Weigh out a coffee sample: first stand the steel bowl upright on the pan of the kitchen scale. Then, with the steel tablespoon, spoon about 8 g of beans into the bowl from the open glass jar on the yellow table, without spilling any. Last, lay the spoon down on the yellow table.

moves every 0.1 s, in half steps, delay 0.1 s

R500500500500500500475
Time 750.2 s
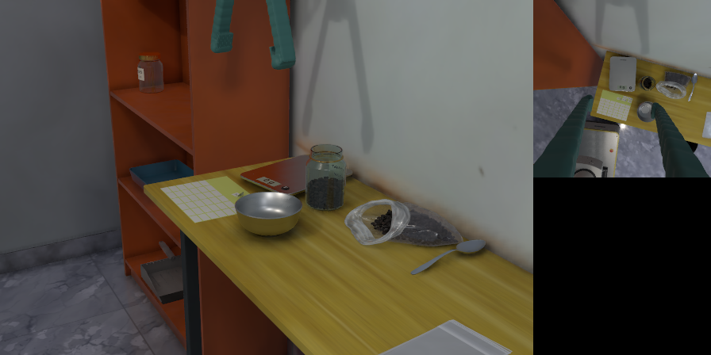C520 R490566594500600500561500421190e370449549

R500504496500498500500
R502512489501496498500
R506528475504492498500
R508546460504488498500
R511562443505482496500
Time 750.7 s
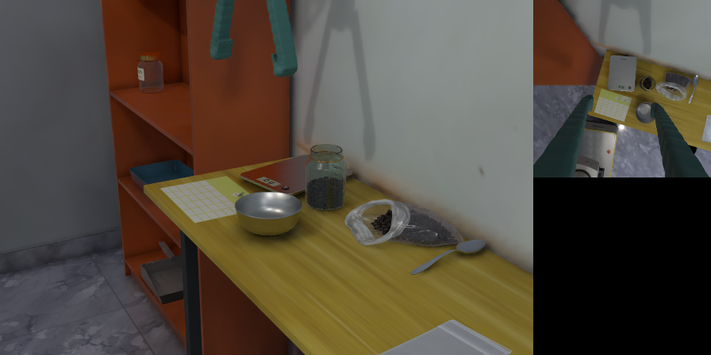C520 R491570591501600501564501423184e369449547

R512574435506478494500
R514578427506476494500
R516580428504476493500
R516580428504478493500
R513580428504478493500
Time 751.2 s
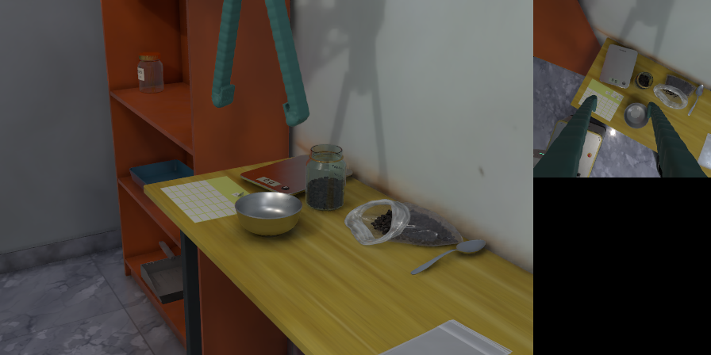C520 R494590573503600508579502438165e370448539

R513582428504476493500
R513580428504476493500
R513574433503480495500
R510564441503482495500
R508548456501486494500
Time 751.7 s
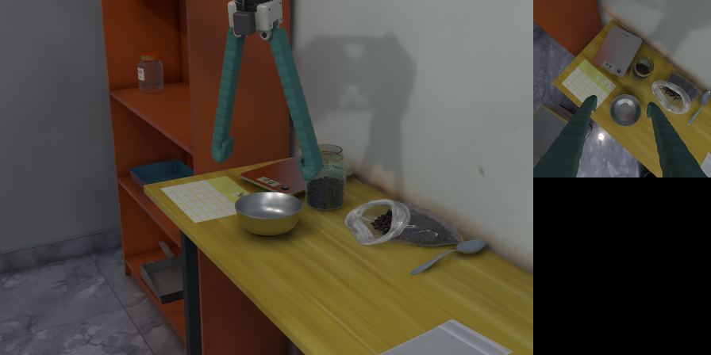C520 R498611555506599515590502456165e376450530

R506532471500490496500
R502516485
hold
R500500500
hold
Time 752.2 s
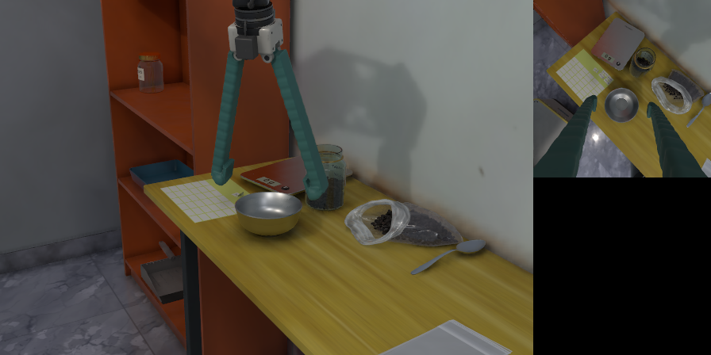C520 R499617549507598517592500461165e379451527

hold
R498504499
R498512499
R500526500
R500538500
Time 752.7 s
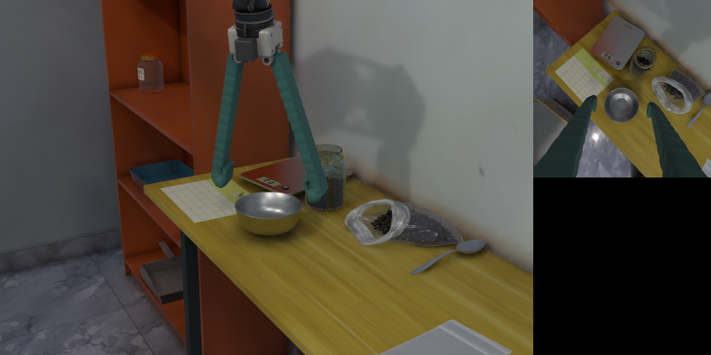C520 R499619549507598516592500461165e380451527

R500546500
R500546500
R500540500
R500528500
R500514500
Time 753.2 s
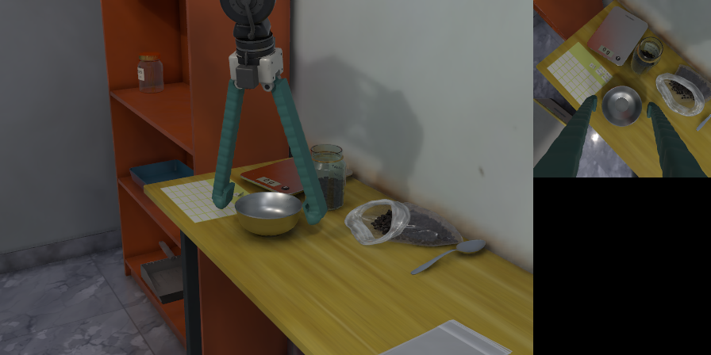C520 R499630549507598516592500461165e385454527

hold
hold
R500498500500500500460
R500500500499500502460
R500500500500500500460
hold
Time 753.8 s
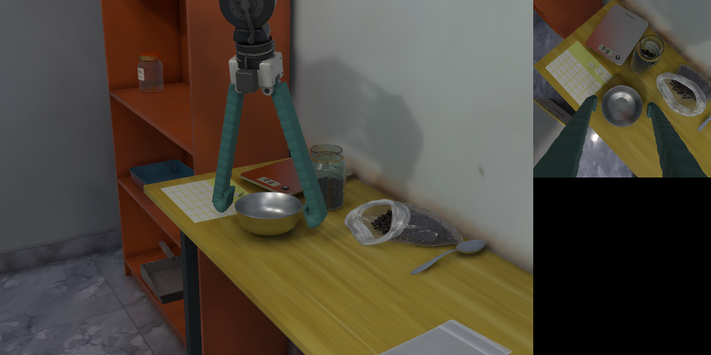C520 R499631549506599516592500461164e386454527

R500498500500500500461
hold
hold
hold
hold
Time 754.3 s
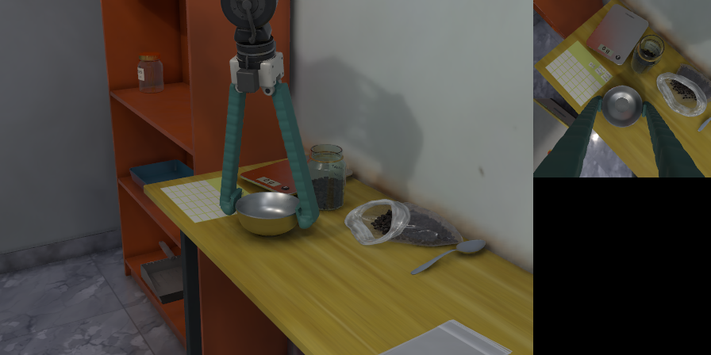C520 R499631549506599516592500461132e386455528

hold
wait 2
R499490502
R498476503
R494458517
R488450535
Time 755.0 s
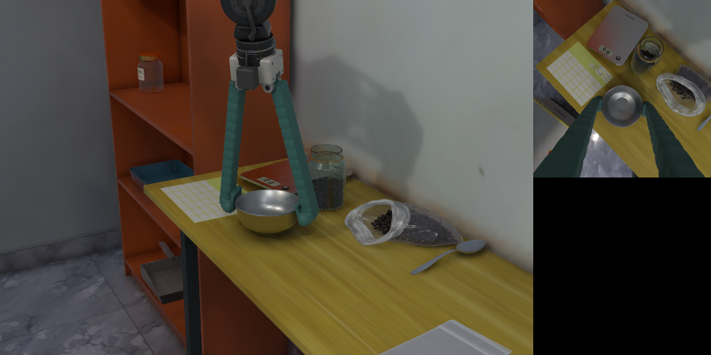C520 R499629549506599516592500461131e385454528

R478460564
R471480587
R465494600
R466498603
R467500601
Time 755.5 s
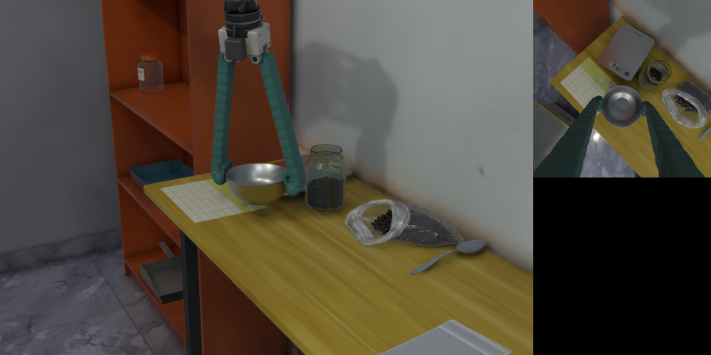C520 R493621567507599514592499461131e377450535

R470500603
R483500605
R505500604
R533500597
R555500587
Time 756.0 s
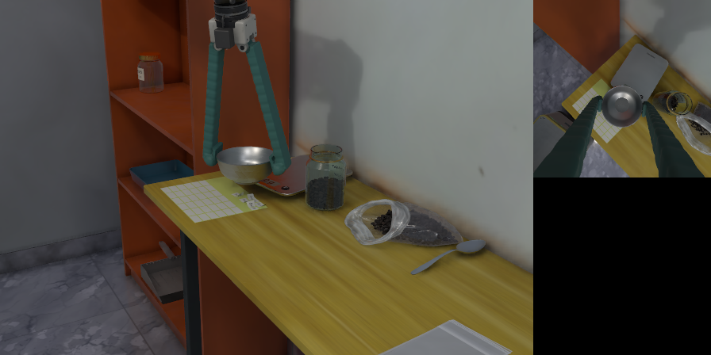C520 R487621594507599514592499461131e375451546

R576500572
R588500560
R589502549
R582504542
R560514532
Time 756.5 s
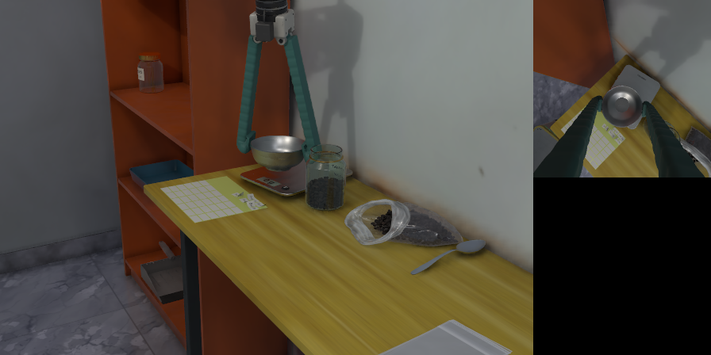C520 R506621613505599515592501462131e392462557

R535524519
R514526508
R503516502
R498508499
hold
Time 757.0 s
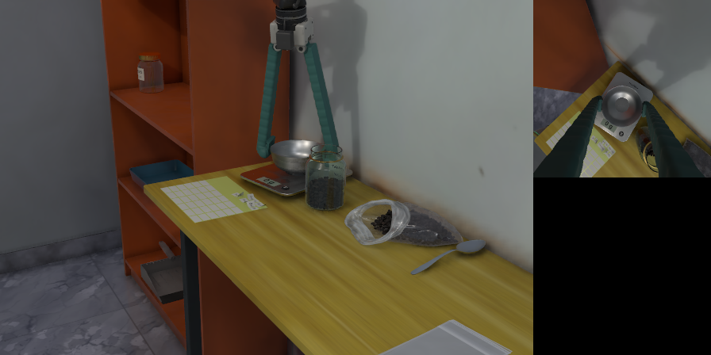C520 R515626618506599516592500461131e400467560

R500500500
hold
R500500500500500500540
R500500500500500500540
R500500500500500500540
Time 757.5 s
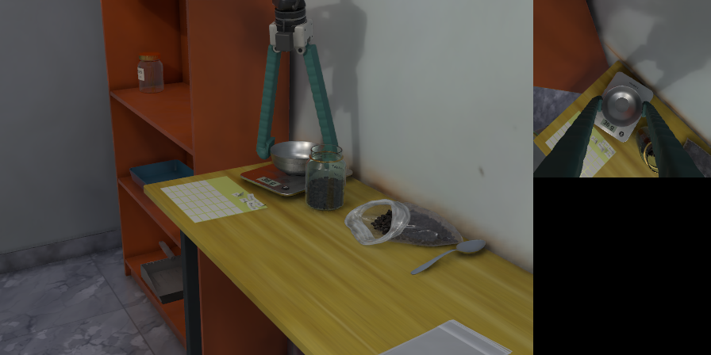C520 R515627618506599516592500461131e400467560

R500500500500500500540
R500500500500500500540
R500500500500500500540
R500498500500500500540
hold
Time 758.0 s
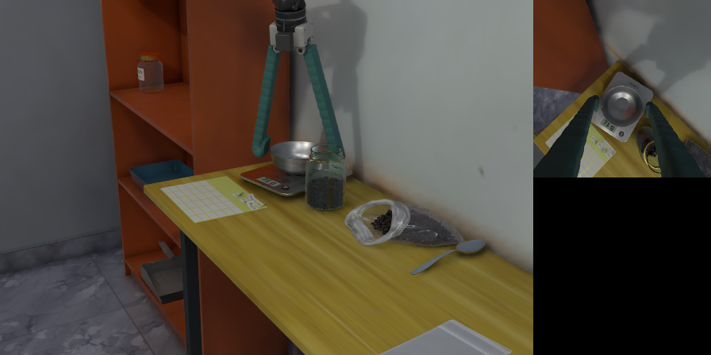C520 R515627618506599516592500461159e400467560

hold
hold
hold
hold
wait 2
R500490500500500500460
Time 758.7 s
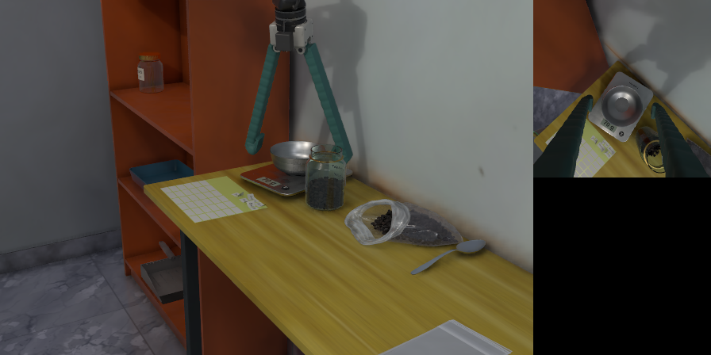C520 R515626618506599516592500461190e400467560

R500476500500500500460
R499452502500500500460
R497430501
R498408499500500500460
R501398498500500500460
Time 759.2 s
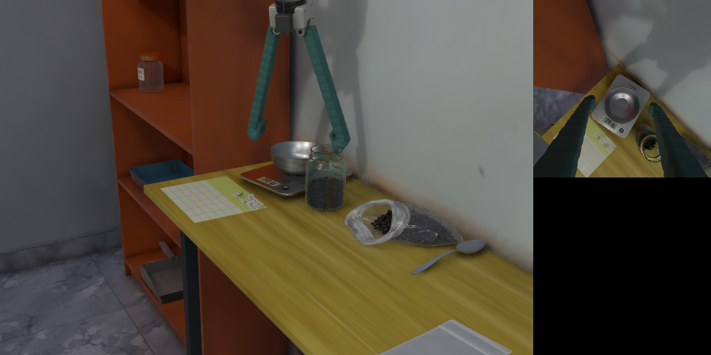C520 R515615618507599516592500461172e397465559

R506398490501500498460
R516406474504504498460
R532436447507508497460
R548476421509512494460
R555500409510514492460
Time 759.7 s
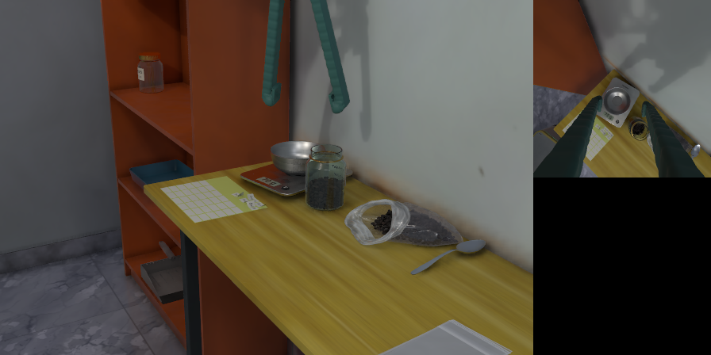C520 R520593610510598519591499458127e391460553

R556504408511516490460
R558510409511516490460
R556508408509514489460
R556508408509514489460
R556508408509516489460
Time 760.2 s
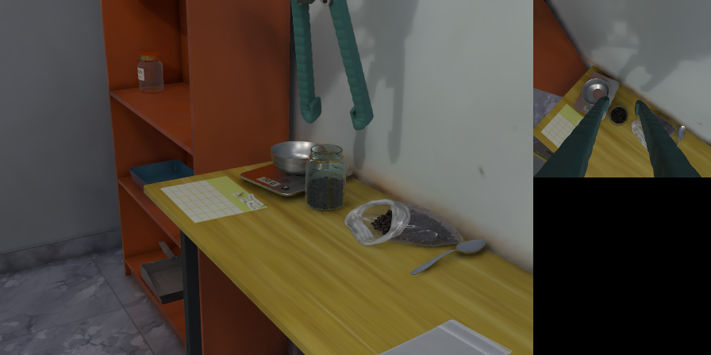C520 R535594586520594527584498446082e392459539

R557508406509516489460
R556508408509516489464
R556510408509516489500
R556508408509516489500
R556508408509516489500
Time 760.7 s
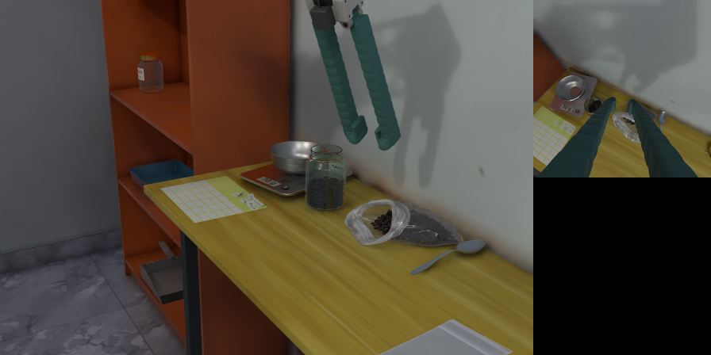C520 R551597562532589533576498435037e396460526

R556508408509516489500
R558510409509516489500
R558508409508516491500
R558506409509516489500
R555510409509516489500
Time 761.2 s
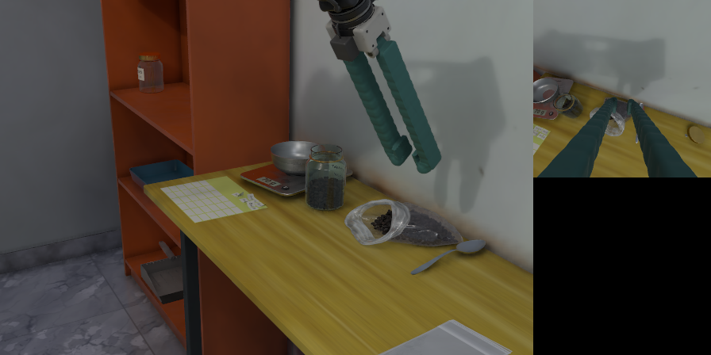C520 R566599537543583536566499425033e401464514

R549524415508514491500
R543538428506514490500
R533560450504510493500
R518572471503506495500
R507578488
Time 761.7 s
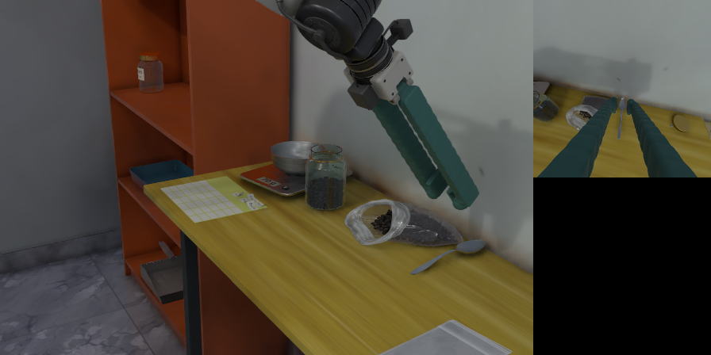C520 R578609519551577538558501419033e409470503

R501570498
R500552500
R499536502
hold
R499502502
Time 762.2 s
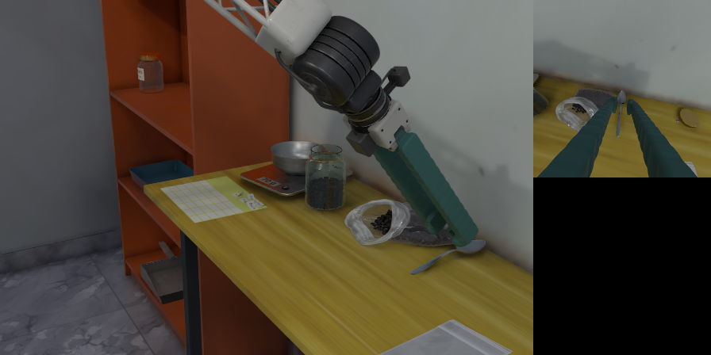C520 R578624518553576538558500418033e415475501

hold
hold
hold
hold
hold
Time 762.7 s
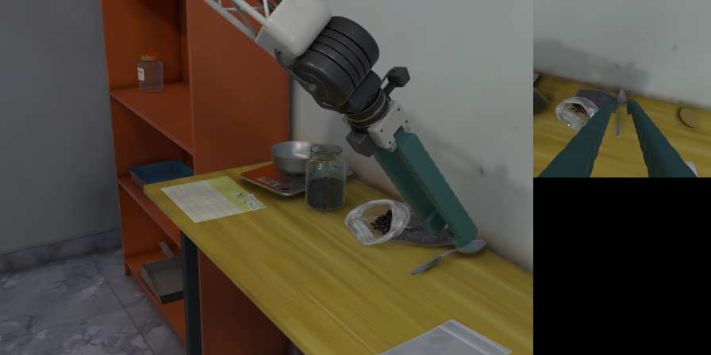C520 R578624518553576537557500418033e415475501

hold
hold
R501506503
R501516503
R499530502
R499536502
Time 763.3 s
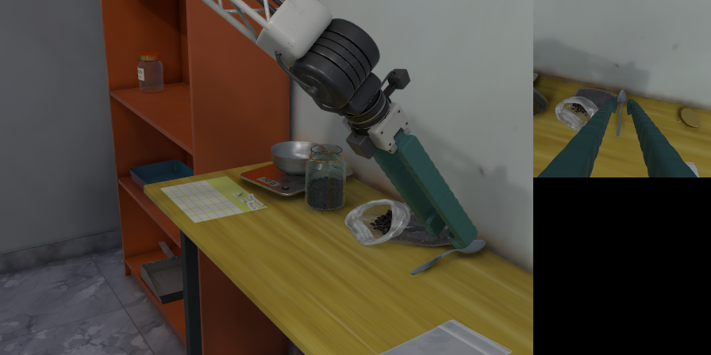C520 R578625519553576537557500418033e416476501

R499538502
R499532502
R499522502
R500510500
R500504500
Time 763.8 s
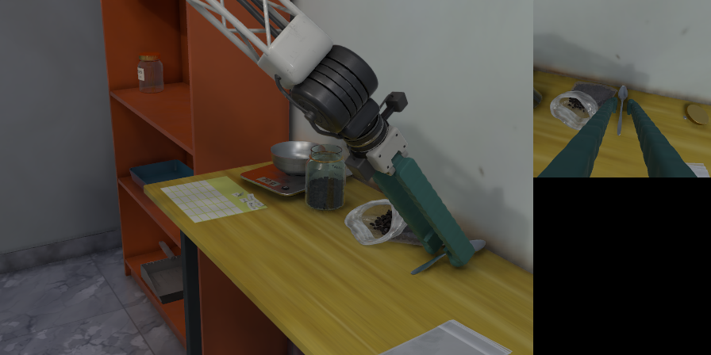C520 R578634519553576537557500418033e419479500

hold
hold
hold
R500498500500502500467
hold
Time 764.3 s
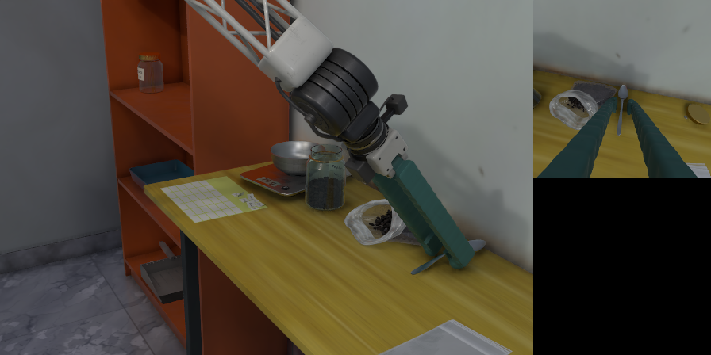C520 R578634519553576537557500418033e420479500

hold
hold
hold
hold
hold
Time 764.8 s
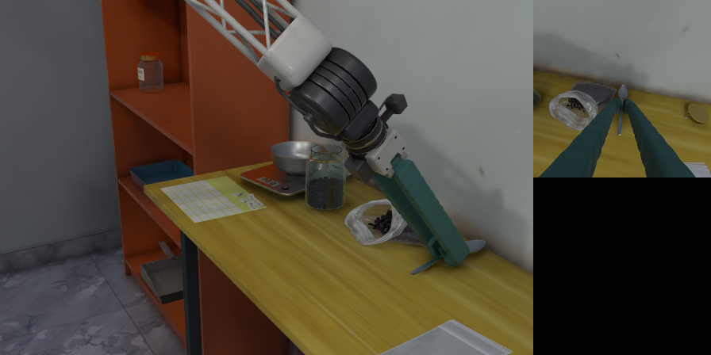C520 R578634519553576537557500418006e419479501

hold
hold
hold
R500488500
R499474502499498502500
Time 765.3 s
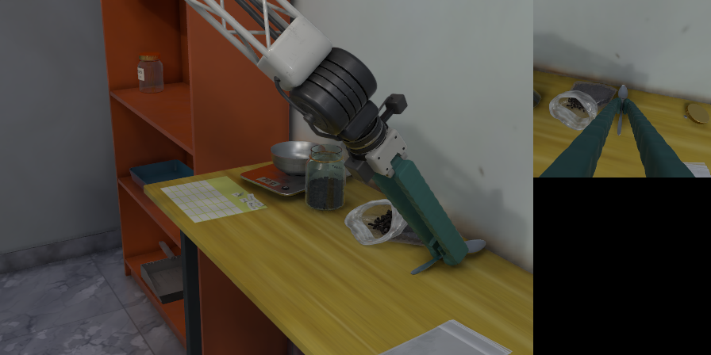C520 R578634519553576537557500418005e419479501

R497452501
R496438502496494502500
R490426505492486505500
R488424509487478511500
R484430511485472514500
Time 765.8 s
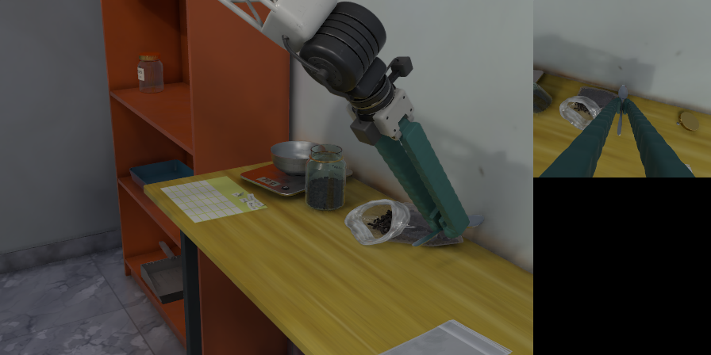C520 R577619520548579537563498422005e415475502

R484440511483470516500
R485444514483468513500
R485444517483468513500
R485446521483470513500
R484450523483470513500
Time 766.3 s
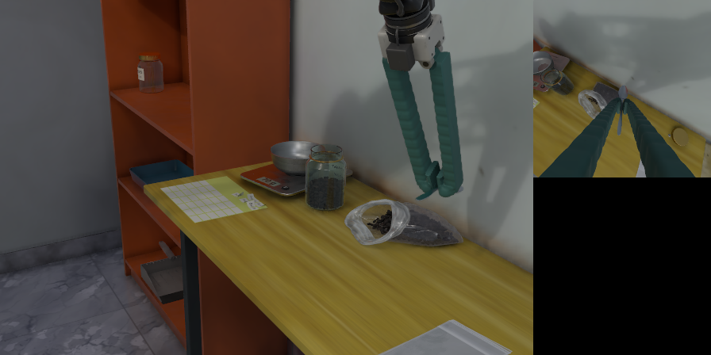C520 R572603523527590533582496443005e419478506

R481450528481468512500
R478454533482468510500
R473458540480468509500
R469460544480470509500
R463464550480470506500
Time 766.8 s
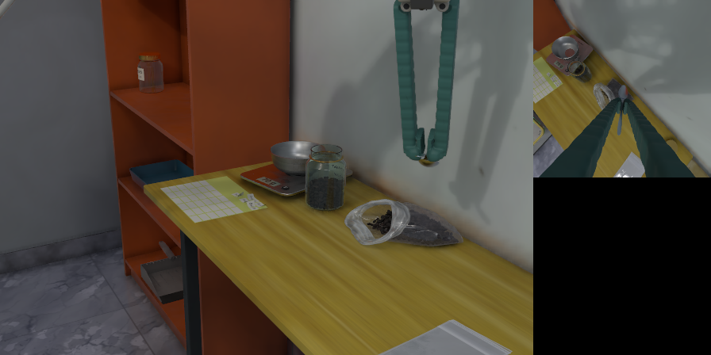C520 R566591531511597521595496469005e426483515

R458470554479468504500
R452472560477468503500
R448474562476470502500
R448476567477470500500
R445476567478468501500
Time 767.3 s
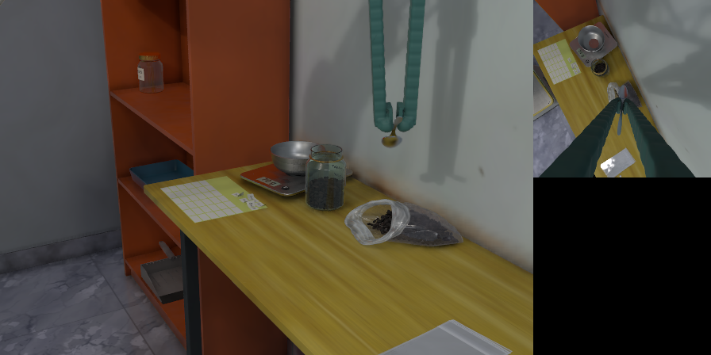C520 R554583546506600503600494497005e421479531

R445478567477468503500
R444478569477470503500
R443480571478470501500
R443482571478470501500
R449498565477474500500
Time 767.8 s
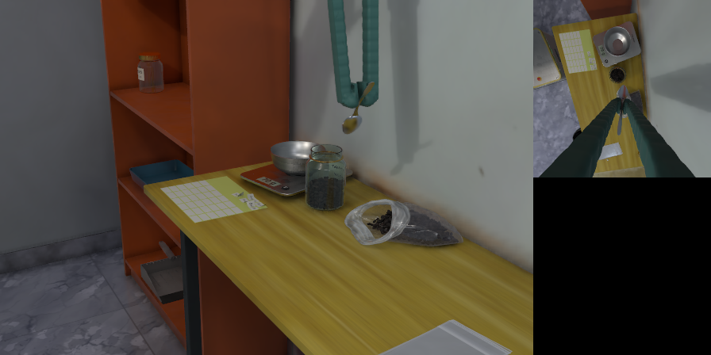C520 R539578564508598484596497527005e408470548

R460516555475482499500
R477526535482490499500
R490524517489496498500
R498514503
hold
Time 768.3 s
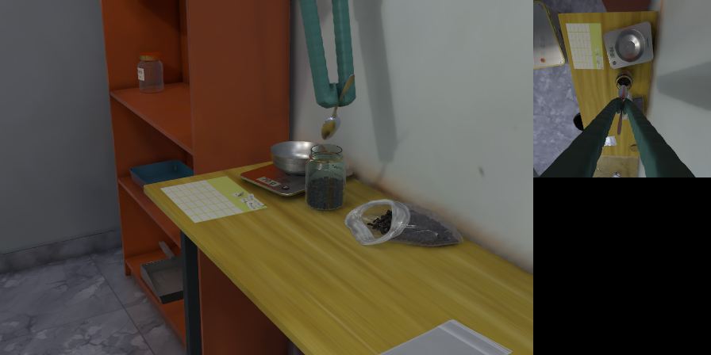C520 R532582574513594468592500538005e399467561

hold
hold
R497510501502496497500
R495522504501492494500
R494532506500492496500
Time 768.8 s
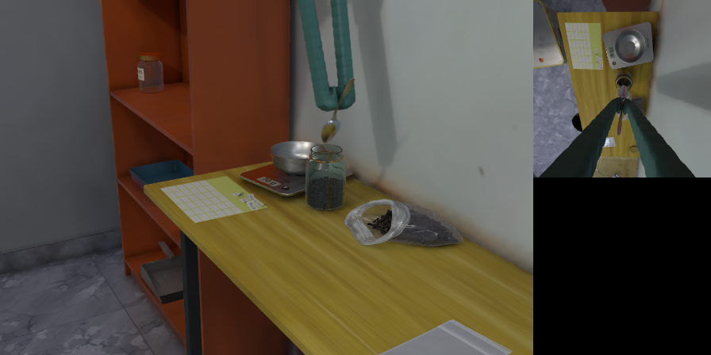C520 R532584574514594470592499540005e399466560

R495542509499496497500
R495546509498498499500
R494542510
R495536511
R495534511
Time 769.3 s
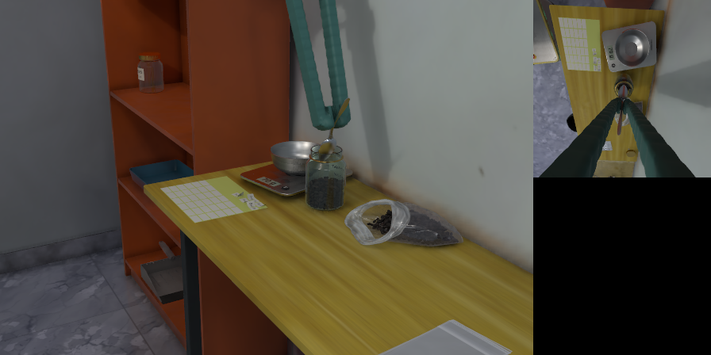C520 R530595577517593469590497543005e396465562

R495530511
R495530511
R497526510
R498522508
hold
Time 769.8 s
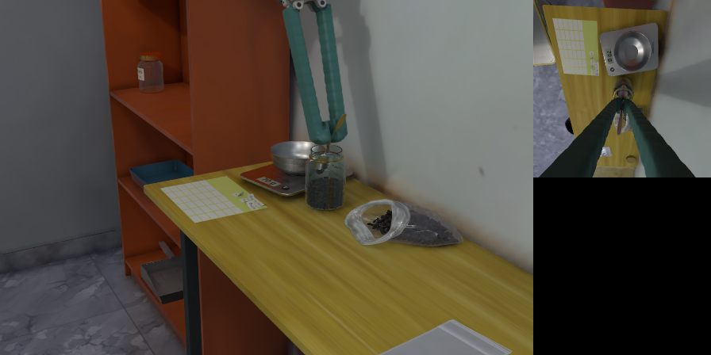C520 R529602579517593469590497543005e398466564

R499504502
hold
hold
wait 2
R500500500498500499518
hold
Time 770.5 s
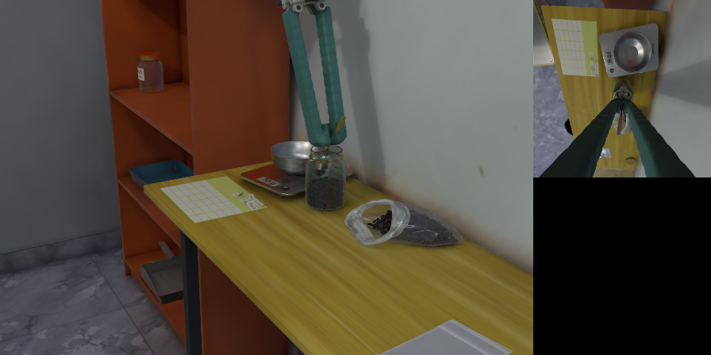C520 R529603580517594469590497543005e398467564

hold
hold
hold
hold
hold
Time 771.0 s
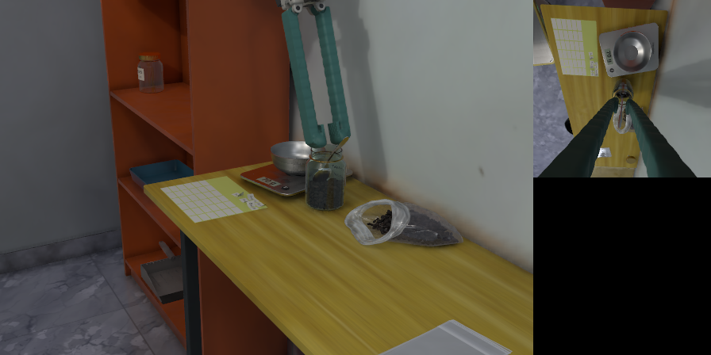C520 R529603580518593469590497543024e398467564

hold
hold
hold
R498500499
hold
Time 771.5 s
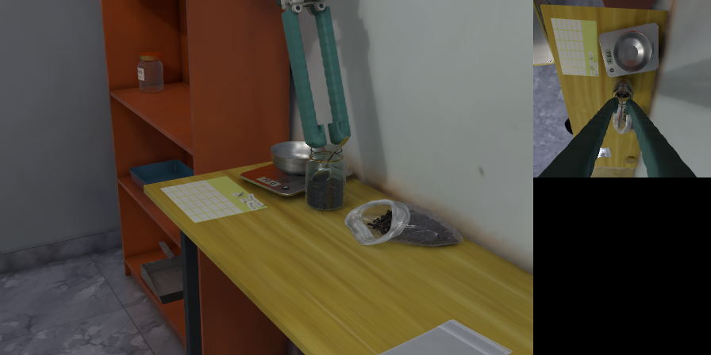C520 R529603580518593469590497543024e398467564

hold
hold
R502498492503502502521
R508498484505502503500
R514498469509502505500
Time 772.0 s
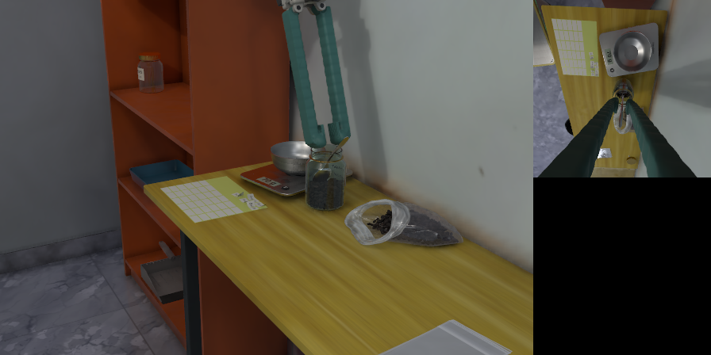C520 R529603579517594470591497542024e398466564

R517498461510504506500
R521502454512506507500
R519510458510504506500
R514512466509504505500
R508508479505502503500
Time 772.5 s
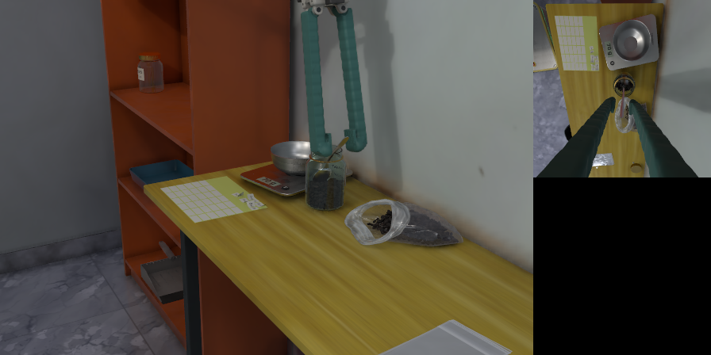C520 R534605568510597478592499539045e404469556

R503504490
R502502497
hold
hold
hold
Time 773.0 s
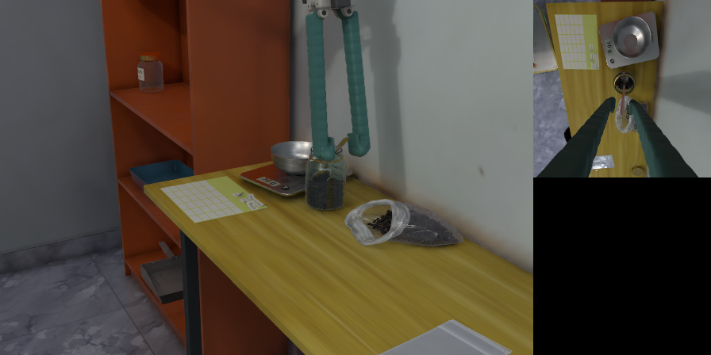C520 R535606567509597480592500538045e406470553

hold
R501498498501500503460
R503500499502498504460
R504502498504498505460
R503500499504498505500
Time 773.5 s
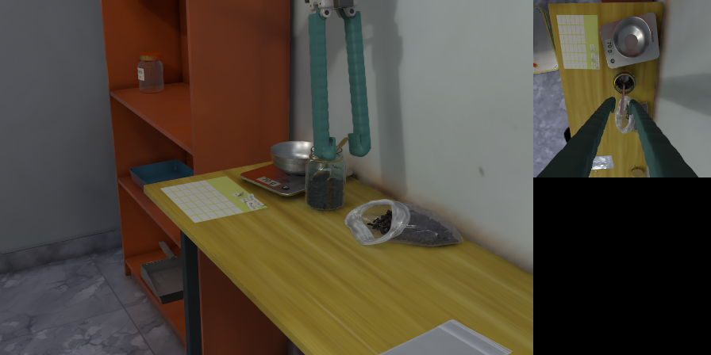C520 R535605566507598480592501539042e407470553

R500500500503498502462
hold
hold
hold
hold
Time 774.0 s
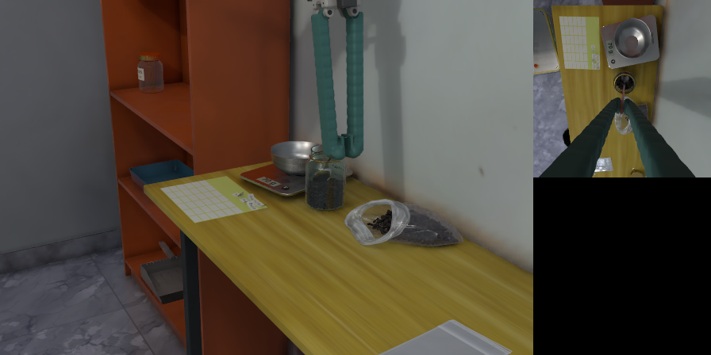C520 R535605566506598482592501540007e408471552

hold
hold
hold
hold
hold
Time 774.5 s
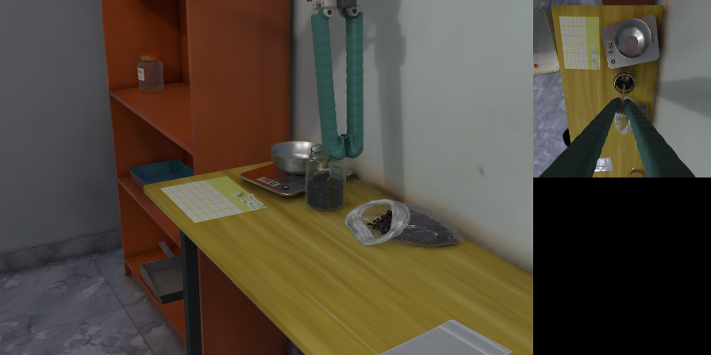C520 R535605566506598482592501540007e408471552

hold
hold
hold
hold
hold
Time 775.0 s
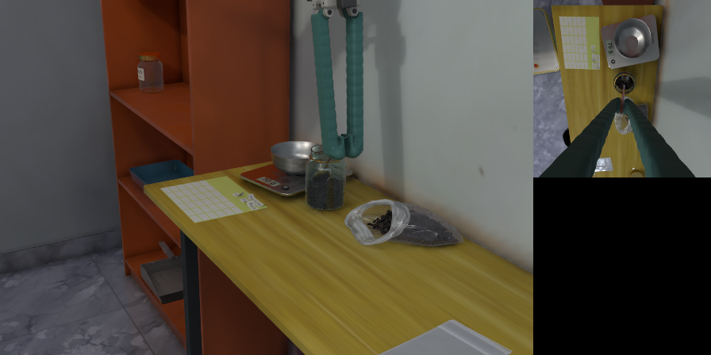C520 R535605566506598482592501540007e408471552

R500490500495500497500
R501478498491498492500
R498460499483496485500
R496452500478494482500
R495448504472496481500
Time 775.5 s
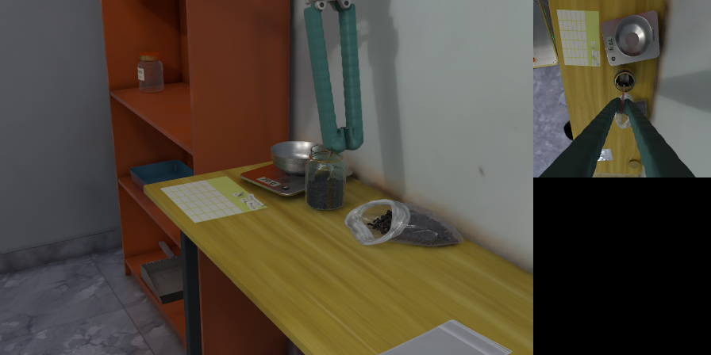C520 R535600566514596475591498542007e404468554

R495458509466498482500
R492466516464500485500
R493476519463500487500
R495498516470500489500
R498516511477500491500
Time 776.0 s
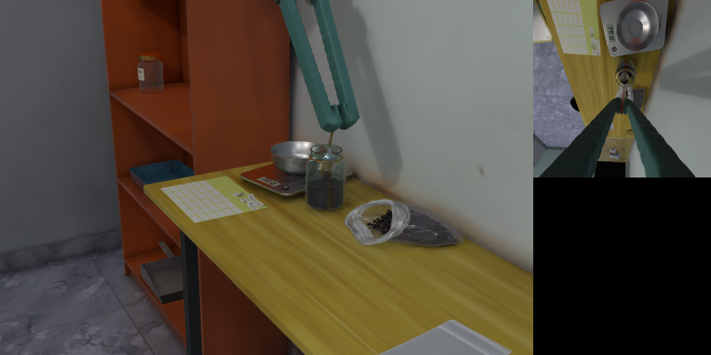C520 R534591569528582449590497544007e394465567

R498532503487500494500
R498540499497500501500
R500534496513500506500
R503526490528500512500
R503520490536500515500
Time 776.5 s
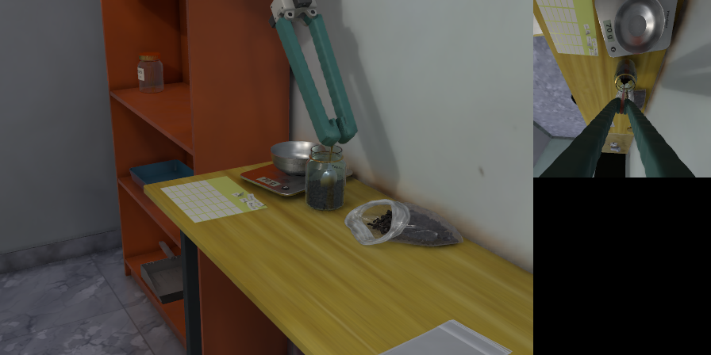C520 R533599569529579446590498544007e397468572

R503518490538500514500
R502516492537500513500
R503514490537500513500
R505510489537500513500
R507504485537500513500
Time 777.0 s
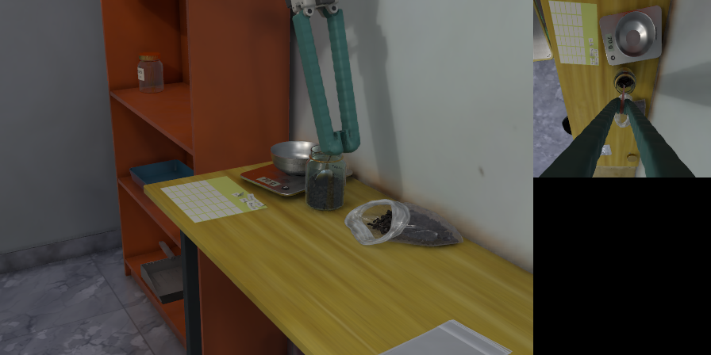C520 R535604567517595475590495543007e399466557

R508500479536500515500
R511496474534500514500
R510498471534500514500
R509500473535500512500
R509496477530500511500
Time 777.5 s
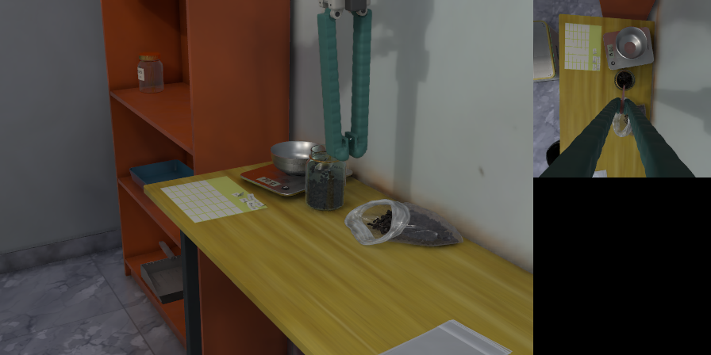C520 R537604561504600505591494541007e407468540

R508488479525500508500
R508482479515500507500
R508476479510500503500
R508488479516500508500
R509506477526500511500
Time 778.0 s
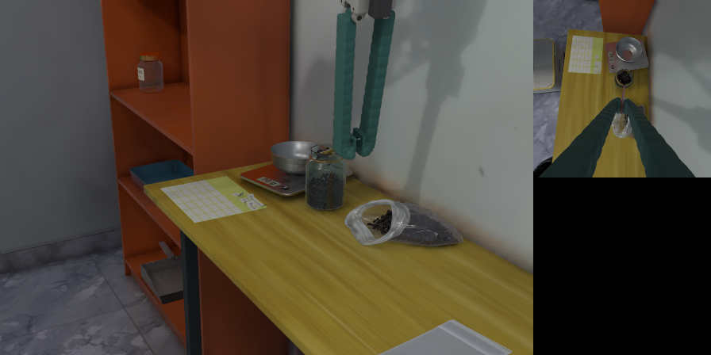C520 R539599556498597523591493540007e415473528

R509524477534500514500
R507524481537500513500
R506528487538500514500
R501530494537500516500
R500532500536500515500
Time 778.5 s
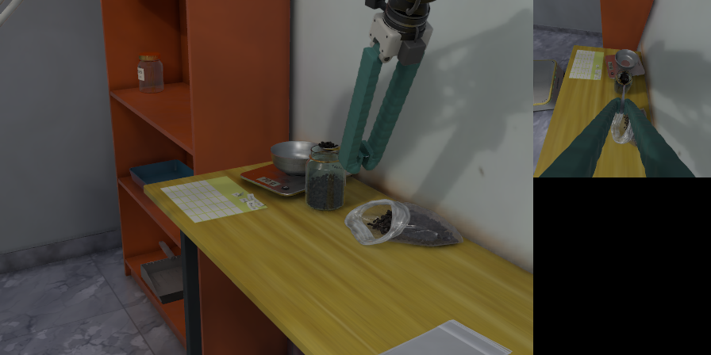C520 R541605551486586550592493538007e429486513

R499530502534500514500
R499524502529500510500
R498518503523500509500
hold
R499504502504500500500
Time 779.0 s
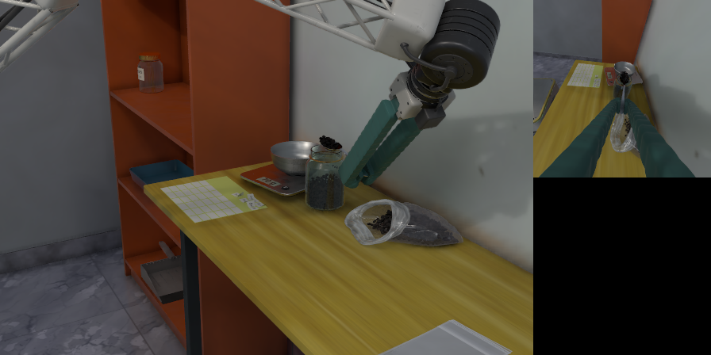C520 R541612551478569569593493536007e441502500

R497498501
hold
hold
hold
R495498501500502500500
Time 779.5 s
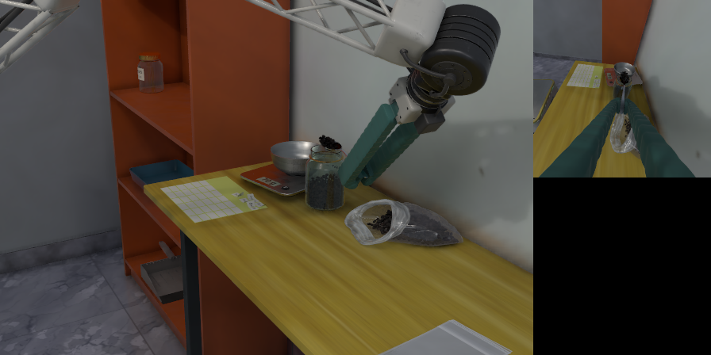C520 R541612551479568570593493536007e442503499

R487498502500506500500
R477496503500514500500
R466494503498520499500
R454490507497526498500
R444490511497530498500
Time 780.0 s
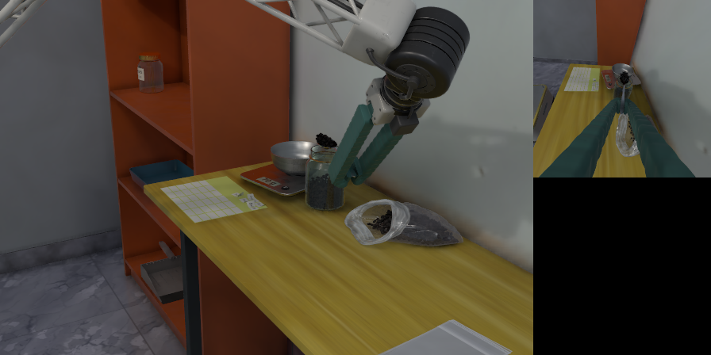C520 R535611552487568572597492525007e434494499

R440490515496532500500
R439490517496530500500
R439492524496530500500
R440496529497530501500
R442498538496530502500
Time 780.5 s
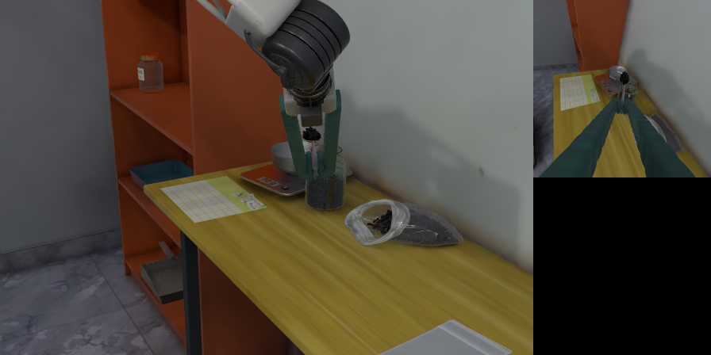C520 R520609557511568572599490495007e406468502

R445500544496530502500
R449504553496530502500
R452508560497528501500
R461514568497524501500
R469518570497522501500
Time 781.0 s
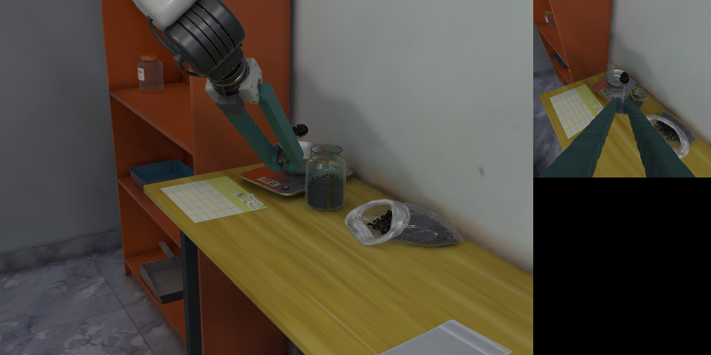C520 R506611570531569565594490467007e381452513

R478520571498520503500
R480520567495516504500
R484522553489512507500
R488518539482508510500
R495510523478504513500
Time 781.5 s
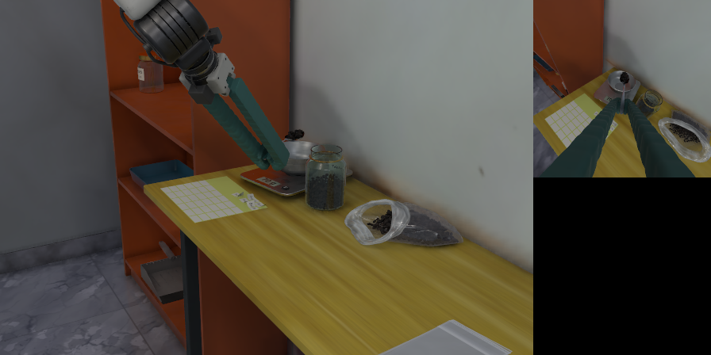C520 R500616587538575555588490453007e370447525

R500502512478502513500
R502498504478500513500
R502492501477500512500
R503488502476500513500
R502484504475500515500
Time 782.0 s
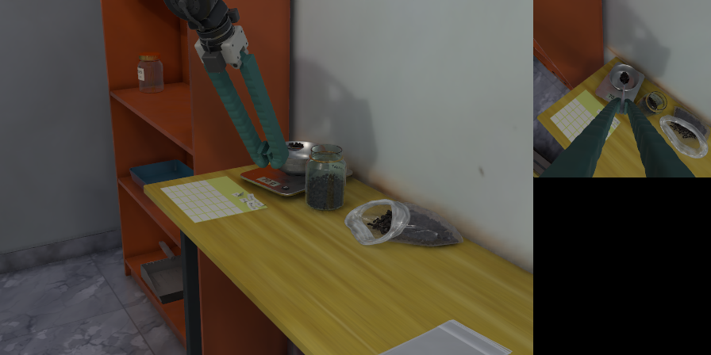C520 R500616589529588537589490455007e367446533

R503482507472500516500
R505476508469500516500
R505470508467500515500
R506468509466500517500
R506464513468500518500
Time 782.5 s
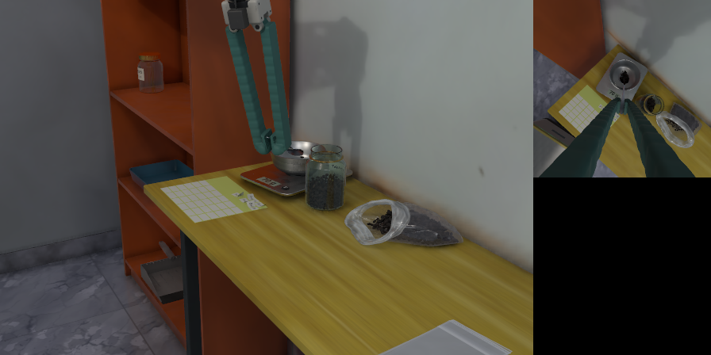C520 R501610591515598511590491458007e373450544

R509468517467502520500
R510470518466500517500
R509474520469500516500
R507476519472500516500
R507484516478500513500
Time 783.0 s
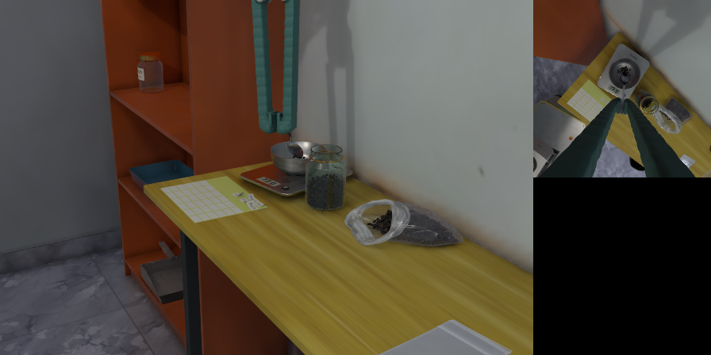C520 R504601595501598482591492459007e389461561

R504492512485500510500
R503496507492500505500
R500500504496500502500
hold
hold
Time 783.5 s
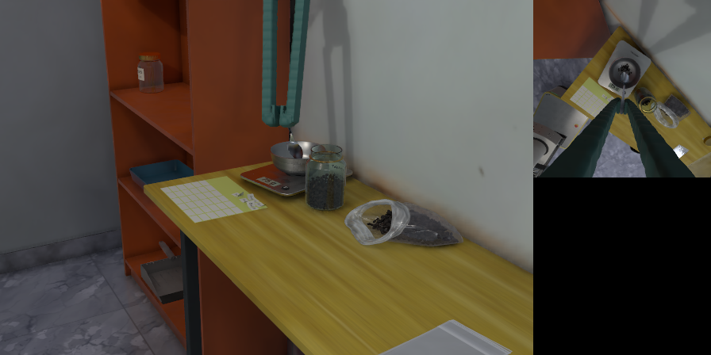C520 R505599598495596471591493460007e398469571

hold
R501490498502496501500
R505476496503494499500
R509452494503488499500
R513434489501482498500
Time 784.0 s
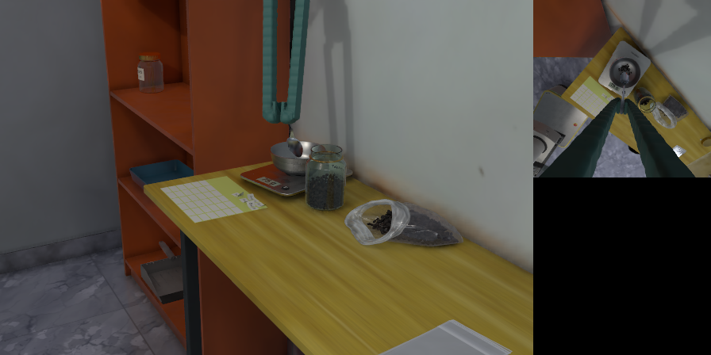C520 R505596597496596472593493463007e397468570

R525424478501474498500
R534426462498466499500
R543438449497464501500
R547456442496464500500
R552470438494464499500
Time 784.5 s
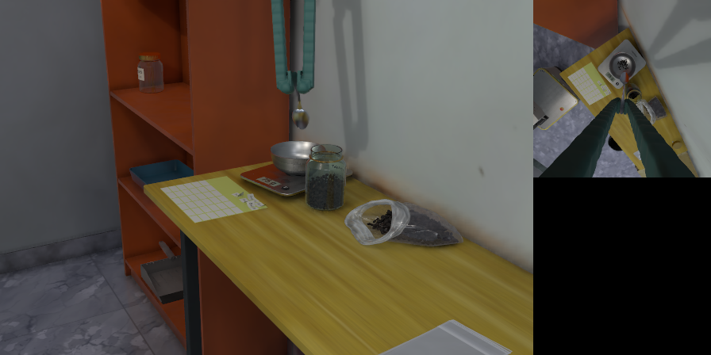C520 R514578588503596473599494489007e394464565

R552474438493462496500
R552478438493462496500
R550476441495462497500
R549476443494464499500
R547478446492464498500
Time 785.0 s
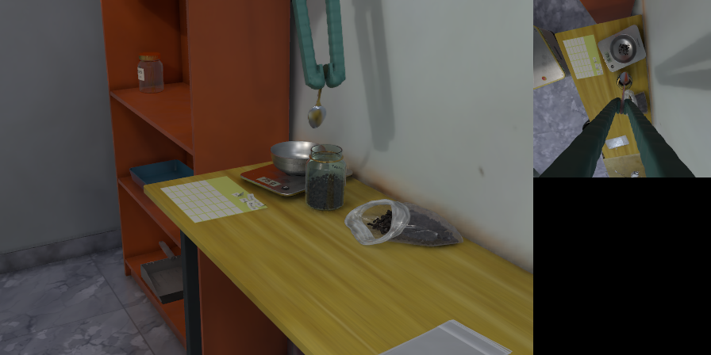C520 R528571572513595472597494523007e393462558

R542494458489468495500
R532508470487472494500
R515518490487484494500
R503518502491494495500
R499512506
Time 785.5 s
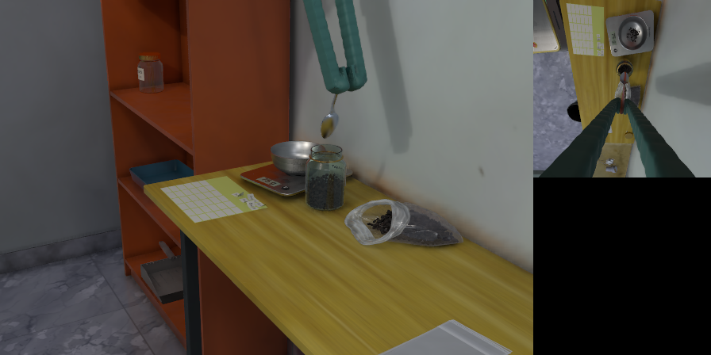C520 R536572564523592467589494545007e392461555

hold
R500500500
hold
hold
R497506505495504501500
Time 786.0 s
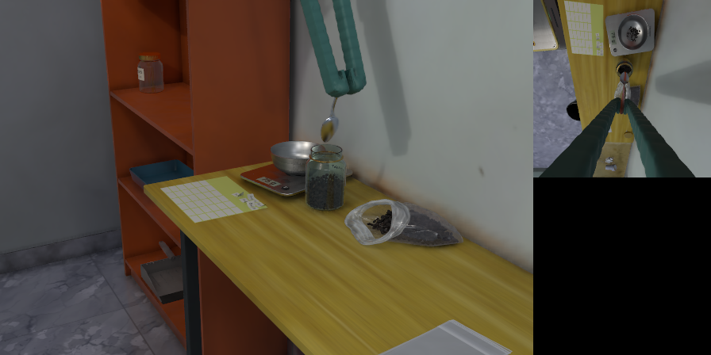C520 R536573565523591467589494545007e391460556

R493516512487508499500
R490532520477508495500
R491540523473504491500
R493548524473500491500
R493552519476500490500
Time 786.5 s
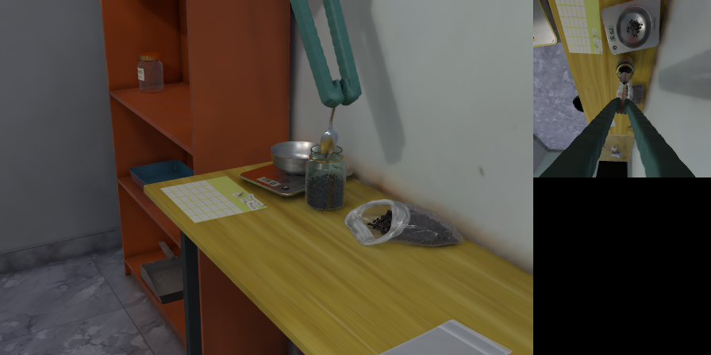C520 R534580569526584451591497542007e393464564

R494550510483500494500
R496546502490500497500
R499546497497500498500
R502544497500500500500
R501540494509500505500
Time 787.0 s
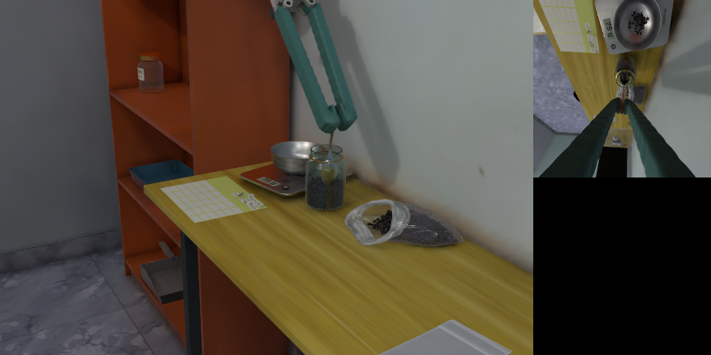C520 R533593570530575442590497543007e395468574

R503534490521500508500
R505524489530500511500
R505518489537500513500
R503518490538500514500
R503516490538500514500
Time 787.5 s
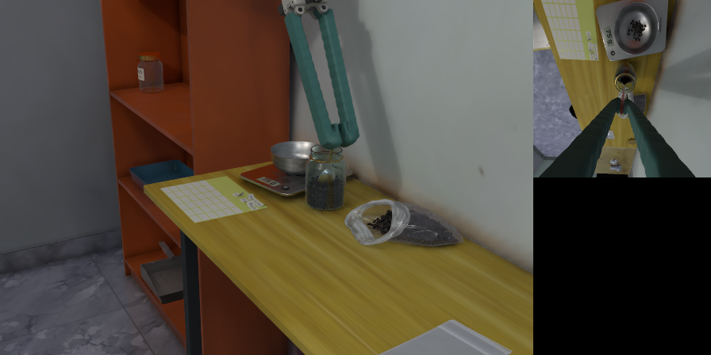C520 R534601568522589459591497542007e398467565

R505514489536500515500
R507510485536498515500
R508504479537500513500
R509496473535500512500
R510494471534500514500
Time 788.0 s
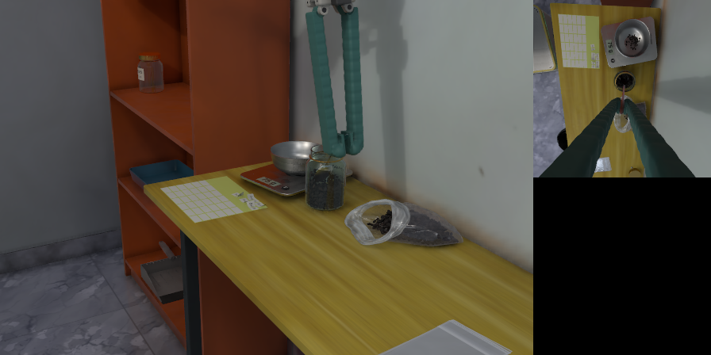C520 R536603564510599490591495540007e403467549

R510498471534500514500
R511500474534500514500
R510494476532500512500
R508486479521500508500
R507478481511500505500
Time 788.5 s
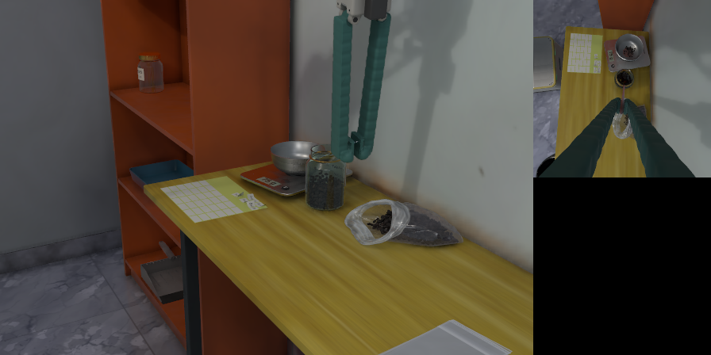C520 R539602557498598519592495539007e414473531

R507486481515500507500
R510506476524500510500
R508518475534500514500
R507522481538500514500
R506528487538500514500
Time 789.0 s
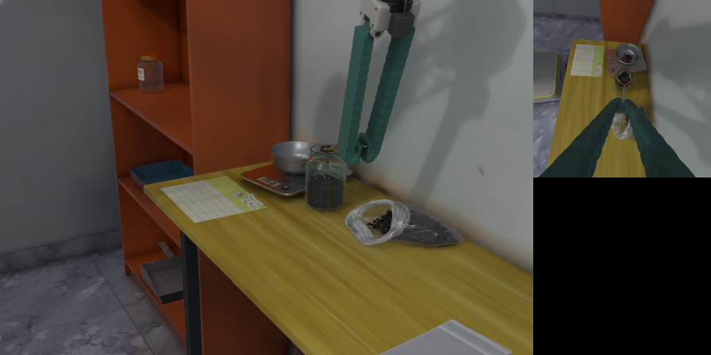C520 R541602551490592538592495538007e423480520

R504532493537500516500
R501534498537500516500
R499532502536500515500
R496526502530500511500
R498518503521500508500
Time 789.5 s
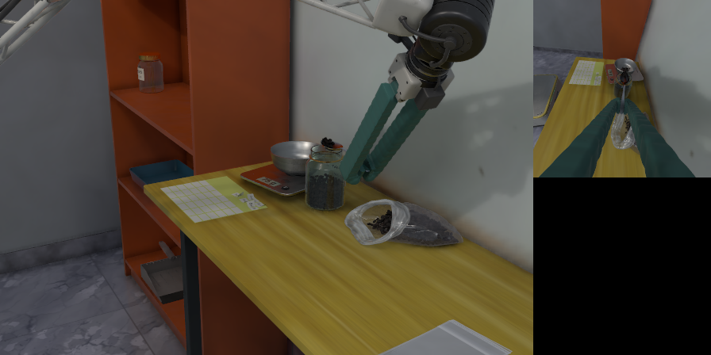C520 R541610550479574564593495536007e439499503

R499508502511500505500
hold
hold
hold
hold
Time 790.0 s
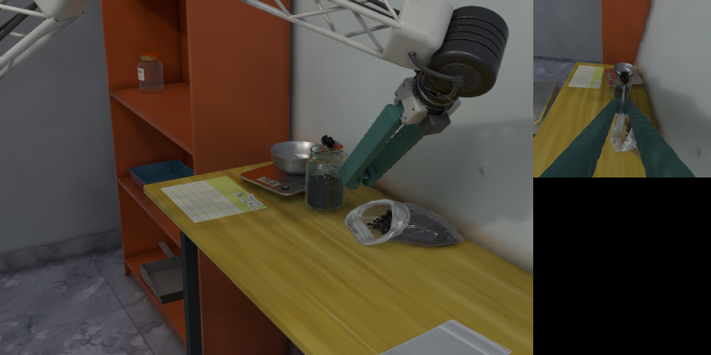C520 R541612551477568569593495536007e444505499

R495500501500504500500
R487498502500508500500
R476494502499514497500
R465492504498520496500
R453490509497526498500
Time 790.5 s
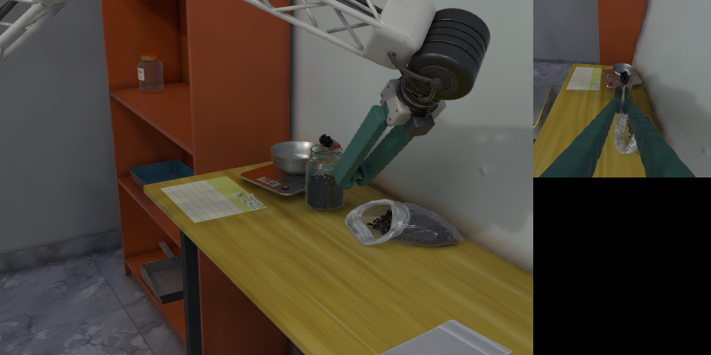C520 R538611551482567572596494529007e439499498

R444490511497528498500
R440488515494530499500
R439490519494532499500
R439492524496530500500
R440494529496530500500
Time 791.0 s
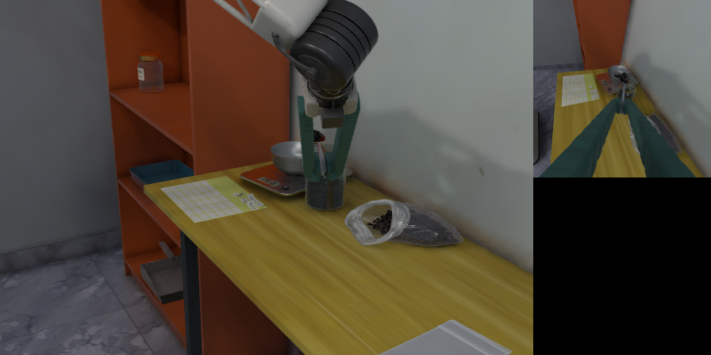C520 R523609555505568573600492500007e412473501

R442496538497530501500
R443500545497530501500
R447504552496530502500
R454508561496528502500
R461514568496524502500
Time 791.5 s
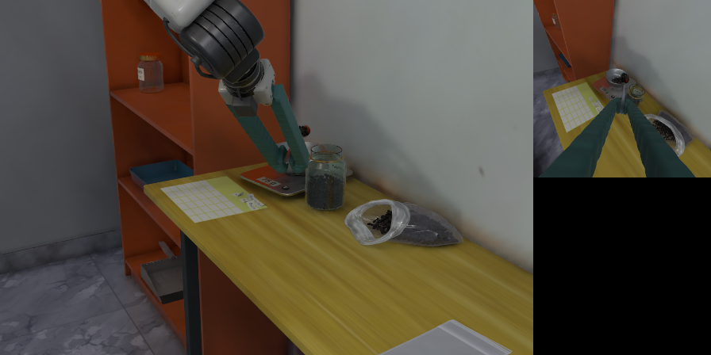C520 R508610566527569567595491472007e385455510

R470520573497522501500
R475520572496518502500
R480520567495516504500
R484520553489512507500
R489520542483510509500
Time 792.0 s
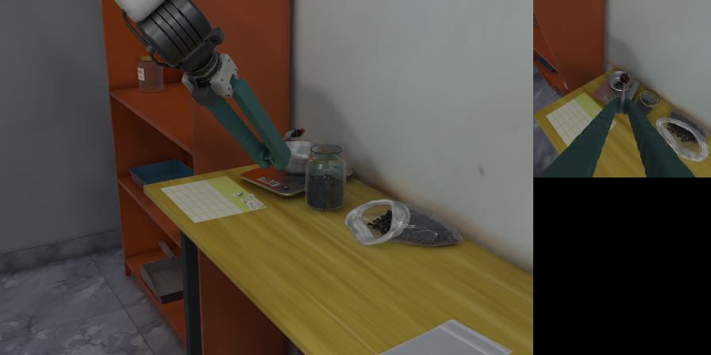C520 R501615584537573558589491455007e371448522

R495510523479504511500
R500502512477500514500
R502496504477500514500
R502492504476500513500
R501486503476500513500
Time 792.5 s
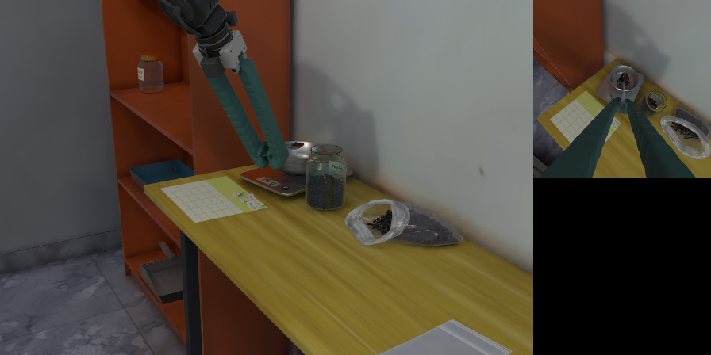C520 R500616589530586541588491454007e368446532

R502484504473500514500
R504482505470500515500
R505476508469500516500
R505468508468500518500
R507466511466502517500
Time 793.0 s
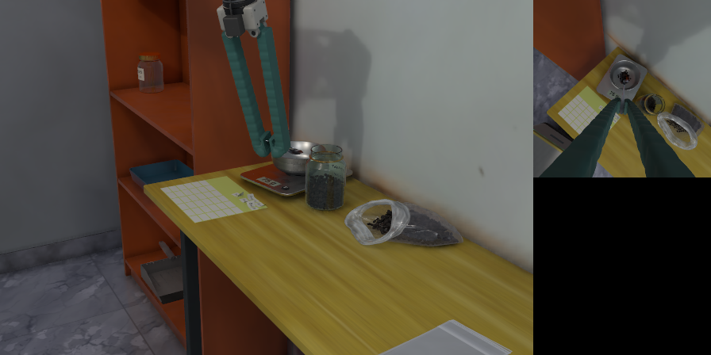C520 R501611591517597516590491457007e372449542

R508464514466502517500
R509468517465500519500
R510470518467500520500
R509474520469500516500
R509478520473500514500
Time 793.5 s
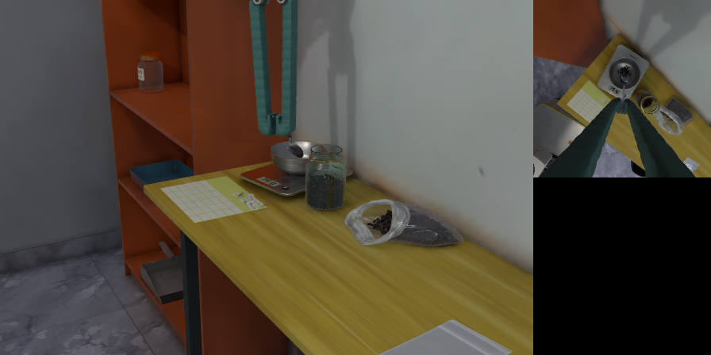C520 R503602594501599485591493458007e387459559

R507486516479500511500
R504494512488500509500
R500496504494500506500
hold
hold
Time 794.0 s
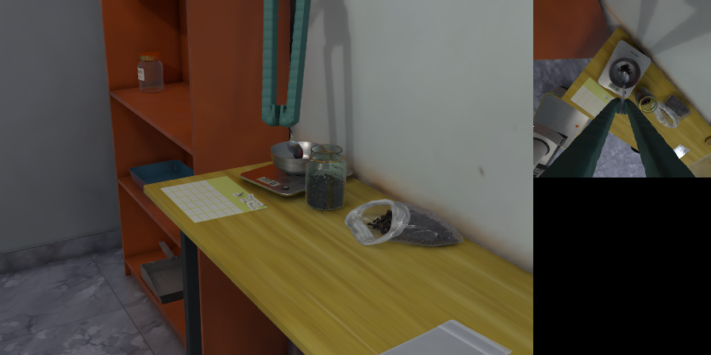C520 R505599597494596472591493459007e398469571

hold
R502490501500496500500
R505476499500492500500
R509454494500488500500
R514436488501482498500
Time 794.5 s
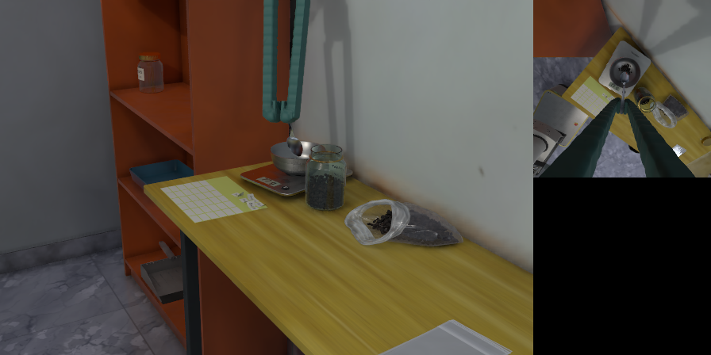C520 R506595597495596472593494463007e398469571

R523424477501474498500
R533424464500466500500
R543440451497464501500
R550456441496464500500
R550470437494464499500
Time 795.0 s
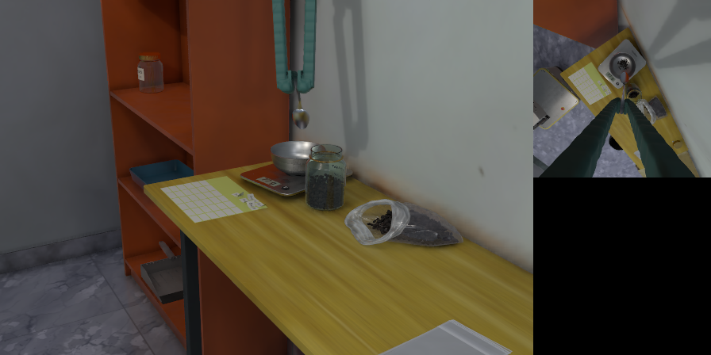C520 R514578588502596472599494489007e395465566

R552474438493462496500
R551476439493462496500
R550476441495462497500
R550476441494464499500
R549478446492464498500
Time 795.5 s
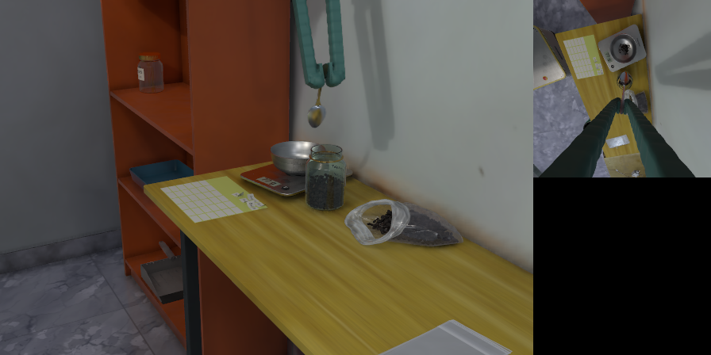C520 R528571572513595471597494523007e394463558

R542494458489468495500
R531508472487472494500
R515518490487484494500
R503518502491494495500
R500512504
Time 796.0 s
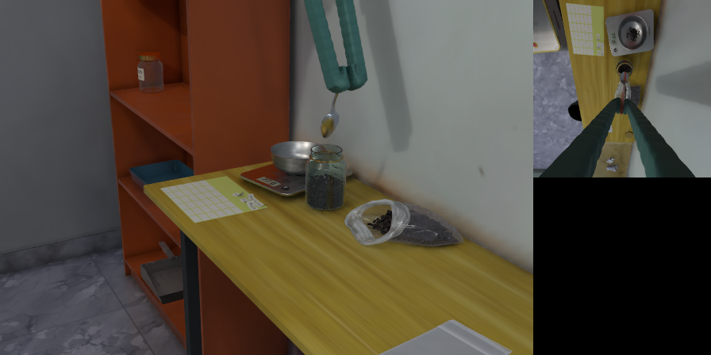C520 R536572565522591466589495545007e392461556

R499504502
hold
hold
R497508505496504500500
R493518512488506500500
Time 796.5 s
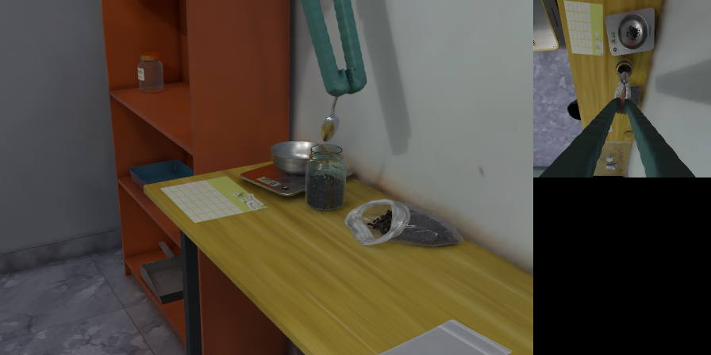C520 R536573565523591465589494545007e392461557

R490532520479506496500
R491538523473504491500
R491546523472500488500
R491550518476500490500
R495550511483500494500
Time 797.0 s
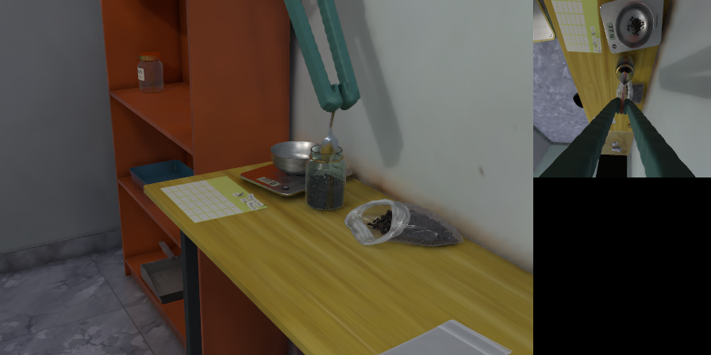C520 R534583570528580447590497543007e393465568

R498546503490500497500
R498546499496500500500
R500544496500500500500
R503540495508500502500
R503532490517500506500
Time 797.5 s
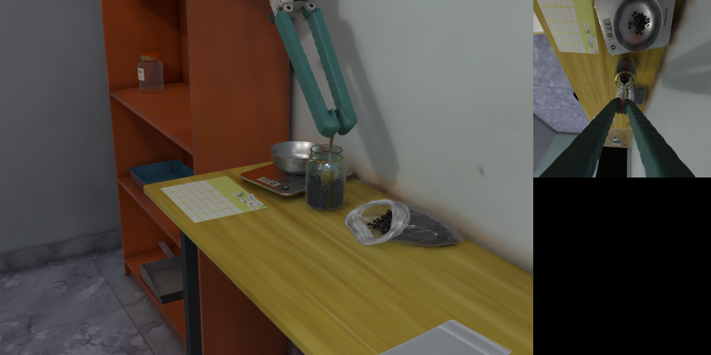C520 R533595570530575441590498543007e396469574

R503526490528500512500
R505520489534500514500
R505516489538500514500
R503514488538500514500
R506512487538498514500
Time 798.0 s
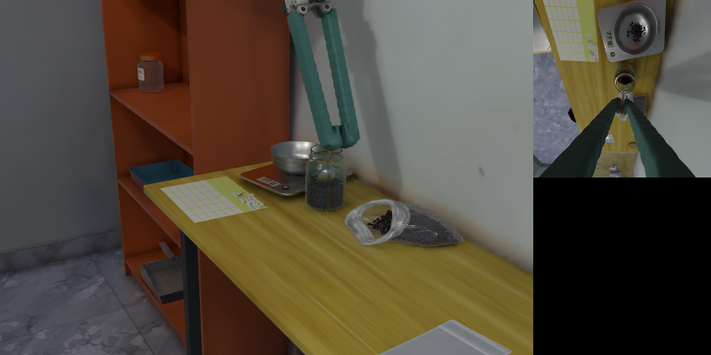C520 R534601568520591463591497542007e399467563

R507510485537500513500
R508500479534500514500
R511494474532500512500
R511494470532500512500
R510496471534500514500
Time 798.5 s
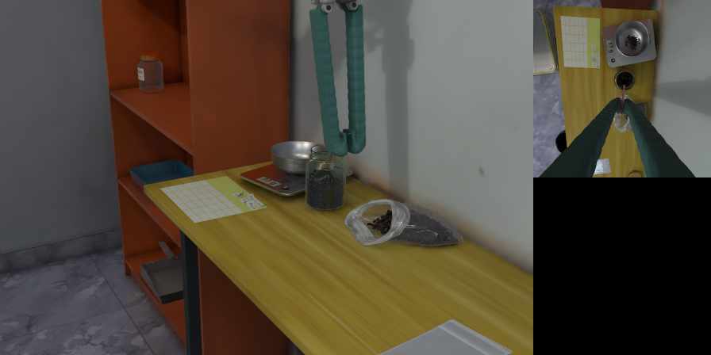C520 R537602562508599493591495540007e404467546

R511498474534500514500
R509496477530500511500
R508490479524500507500
R507484481519500507500
R509492477521500508500
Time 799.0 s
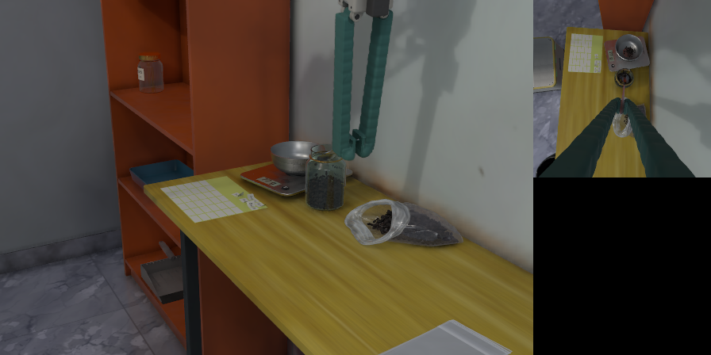C520 R539600556498598519592494539007e414473531

R509510477528500512500
R509520477533500515500
R507524481536500515500
R503528488536500515500
R502530492538500514500
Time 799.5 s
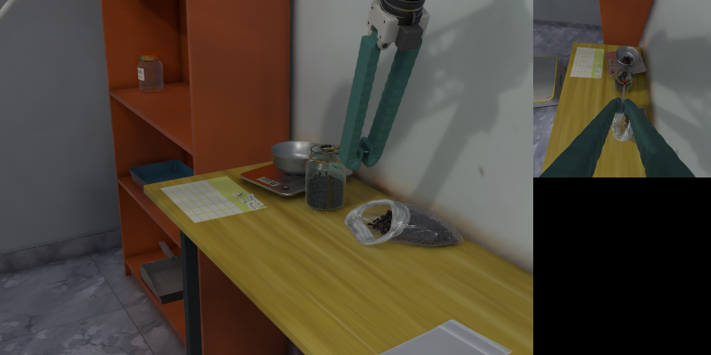C520 R541603551487589543592495538007e427484516

R501534498538500514500
R500532500536500515500
R498526503528500512500
R498518503521500508500
R498508503512500503500
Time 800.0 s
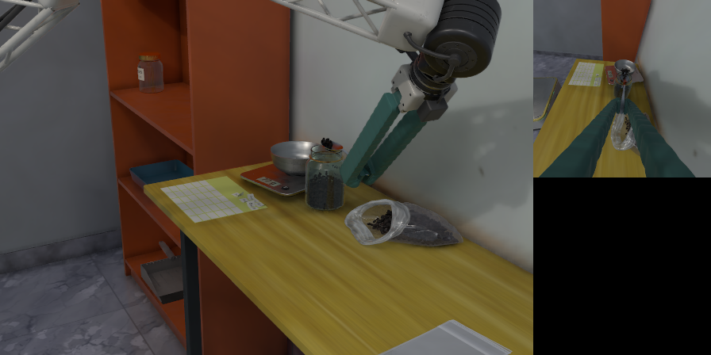C520 R542611550478571566593495536007e441502502

R499502502
hold
hold
hold
hold
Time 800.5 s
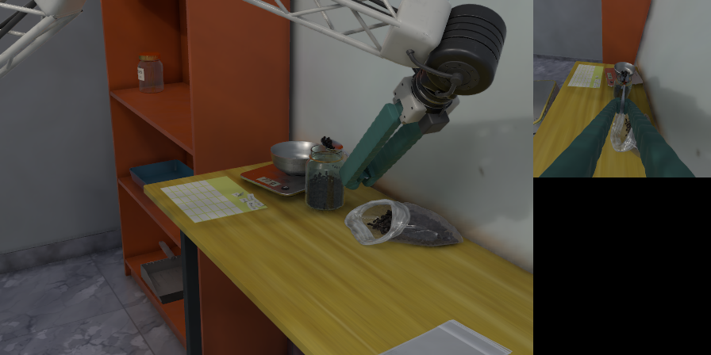C520 R541612551477569569593495536007e443505499

R495498501500504500500
R487498502500508500500
R476494502498514499500
R465494504497518501500
R454490507497524501500
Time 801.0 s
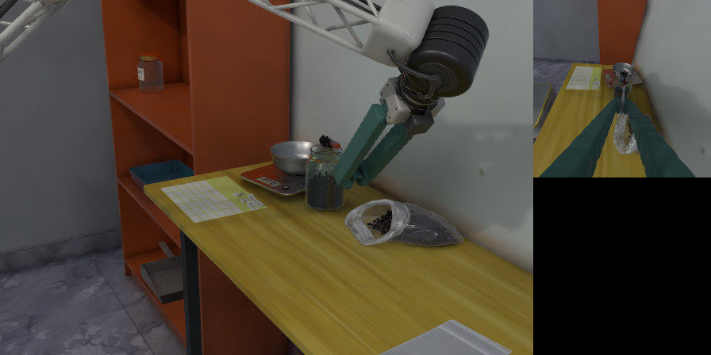C520 R538611551482568571596495529007e439499499

R444492511496530500500
R438488514496532500500
R436490520496530500500
R439494524495530501500
R439496531496530502500
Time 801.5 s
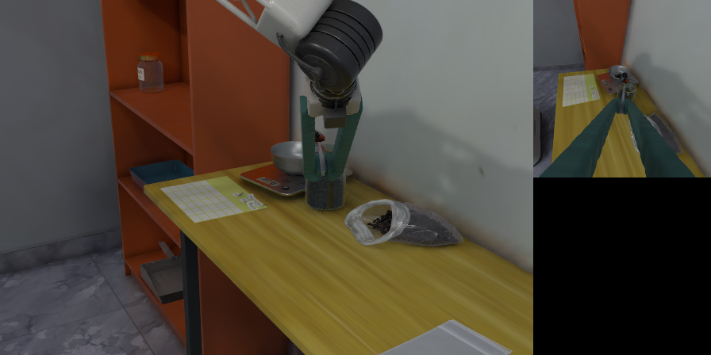C520 R523610555504568573600494501007e413474501

R441496536496530502500
R443500545496530502500
R448502555496530502500
R454508561496528502500
R461514568496524502500
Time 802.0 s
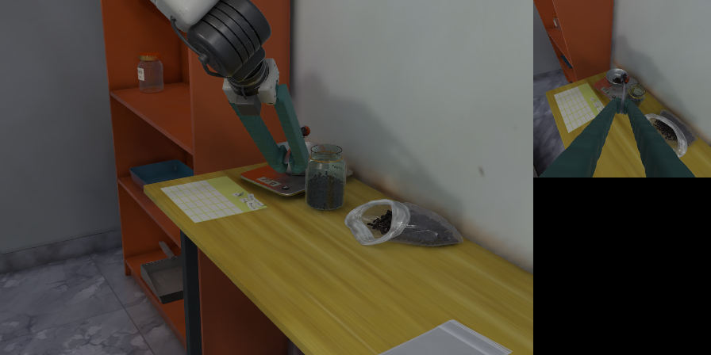C520 R508610566524570567596494472007e387455510

R469518570498520503500
R475520572498518503500
R478520566495516504500
R483520555487514506500
R488516539482508510500
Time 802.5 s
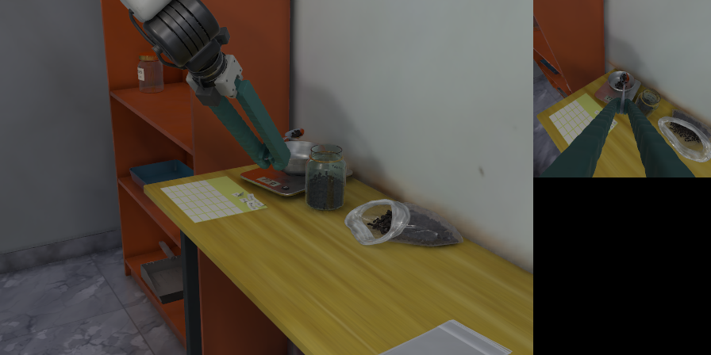C520 R501615584534573559589495455007e373448522

R495510523478504513500
R501502510476500513500
R501494505476500513500
R502488504475500515500
R502484504473500514500
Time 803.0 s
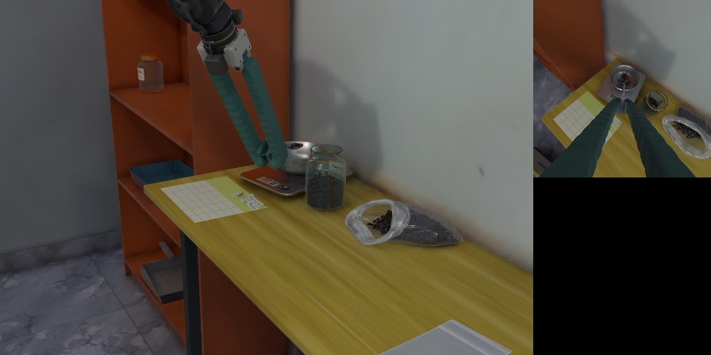C520 R500616589526587541588495454007e369447532

R504482505470500515500
R505478508469500516500
R505472508466500517500
R505468510465500519500
R507464511466502517500
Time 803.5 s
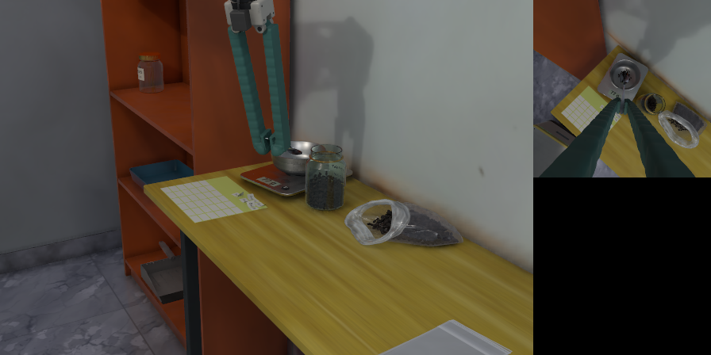C520 R501610591513598513589494456007e374450543

R510468515468502518500
R509468517468500518500
R509472520468500518500
R509476520469500516500
R507482519475500515500
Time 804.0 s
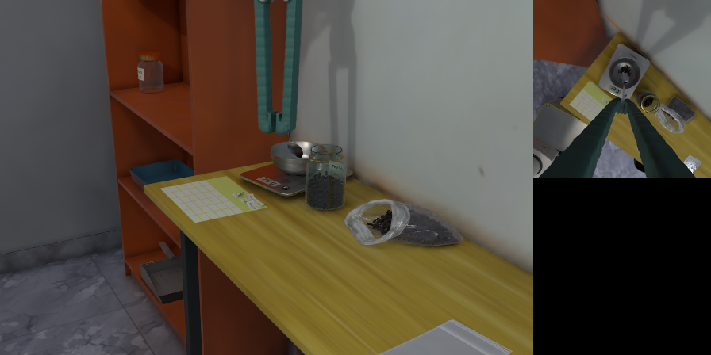C520 R503601595498599484590495456007e390461560

R505490515482500510500
R502496508491500506500
R501498503
hold
R497500501500500500500
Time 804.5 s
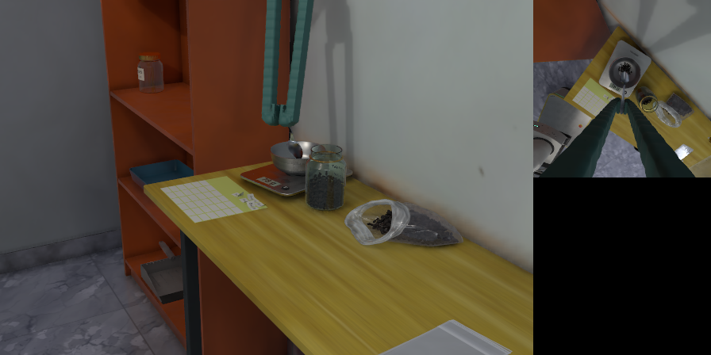C520 R505598597492596473590496457007e400471571

hold
hold
R500492500
R498480499503498499500
R498458496505498499500
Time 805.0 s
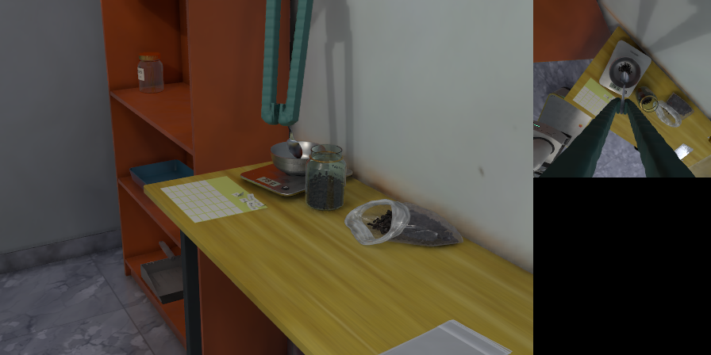C520 R505597597492596472590495457007e400470571

R496442488508500495500
R491442464514500492500
R485458440520500491500
R480494420523498488500
R478528412523498488500
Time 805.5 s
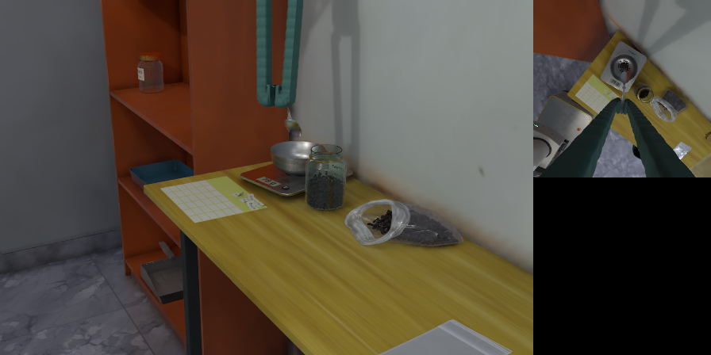C520 R502586588497599484590496457007e390461560

R478546409523498488500
R479548410522498487500
R481550411522498487500
R481552411519498488500
R481554411521498489500
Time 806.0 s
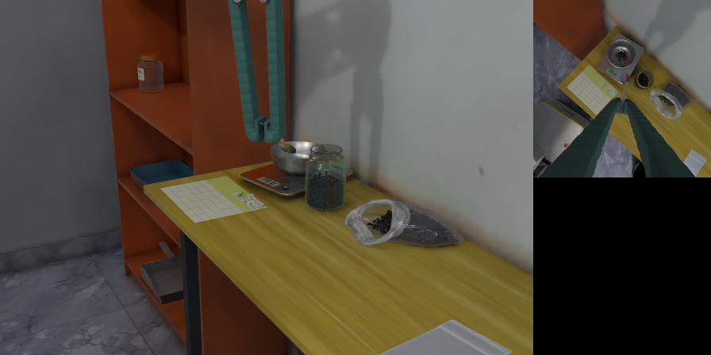C520 R497598565508599507591496458007e372448538

R483554412521498489500
R484554415519498488500
R484556418518498490500
R486556426518498490500
R487560436517500491500
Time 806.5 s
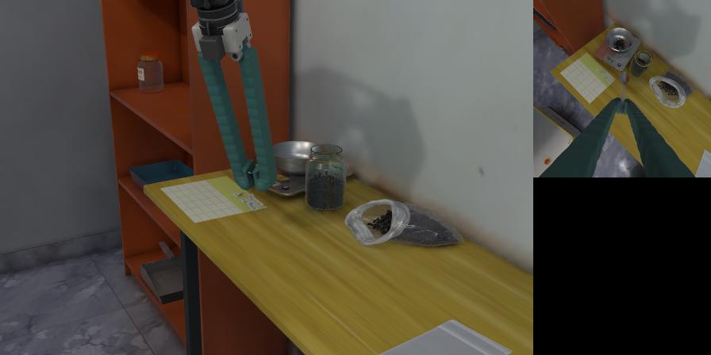C520 R493613542518594528591495459007e365445521

R490562454511500493500
R494564471509500494500
R497560486505500496500
R499552495504500498500
R498540499
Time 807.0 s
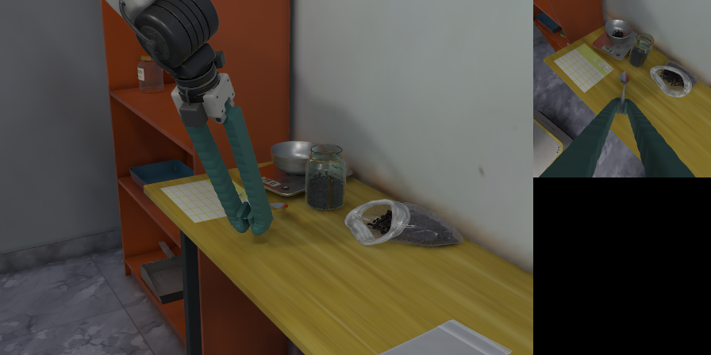C520 R491629533523590538591494458007e372448511

R500524500
R499510502
hold
hold
hold
R500500500500500500519
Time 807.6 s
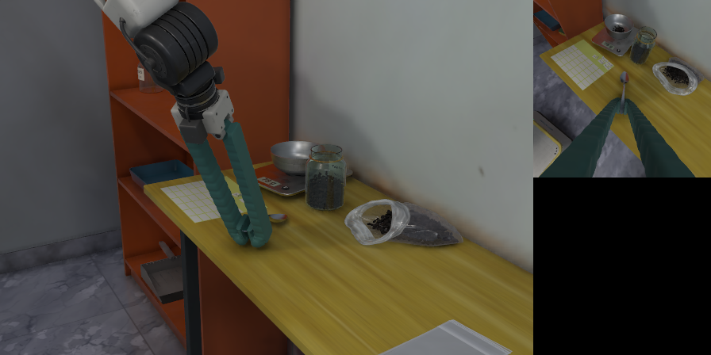C520 R491634533523590538591494458007e376450510

hold
hold
hold
hold
R500498500
hold
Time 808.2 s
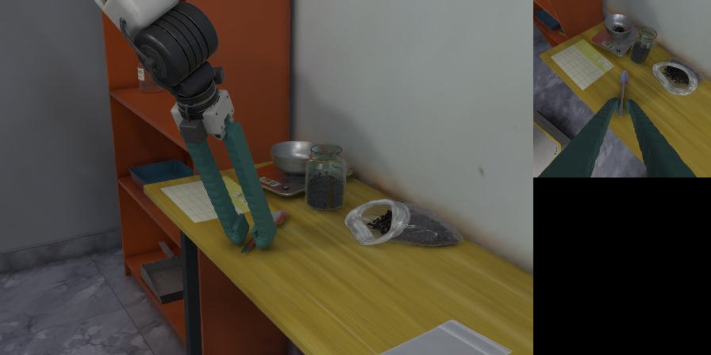C520 R491634533523589538591494458026e376450510

hold
hold
R500492500501500498524
R500480500
R500462500500500500500
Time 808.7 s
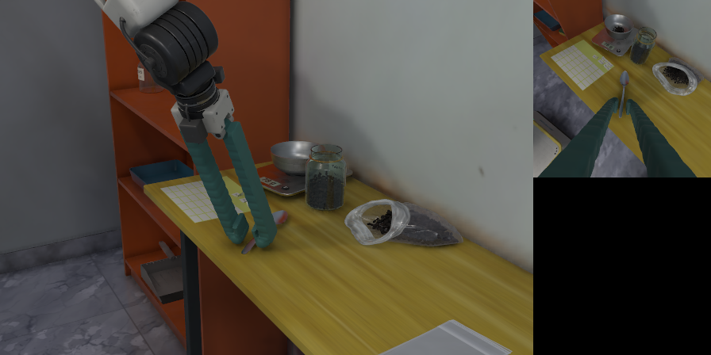C520 R492633533523589538591494458026e375450510

R499446502496500502500
R499434502490500508500
R499428502482500515500
R500428500475500518500
R498430499472500518500
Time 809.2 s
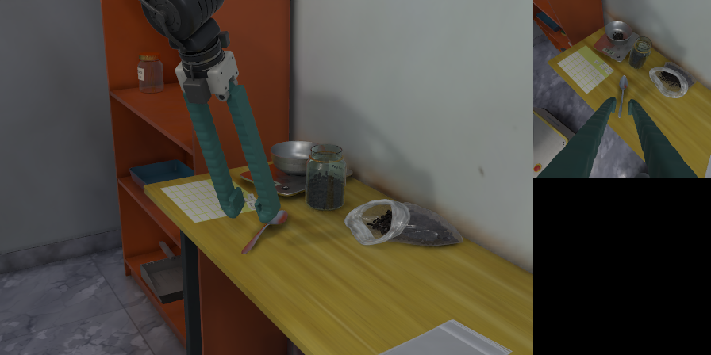C520 R491619533519593532591496458045e368446515

R499438497474500517500
R501444498476500516500
R498458499483500513500
R500474500490500508500
R498488499495500504500
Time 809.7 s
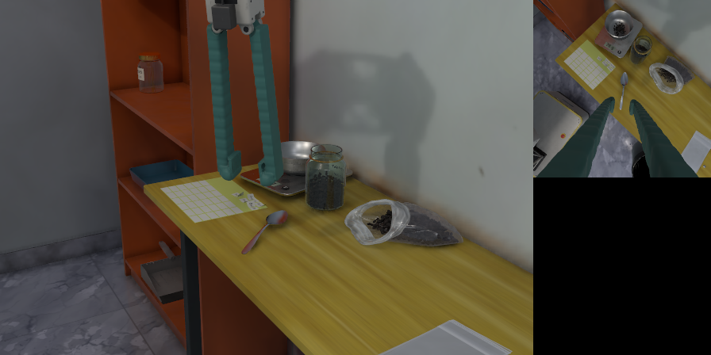C520 R491603533505599510591499459050e368446523

hold
R500500500
hold
hold
hold
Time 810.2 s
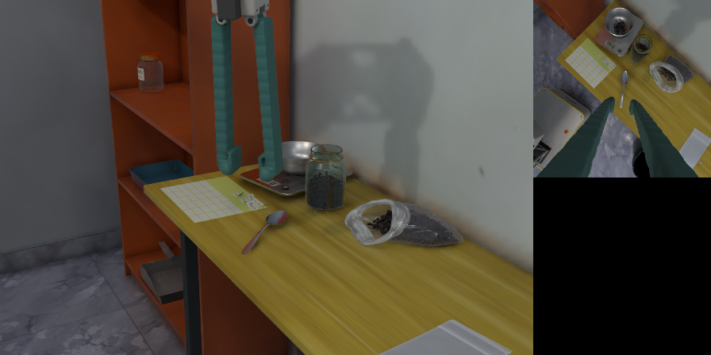C520 R491602533504600508591500459050e368446524

hold
hold
hold
hold
hold
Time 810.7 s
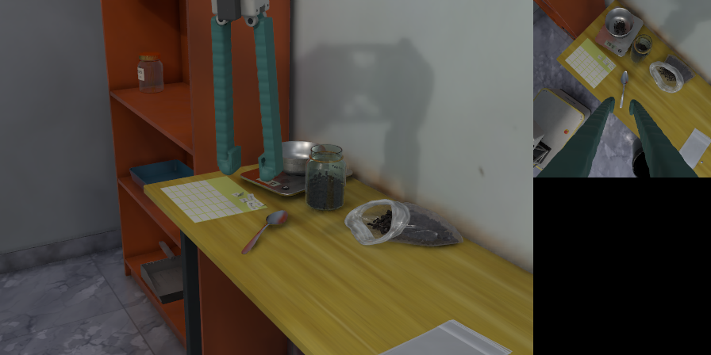C520 R491602533504600508591500459050e368446524

hold
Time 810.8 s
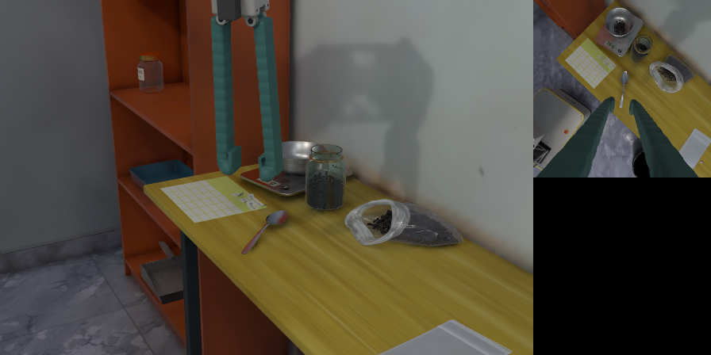C520 R491602533504600508591500459050e368446524

R500500500
done
